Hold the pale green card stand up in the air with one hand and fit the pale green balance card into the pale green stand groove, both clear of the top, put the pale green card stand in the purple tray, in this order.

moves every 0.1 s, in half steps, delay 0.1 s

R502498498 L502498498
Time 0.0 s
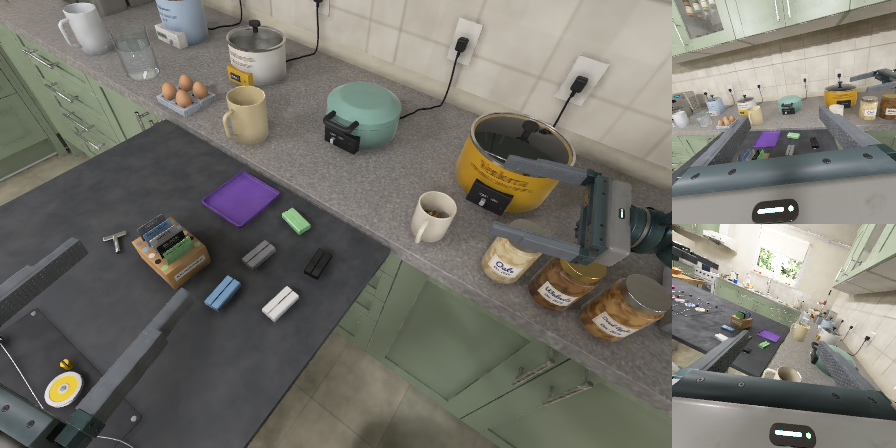C551 R576595349408507539537479591128e716580292 L454580298539507592592501461128e440639181

R502492498 L502492498
R502478498e500482500 L500480498e498480500
R500460498e498464502 L500460498e498464500
R500444498e498446502 L500444498e496448503
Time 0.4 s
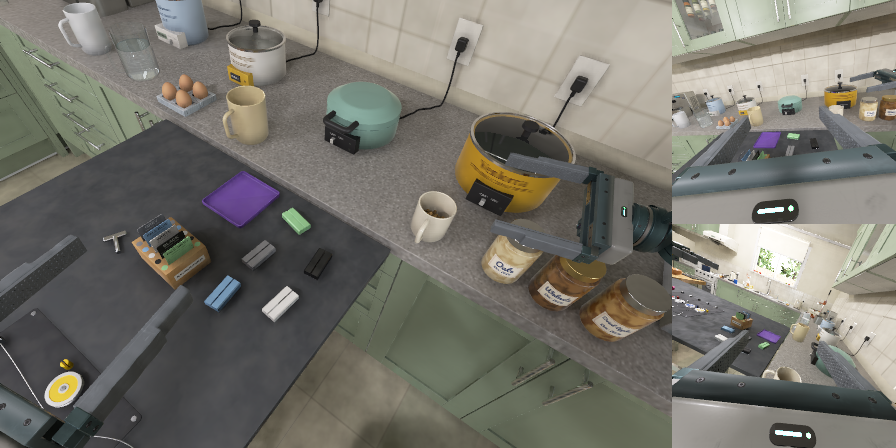C551 R576593349408507539537479591128e716579292 L454578298539507592592501461128e439638181

R500438498e498440502 L501438496e494442503
R502440498e500440502 L502440498e494444503
R502450498e500450500 L502450498e502450500
R502468498e500468498 L500466498e510464498
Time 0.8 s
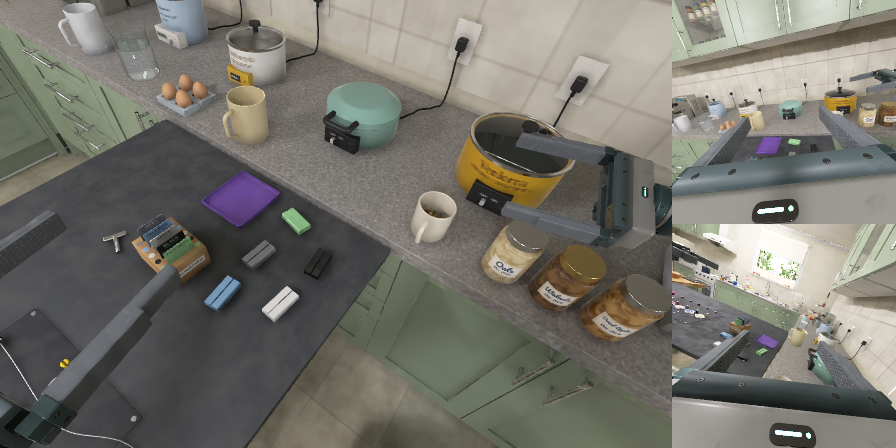C551 R576582349408507539537479591128e716569292 L454568298539507592592501461128e439628182

Le510482496
hold
R500496498 L502498498
hold
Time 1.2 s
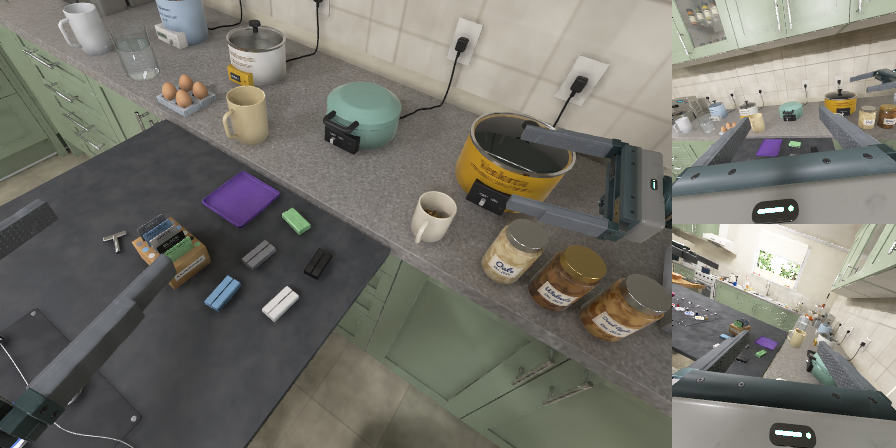C551 R576580349408507539537479591128e716565292 L454565298539507592592501461128e440624181

hold
hold
R480500503495504497494 L497504505496502503491
R459502509491508493482 L492512511491502506475
R428506520484514486500e430426596 L483524523485504508500
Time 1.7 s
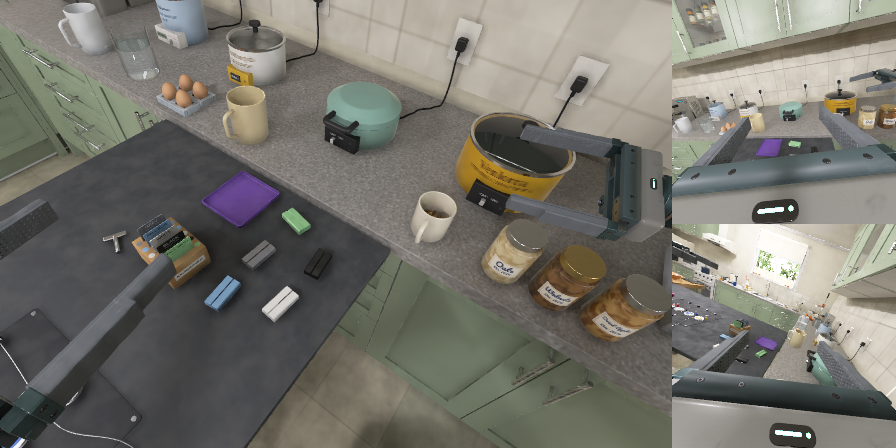C551 R574580349409508540538480590110e714562296 L454565298539508592592502460105e438622182

R407514525479518481488e403416619 L479534532480506511480
R391520529474522476500e373404630 L474540539474508514500
R385528528474522474489 L474546541472508517483
R385532528474524474500 L472550541471508519500
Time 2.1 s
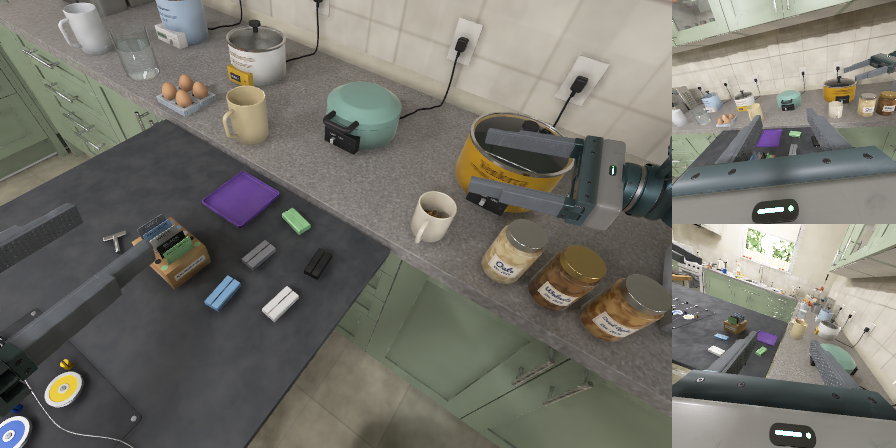C551 R560582353414520546544487589098e701552312 L451570303542520589590503457083e431616184

R387538528474524474490 L474552539471508519484
R389542528474524476500 L474552539469508519500
R391548526474522476492 L474554539469508519486
R393556525476520477500 L474556539469508519500
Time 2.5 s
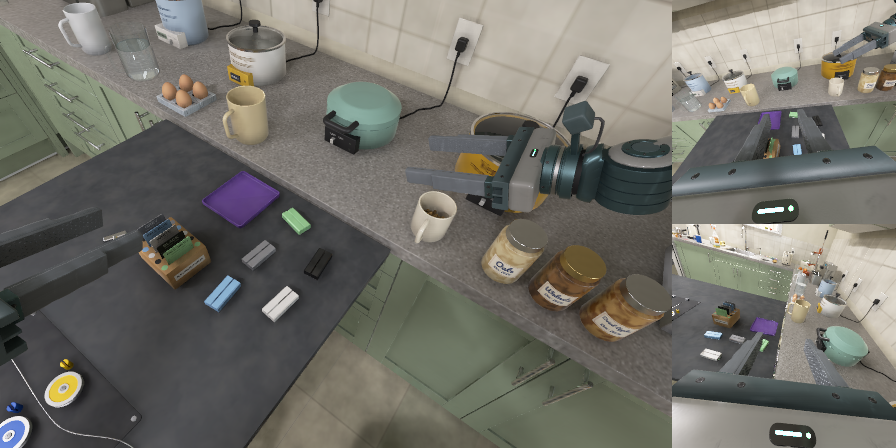C551 R537590360427543553556494583069e664535333 L445581312543543580587504451037e418600190

R397562525476520479494 L473560537471508519489
R400568522479518481500 L473562535471508519500e452412542
R404574521479518483496 L475564534471508519491
R410582518481516485500 L475568532471508519500
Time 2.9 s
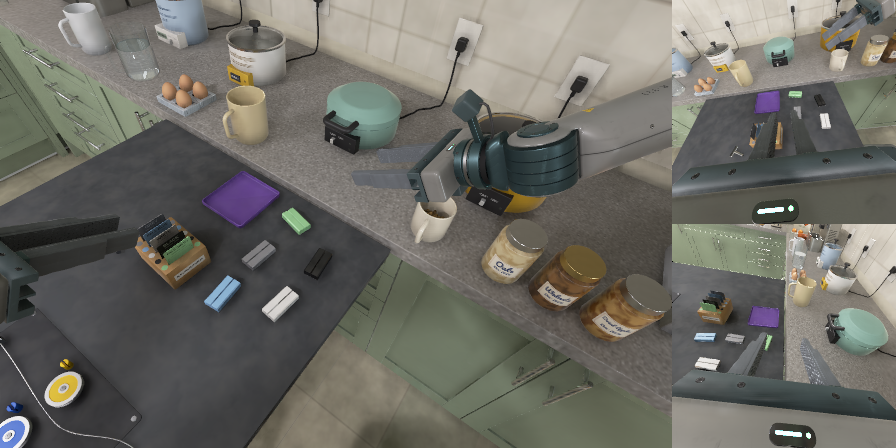C551 R521599364438557553564498577063e642532338 L441591318542559569584504446025e411590196

R414588520484516486500 L477572532471508519495
R422596517486514488500 L476576530471508519500
R428598516488512490500 L476576528471508519500
R437598512491508491500 L479572524472506517500
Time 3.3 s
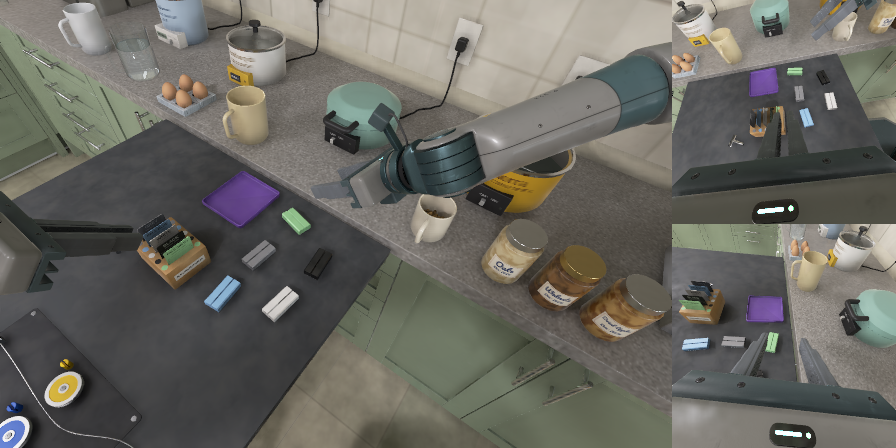C551 R505615368449568552571499571059e618536339 L436604324538574555581503441011e404574205

R445590511493506493497 L483562519478506514500
R461572508493504495500 L488548514483504511500
R472552504496504499500 L491534507489502508503
R486528502 L496518503493502505500
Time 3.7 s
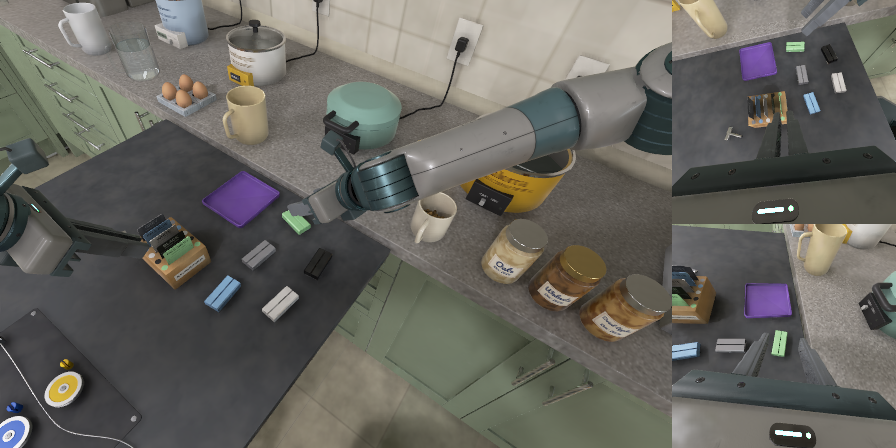C551 R494631370455574550574500567056e603546338 L433616329533585542578500437011e401559215

L500506498496500503496
R502502498
L502498498
hold
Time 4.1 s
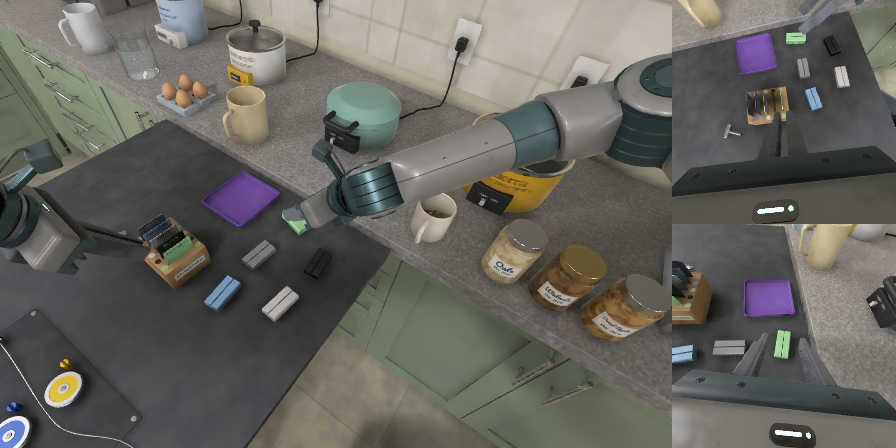C551 R492635371455574550575500567056e600549337 L432618329532587539578500437010e401555218

hold
hold
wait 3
R504496497 L505494495
R506494497 L507492495
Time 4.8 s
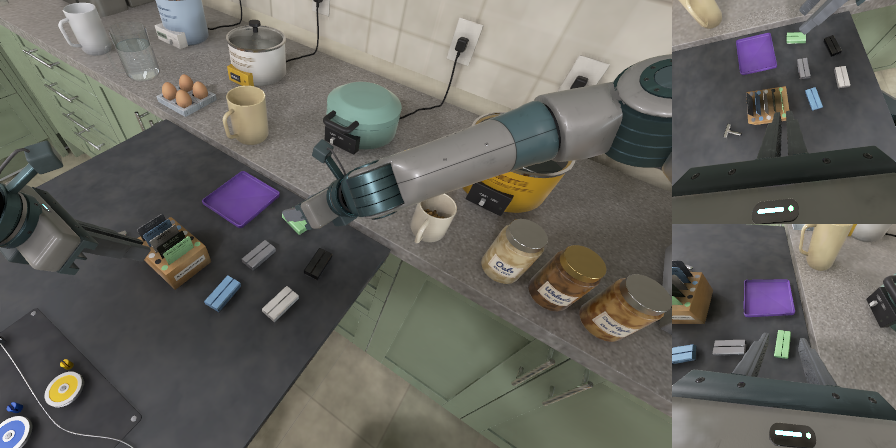C551 R492635371455574550575500567056e600549337 L432619329532587539578500437010e401555218

hold
hold
hold
R502500498 L502500500
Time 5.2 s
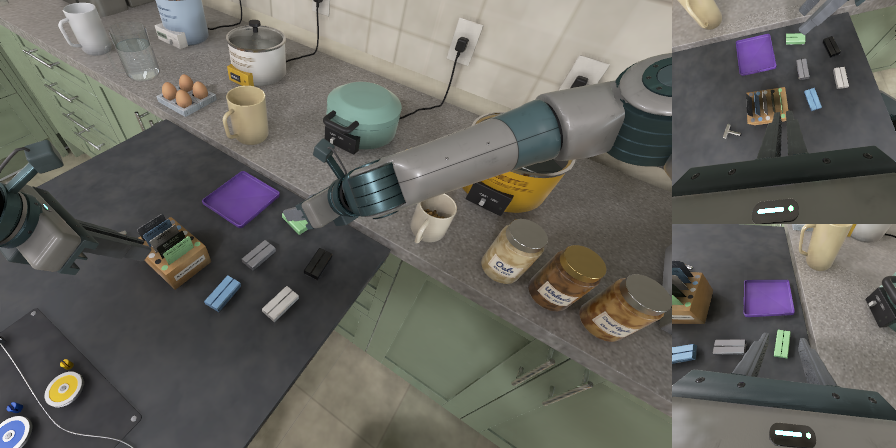C551 R493635371455574550575500567056e601549337 L432618329532587539578500437010e401555218

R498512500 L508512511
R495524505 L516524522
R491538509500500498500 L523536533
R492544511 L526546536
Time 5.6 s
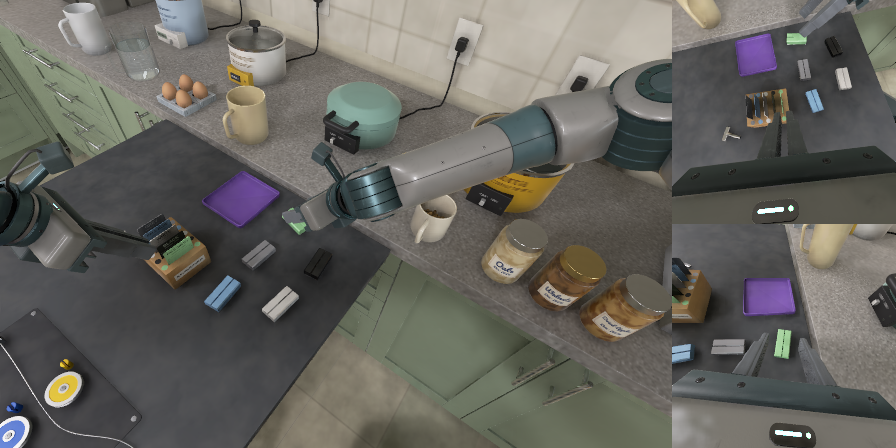C551 R492638372455574550575500567056e599552337 L434622332532587539578499437010e401549223

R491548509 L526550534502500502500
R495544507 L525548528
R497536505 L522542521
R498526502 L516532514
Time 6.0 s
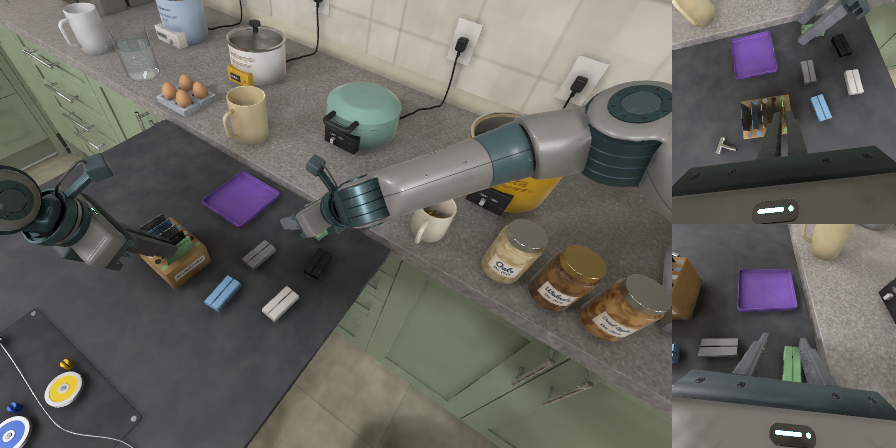C551 R490646373456575550575500567056e597556336 L438630338531587539578500437010e402542232

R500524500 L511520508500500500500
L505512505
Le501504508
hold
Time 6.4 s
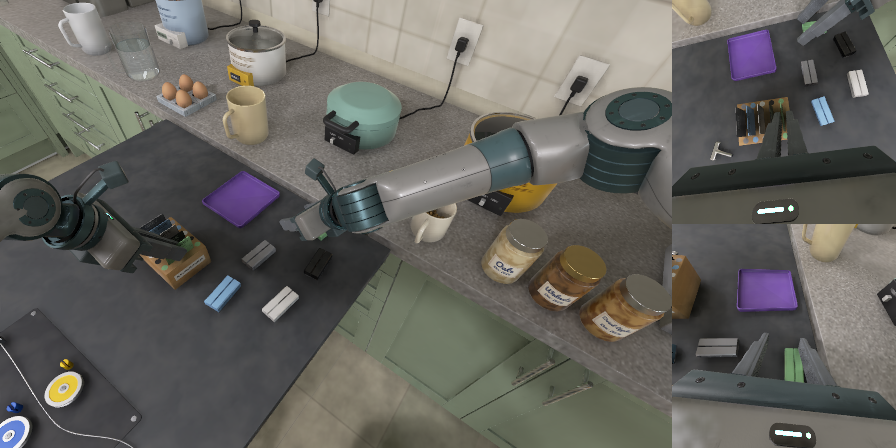C551 R490646373456574552575498566056e595558336 L440633339531587539578500437010e403539238

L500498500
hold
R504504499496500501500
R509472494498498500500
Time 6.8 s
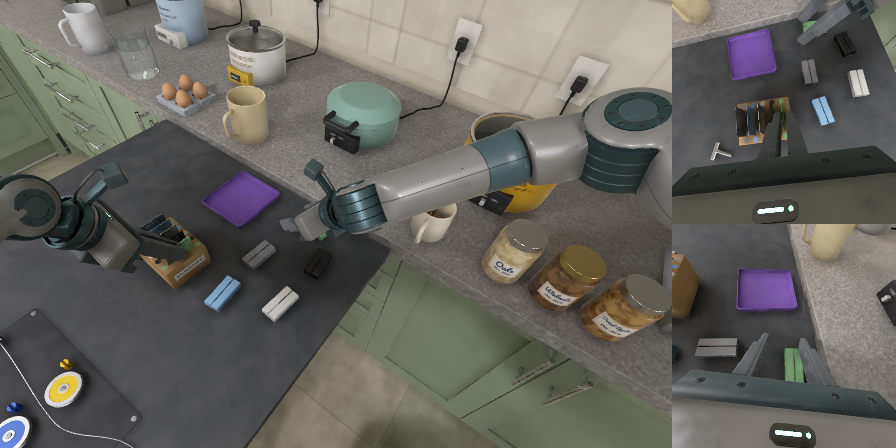C551 R490646373457574552575497566056e595558336 L439633339531587539578500437010e403540237

R530456487498492500500
R563452476496484503500
R574480470496482503500
R559516478496484503500
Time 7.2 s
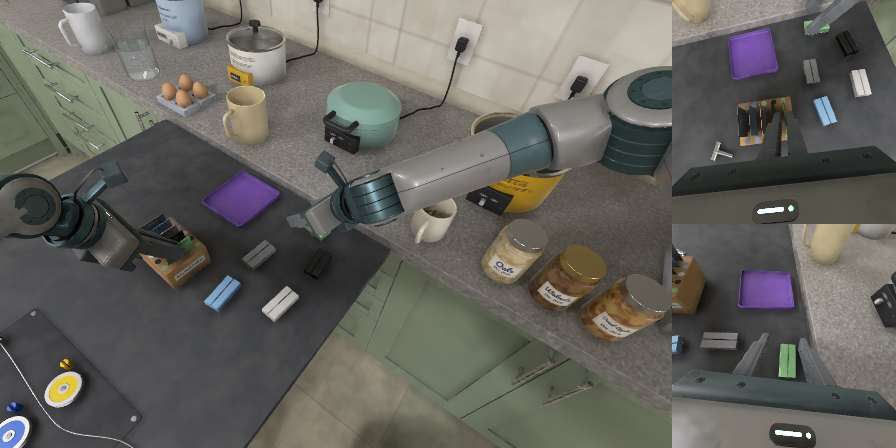C551 R496641372454574549571498570056e601553338 L439634340532587539578500437010e402540237

R529544489
R508552499 L498500500
R498540500
R500520500
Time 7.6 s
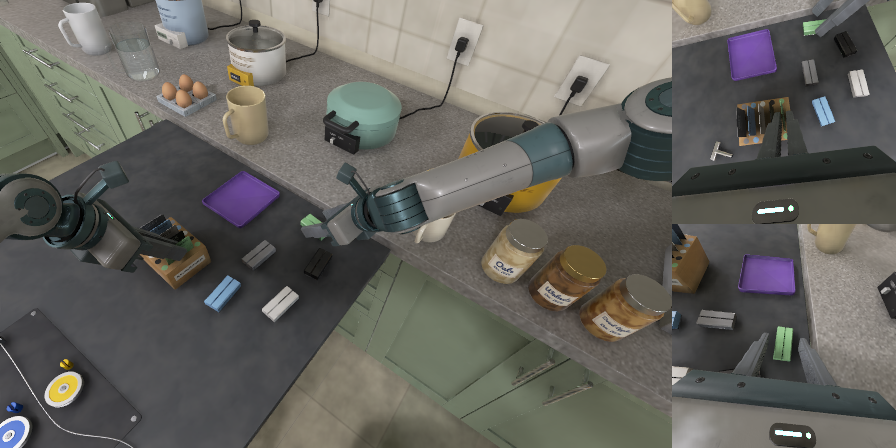C551 R501647370451575545567499574056e609556339 L439634340531587539578500437010e402540237

L503496495
R504498497 L505496495
hold
hold
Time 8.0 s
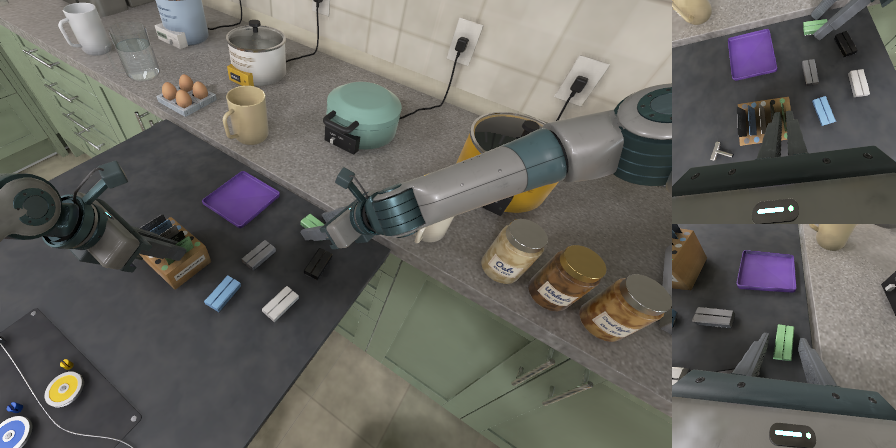C551 R501649370451575545567499574056e609558339 L439633340531587539578500437010e402540237

hold
hold
R504498499508500511490
R504496499515498520500 L504496497
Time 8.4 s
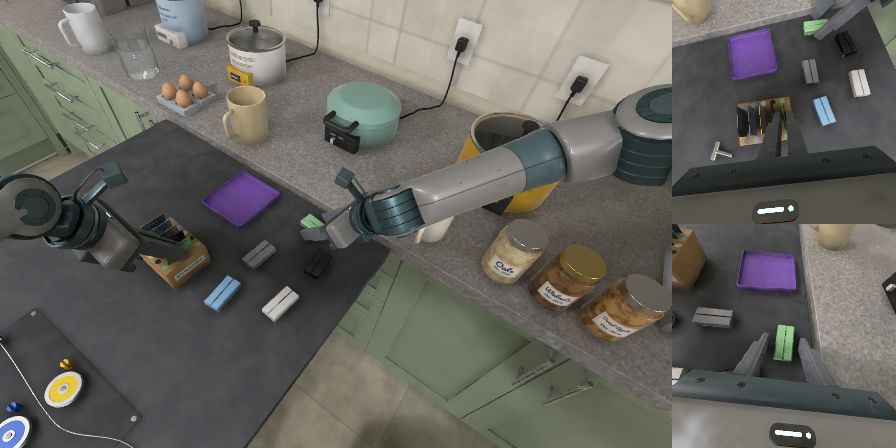C551 R501649370451574545567499574051e609558339 L439634340531587539578500437010e402540237

R506498499515500520500
R504496499510500513500
hold
hold
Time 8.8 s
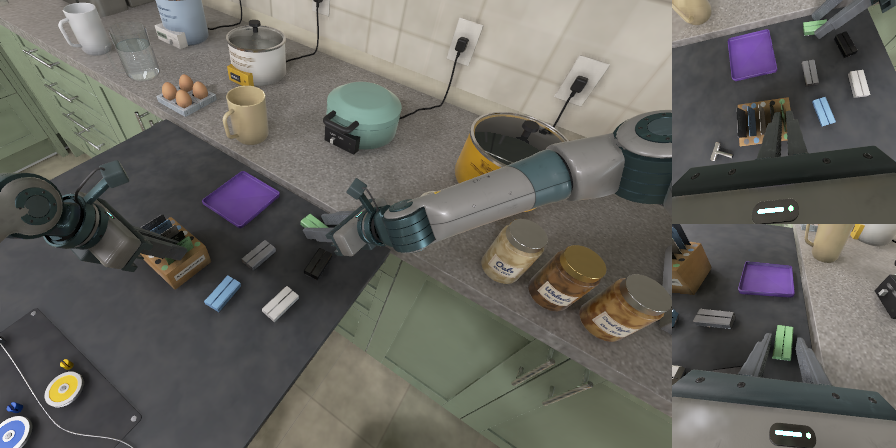C551 R501649370444566550567500574046e615566339 L439633340531587539578500437010e402540237

hold
hold
hold
hold
hold
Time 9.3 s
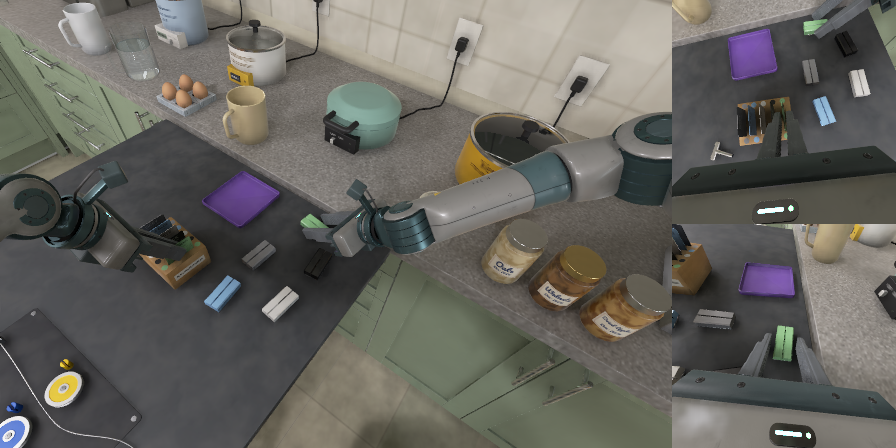C551 R501649370444566550567500574046e615567339 L439634340531587539578500437010e402540237

hold
R502498498500500500460 L502498498500500500490
R502496498500500500460
R502496498500500500460
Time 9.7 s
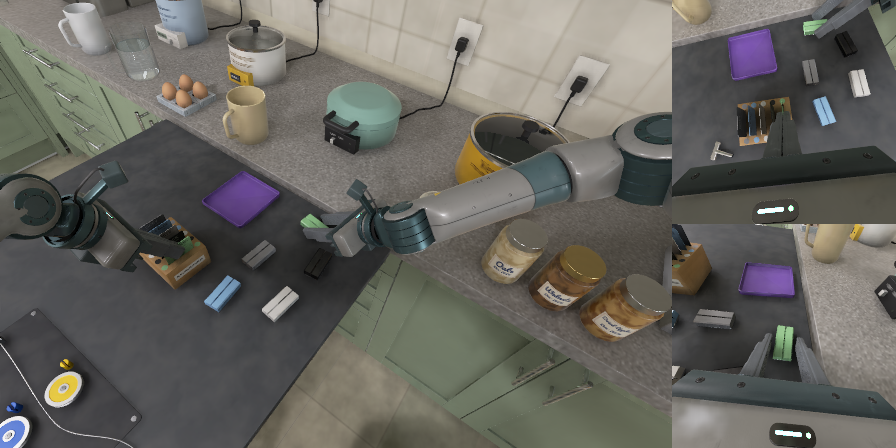C551 R501649370444566550567500574031e615567339 L439634340531587539578500437000e402540237

R502496498500500500490
R502484498500500500490 L504486497
R502464498500498500490 L503464495
R497438492500490500500 L503440495
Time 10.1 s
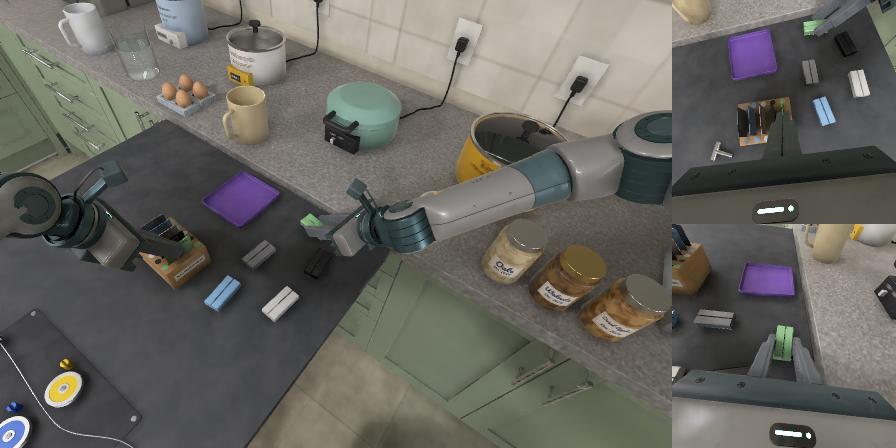C551 R501648370444566550567500574032e615567339 L439633340532587539578500437000e402540237

R491420483500478502500 L503420495
R484418474500468502500 L504406497
R481432469500460502500 L502394498
R477448467500456500500 L514388502500506500500e501482496
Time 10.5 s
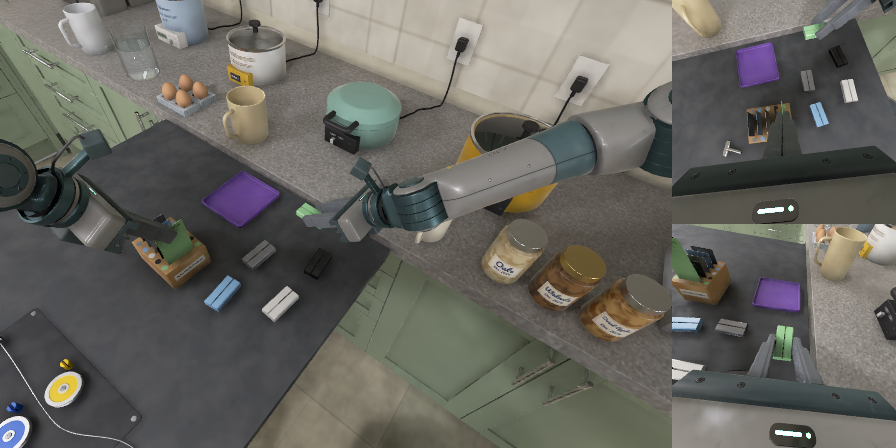C551 R498635367436566540554501584032e618552340 L439617340531587539578500437000e402539231

R477458467500454500500 L535392505500516500500
R476466465500454500500 L560412509500526500500
R478470465502454500500 L579442514500536500500
R480472465502454500500 L592466516500542500500
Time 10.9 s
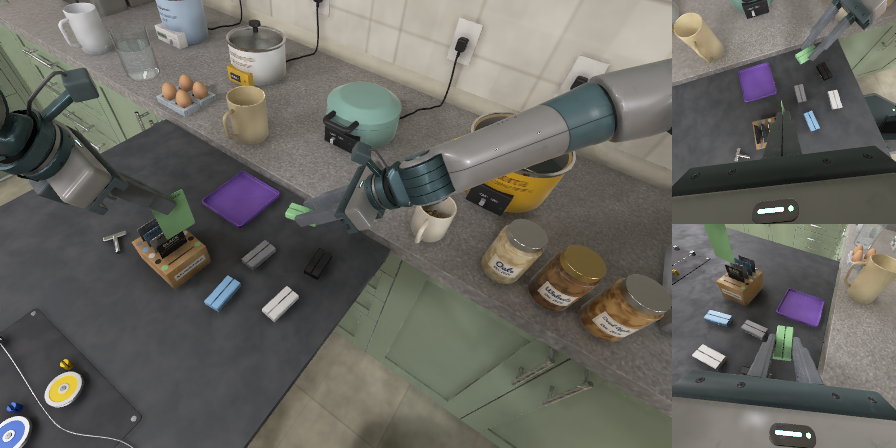C551 R494629362428566523531501595032e615541339 L445602341535586536571501430000e403535233

R482472464500454500500 L598480517500544500500
R482472464500454500500 L598482517500544500500
R482472466500454500500 L598484515500544500500
R484474466500456500500e437468476 L598486515500544498500
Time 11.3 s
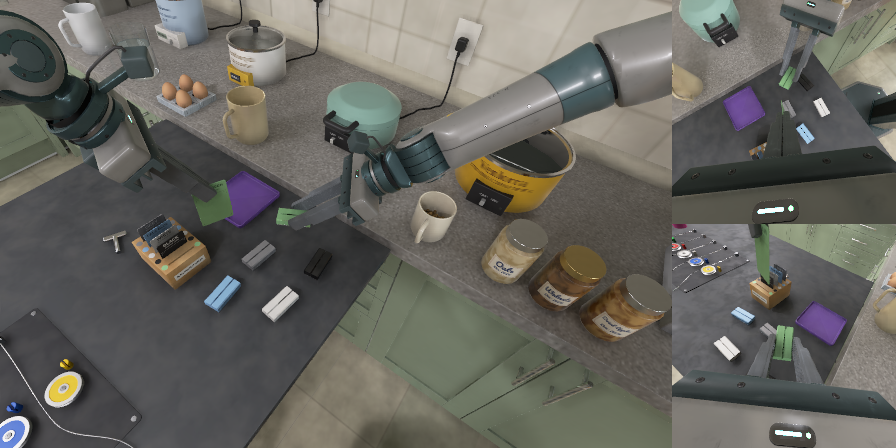C551 R490625356424565503504500600032e605527335 L462599344543587525550500414000e407524245

R487476468500460500500e453490485 L598490515500540498500e534480586
R489480471500466500500e468502491 L592498516500532498500
R492484477500472500500e477510496 L581506515502522500500
R497488484500482500500e484512499 L569512513502512500500
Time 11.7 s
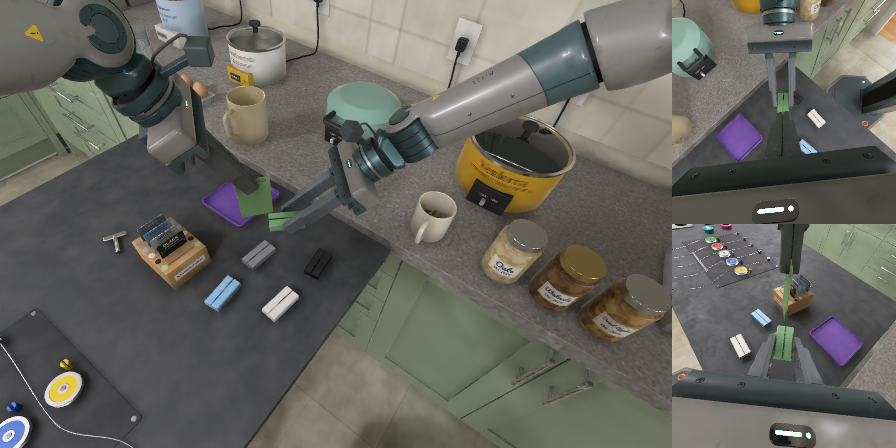C551 R487622351426566485480501598032e597522332 L478598347547587514529500404000e413519260

R498492490e492510499 L554514510
R501494494e494508501 L539510506
Re496506501
R502496498500500502500 L510500500
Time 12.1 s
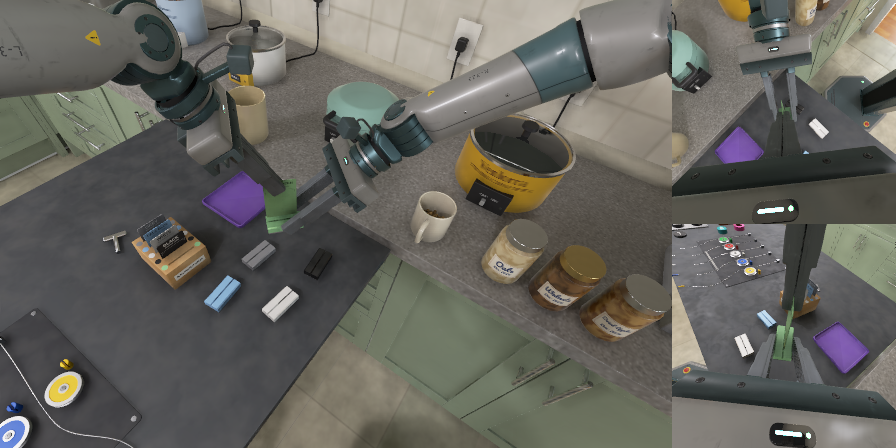C551 R487621350427566480474501597032e595523332 L486600350548587513526500403000e417518267

hold
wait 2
R504496497
L501502496500502500500
L501506496498502498500
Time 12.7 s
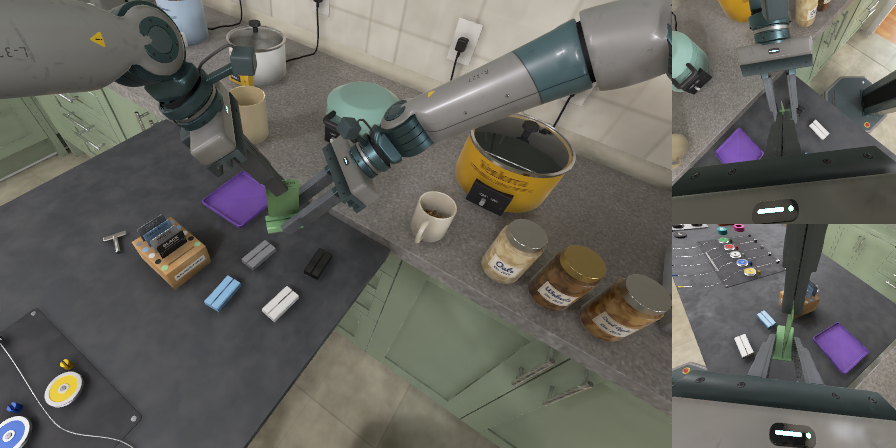C551 R487621350427566480474501597032e595523332 L487601350548587513526500403000e417517268

L499510496
L502512498e504502510
L502512498e508494511
L504510497e510490511
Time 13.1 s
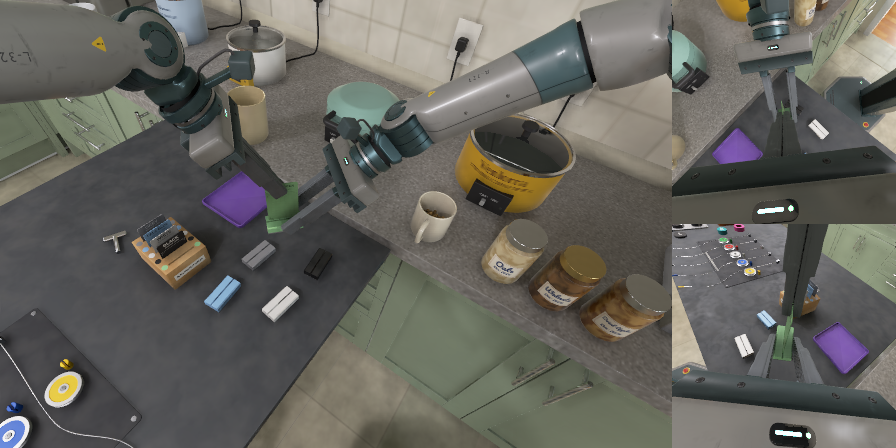C551 R487621350427566480475501597032e595523332 L486602350549586512525499403000e417518268

L503510495e508494511
L503508495
L502508498
L502508498
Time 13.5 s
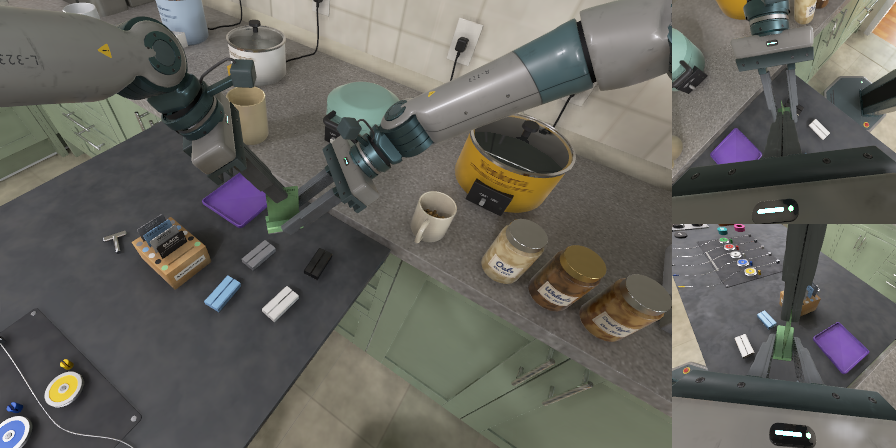C551 R487621350427566480474501597032e595523332 L487605350549586512525499403000e418517269

L502506498
hold
hold
R504496497 L504498497
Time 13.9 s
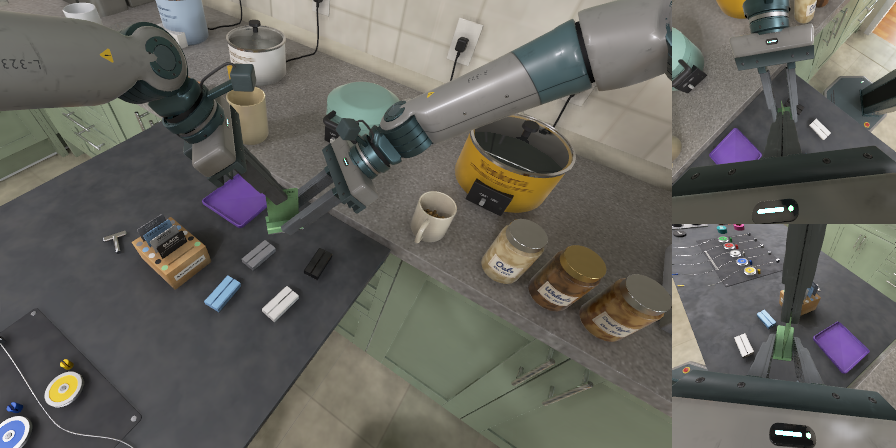C551 R487621350427566480475501597032e595523332 L487606350549586512525499403000e418517270

hold
hold
R504496497500500500500
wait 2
L501498496500500500524
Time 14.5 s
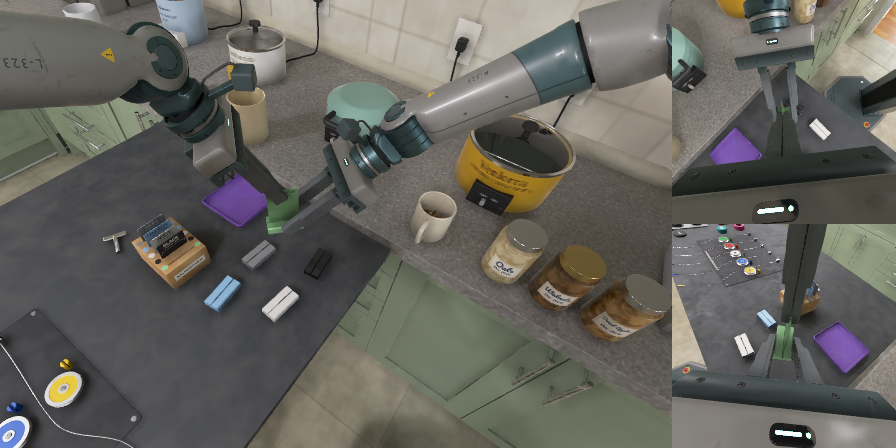C551 R487622350427566480474501597032e595523332 L487606350549586512525499403000e418517270

hold
hold
hold
L504496497
L497484496
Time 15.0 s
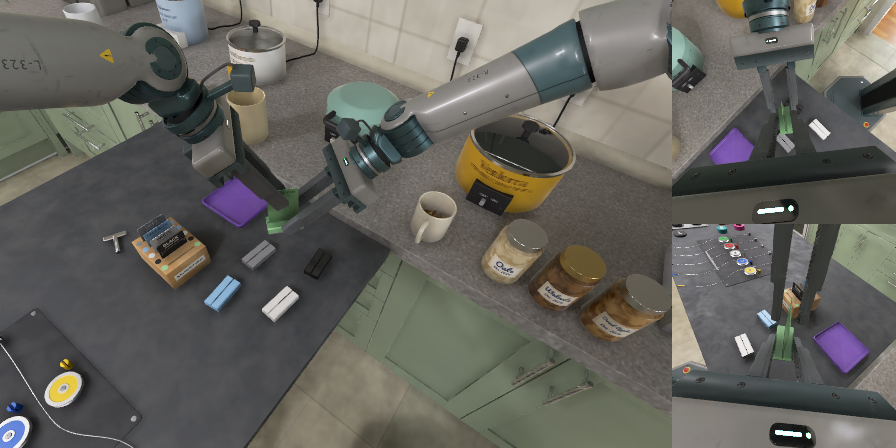C551 R487621350427566480474501597032e595523332 L486606350549586512525499403024e418517270

L491466493
L477444485
L468426477
Re503514506 L472436476
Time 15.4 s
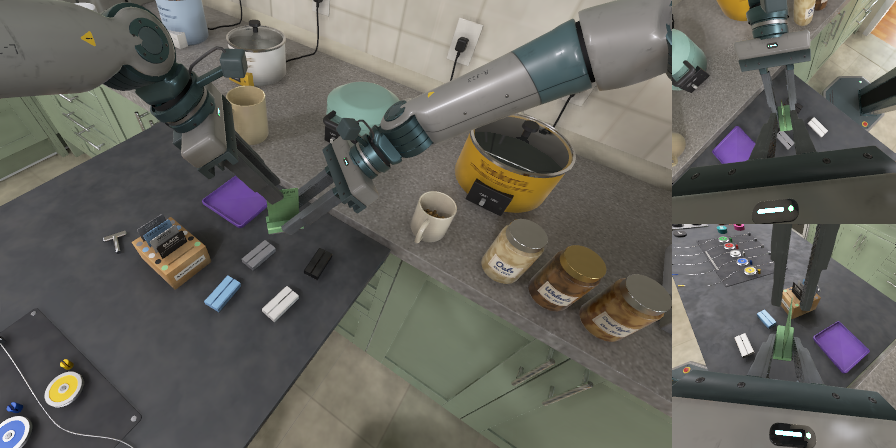C551 R487622350427566480474501597032e595523332 L484600348549586512525499403024e417516267

Re514524512 L483462482
Re525532516
Re529538518 L502496498
Re529540518
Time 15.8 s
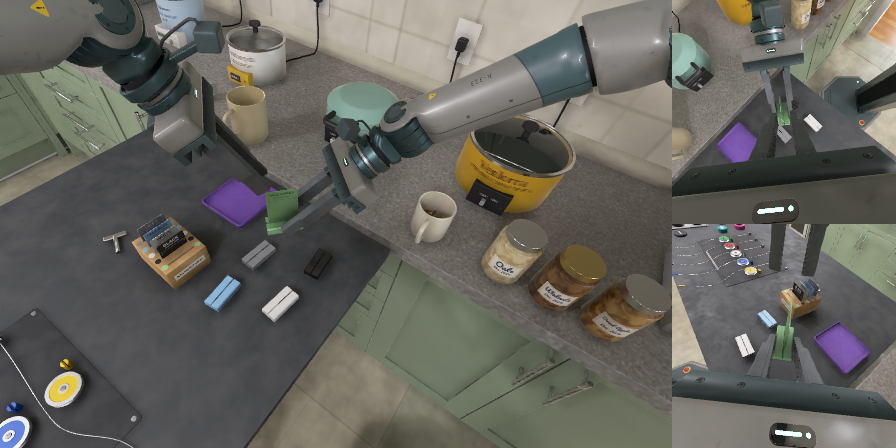C551 R487621349428566480474501597032e598525333 L480593346549586512525499403024e415514261

Re527540516
Re527542516
R501496496e523544515
Re524542512
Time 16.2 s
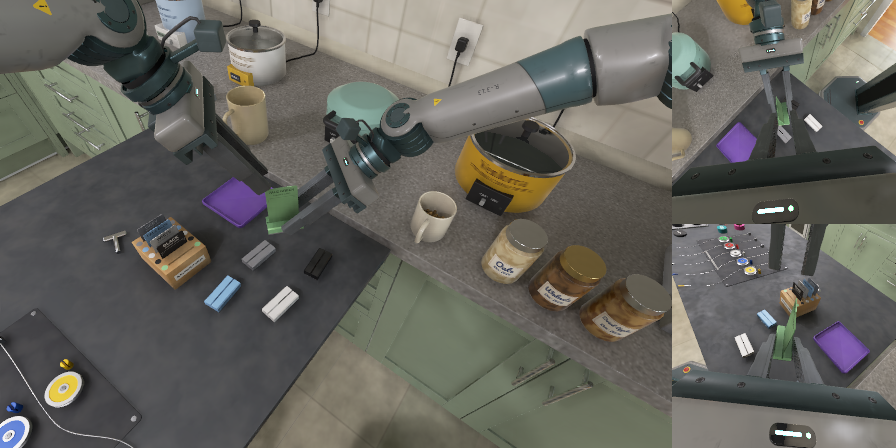C551 R487622350428566480474501597032e603531336 L481593346549586512525499403024e415514261

Re522548513
Re524550512
Re522550511
Re520550509
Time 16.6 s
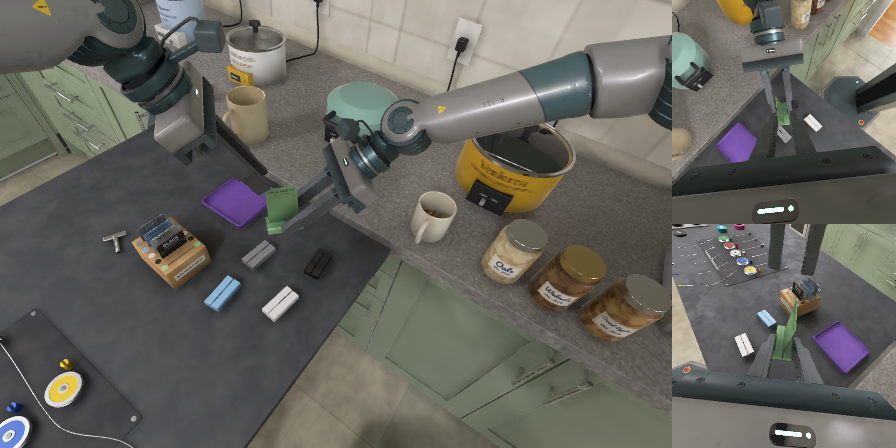C551 R487622350428566480474501597032e608537338 L480593346549586512525499403024e415514261

Re522558509
Re523558506
Re521564507
Re519568503 Le503498508
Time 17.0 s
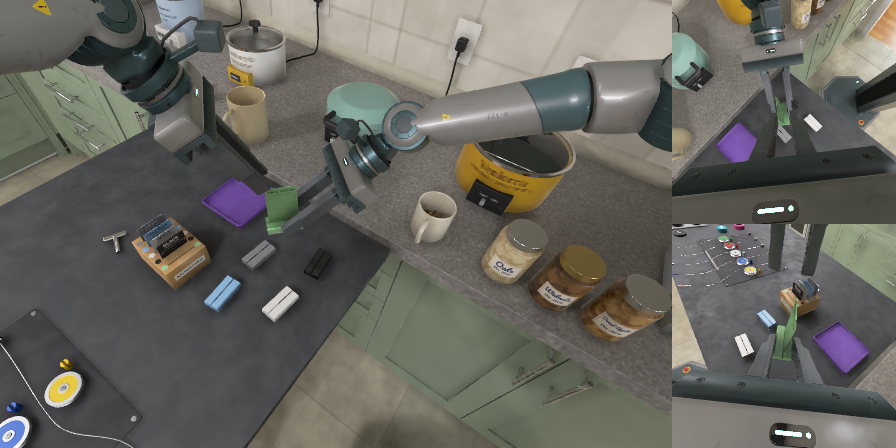C551 R487622350428566481474501597032e612545339 L480593346549586512525499403024e415515261

R502494498e518568501
Re514576500 Le501504506
Re514582496
Re507584495
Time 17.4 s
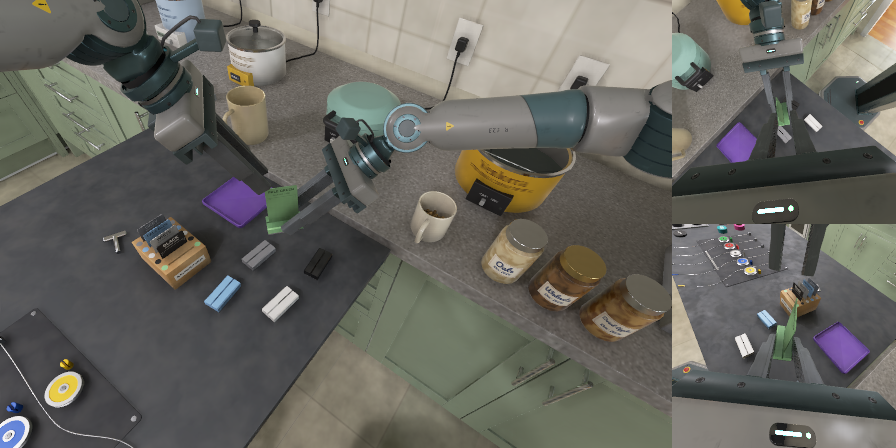C551 R487621350428566480474501597032e615556340 L481593346549586512525499403024e415513262

Re503584491
Re500586488
Re495592483
R499496504500504502500e489574483 L495488483
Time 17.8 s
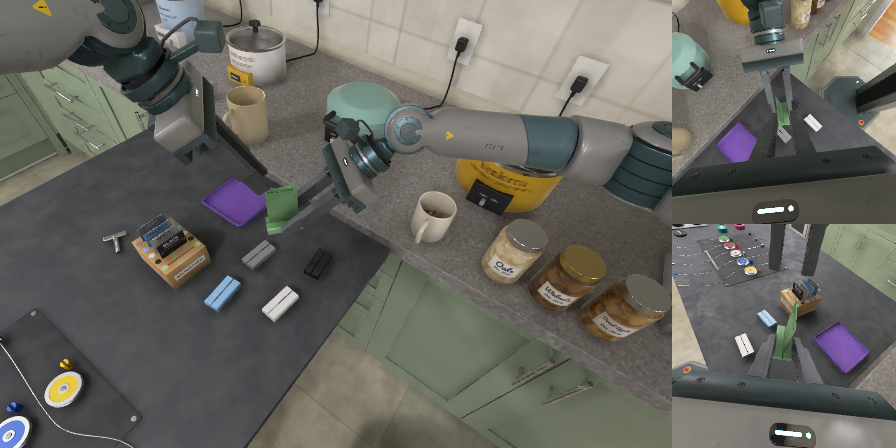C551 R487621350428566480474501597032e617569339 L480593346549586512525499403024e415515261

R490498514500510502500e484544488 L479474459
R480500526500516502500e477516494 L469464442
R469500533500522502500e469502497 L468466440
R461500547500528502500 L479476455
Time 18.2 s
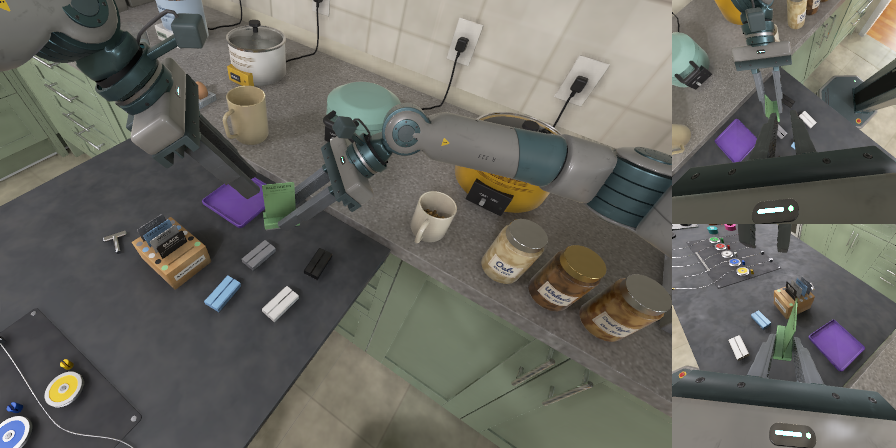C551 R484622353426566485480501598032e616578337 L477589340549586512525499403024e412515255

R455504560500534502500
R450508569500538502500 L499494492
R449510573500542502500
R449514573502544500500
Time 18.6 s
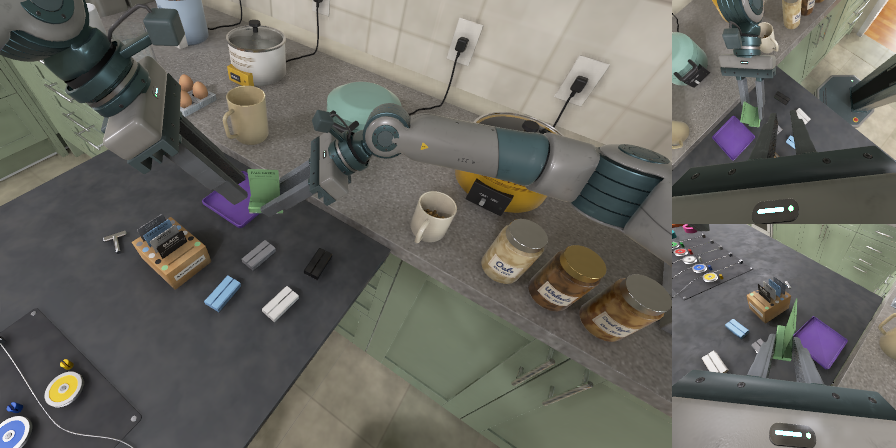C551 R476624364424565500500501600032e609577336 L474588336549586512525499403024e410517249

R449516571502544500500
R450520567502544502500
R454526564502544502500
R459534561502542502500
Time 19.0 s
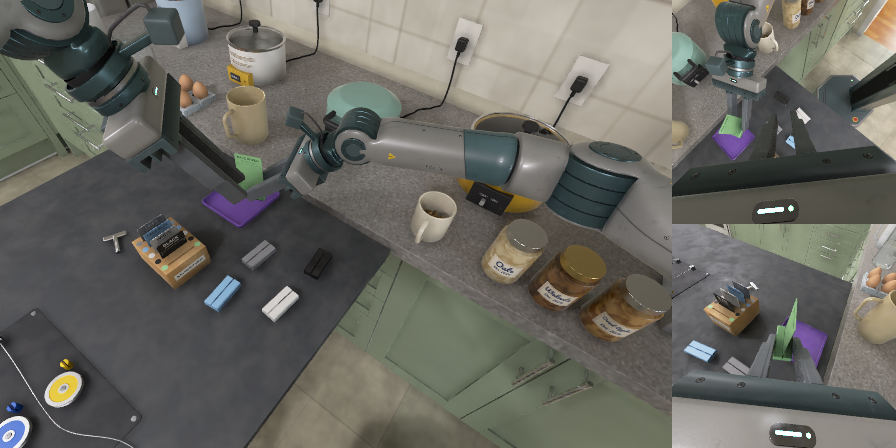C551 R466628376427566519526501597032e597575334 L474587336549586512525499403024e410517249

R462542557502540502500
R471550545502536500500
R481556531502530500500
R491552518502522502500
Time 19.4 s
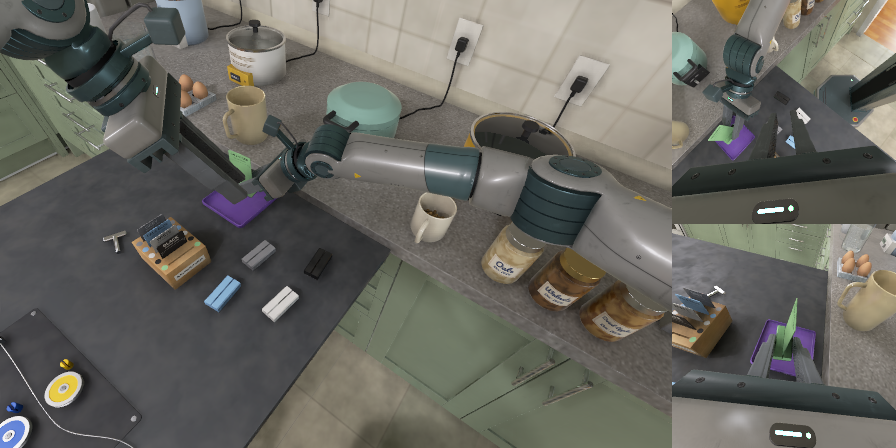C551 R460636386433566535547501588032e583577328 L474587336549586512525499403024e410517249

R499542508502516502500
R504528501
R504512497500504500500
hold
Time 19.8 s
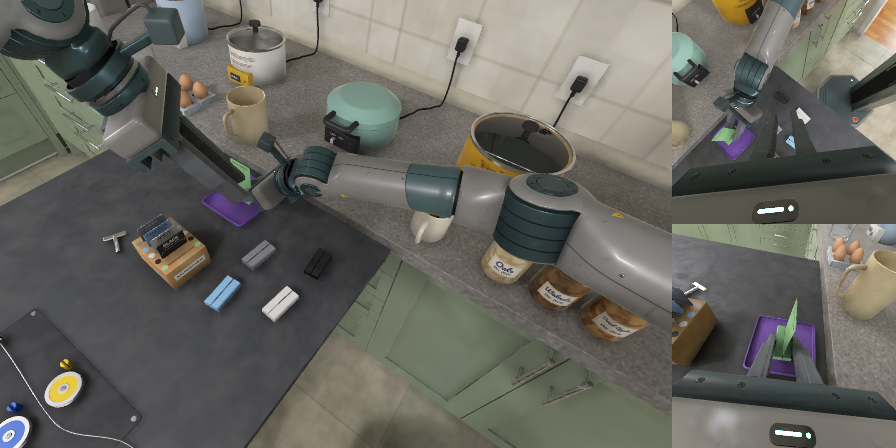C551 R459644388437565542555500583032e577582323 L474587336549586512525499403024e410517249

hold
hold
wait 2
R505494495
hold
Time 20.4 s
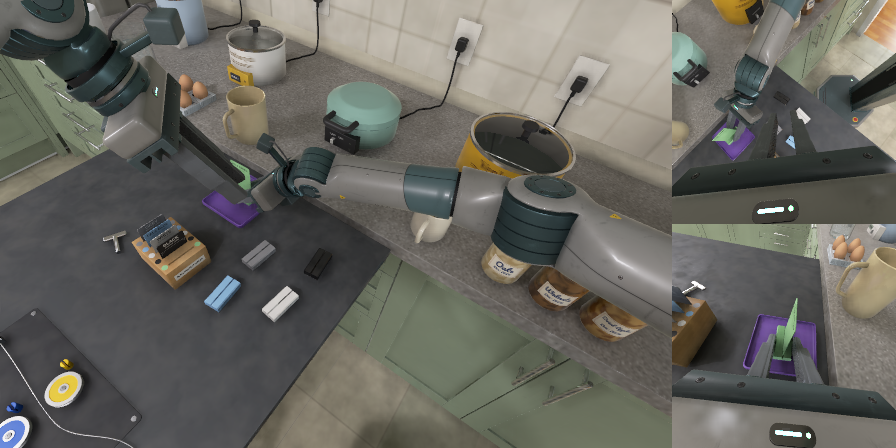C551 R459644388437566542555500583032e577582323 L474587336549586512525499403024e410517249

R505494495
hold
hold
R503504495
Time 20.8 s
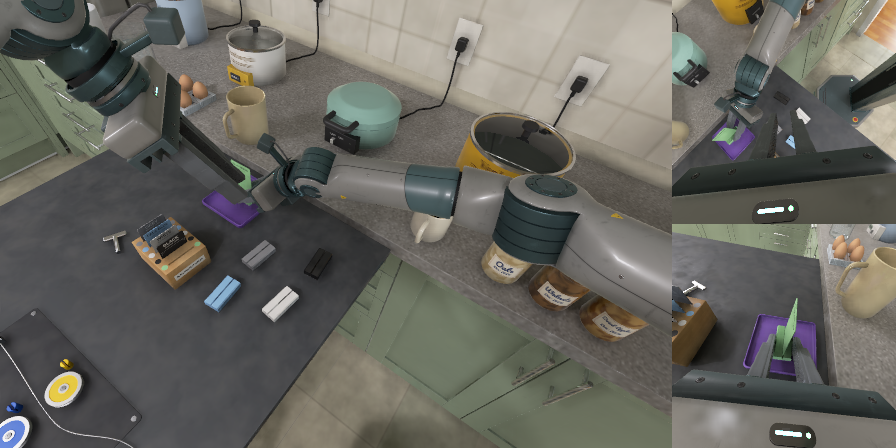C551 R459644388437566542555500583032e577582323 L474587336549586512525499403024e410517249

R503514495
R503520495
R506520497502500500500
R506512497
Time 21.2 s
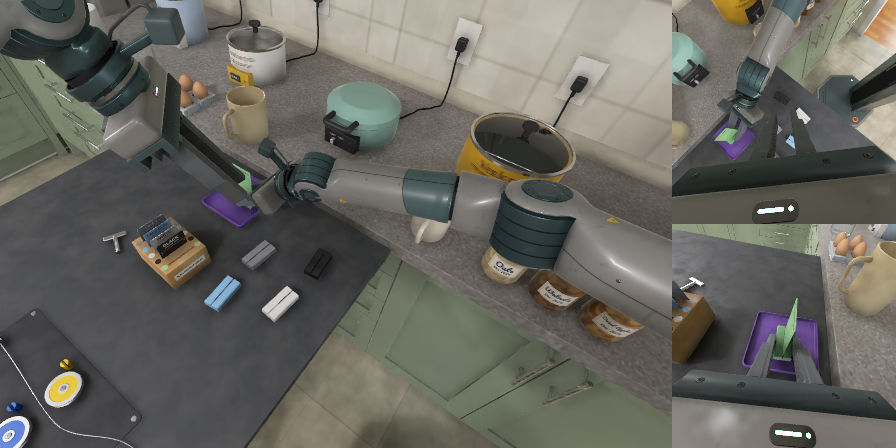C551 R459647388437566542555500583032e576583322 L474587336549586512525499403024e410517249

hold
hold
hold
R503496495
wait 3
R504496497500500500518
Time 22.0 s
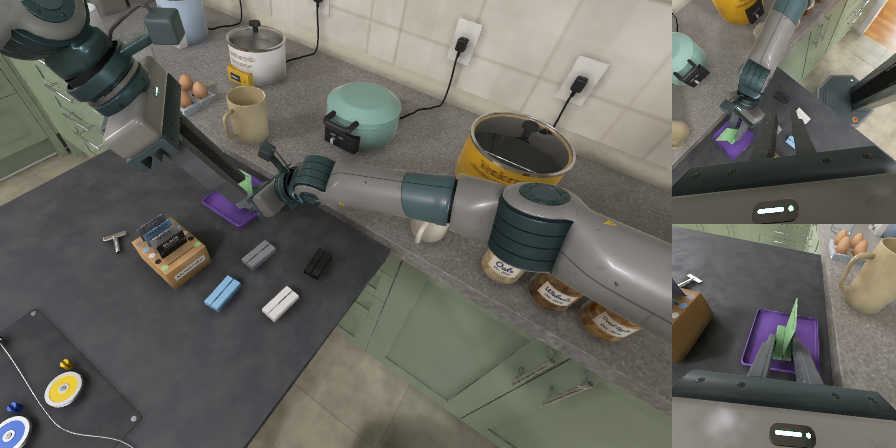C551 R459648388437566542555500583032e576584322 L474587336549586512525499403024e410517249

hold
hold
R503496495
hold
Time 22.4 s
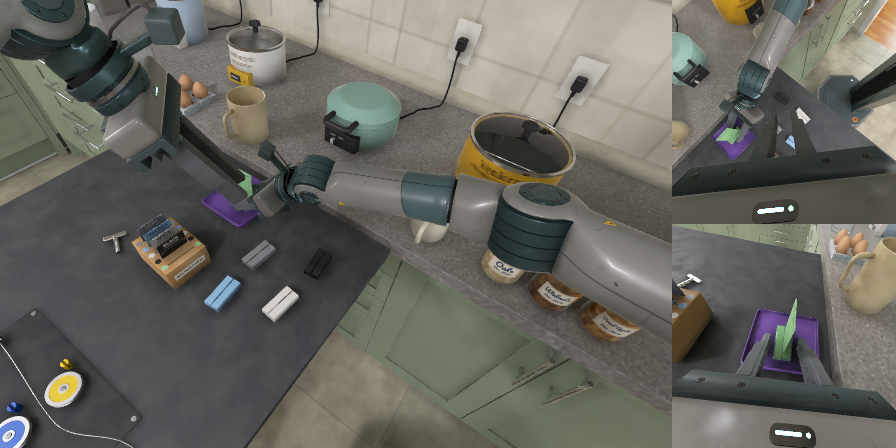C551 R459648388437566542555500583050e576584322 L474587336549586512525499403024e410517249

R513488490
R523476482
R535458478
R538440474
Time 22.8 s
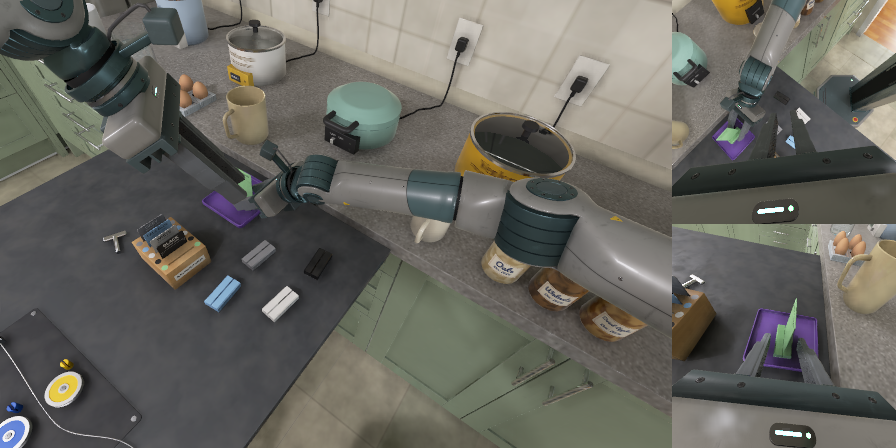C551 R461646387437566542555499583050e579584323 L474587336549586512525499403024e410517249

R536420474
R532404475
R529396477
R527398479
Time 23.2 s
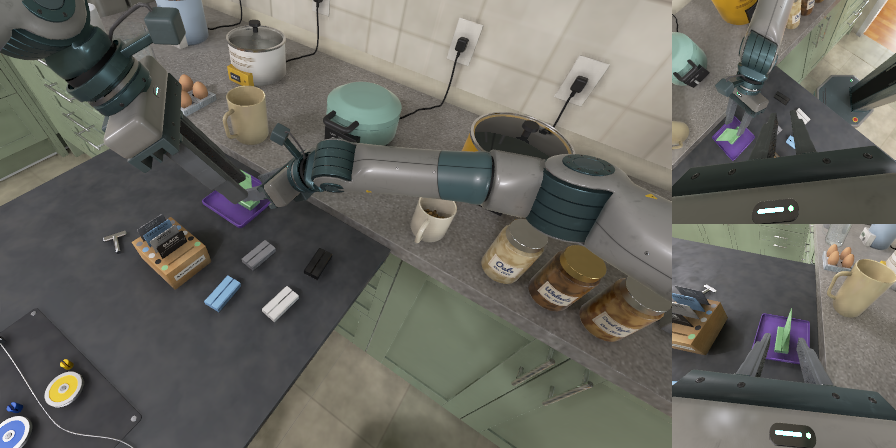C551 R467632383437565542556499583050e590578330 L474587336549586512525499403024e410517249

R524414484
R518434487e518458513
R513458492
hold
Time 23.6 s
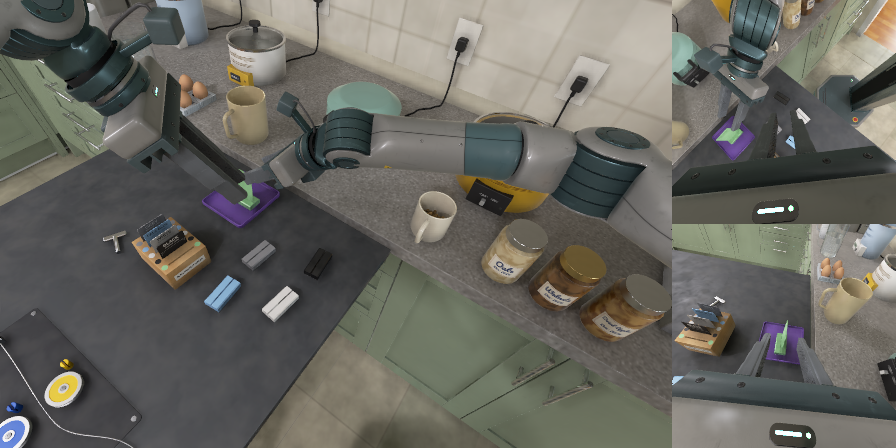C551 R470618381437565542555499583050e596570334 L474587336549586512525499403024e410517249

hold
hold
hold
hold
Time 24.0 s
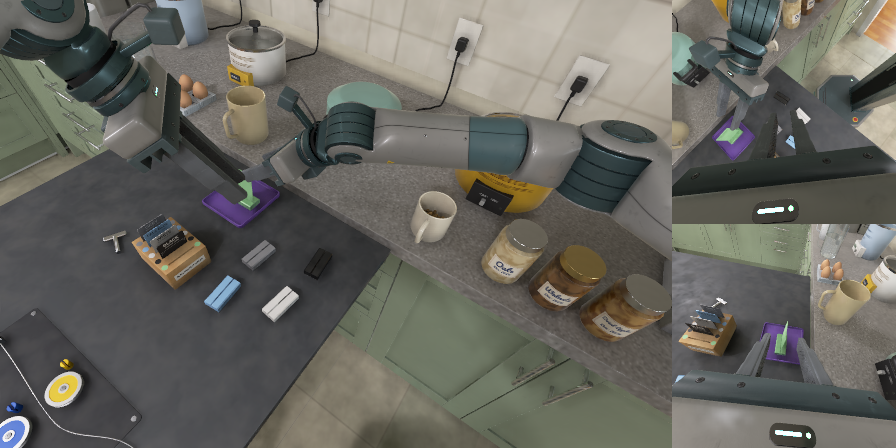C551 R470617380437566542555500583050e597568335 L474587336549586512525499403024e410517249

hold
R502498498
hold
hold
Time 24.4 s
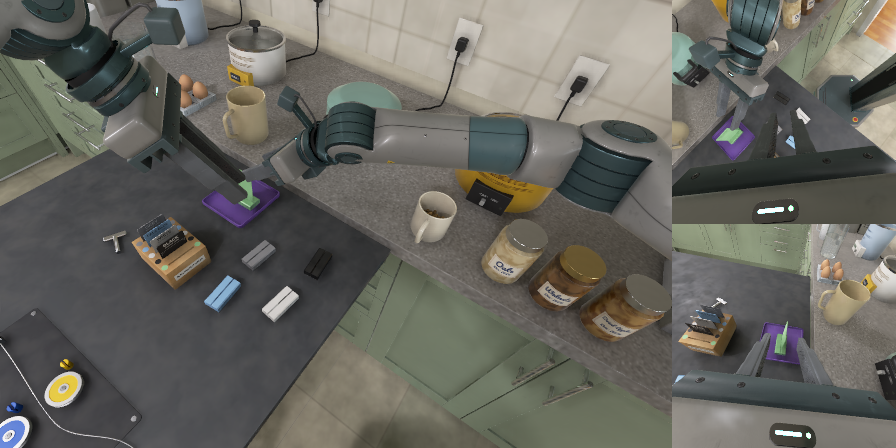C551 R470617380437566542555500583050e596568335 L474587336549586512525499403024e410517249

hold
hold
hold
hold
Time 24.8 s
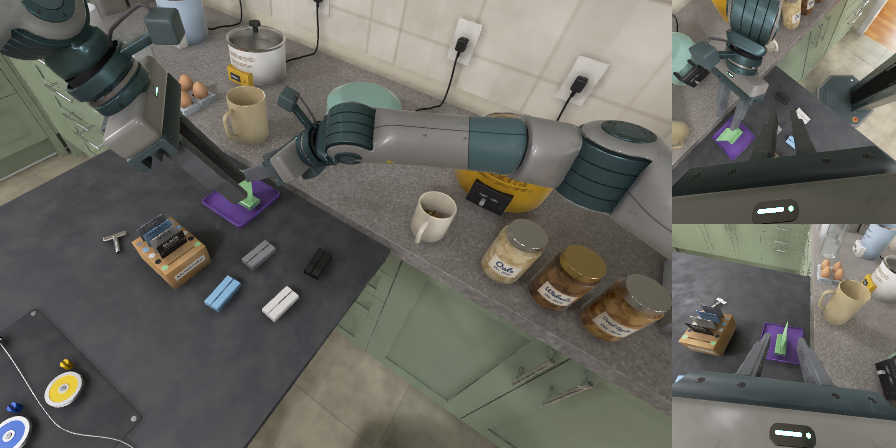C551 R470617380437566542555500583050e596568335 L474587336549586512525499403024e410517249

done
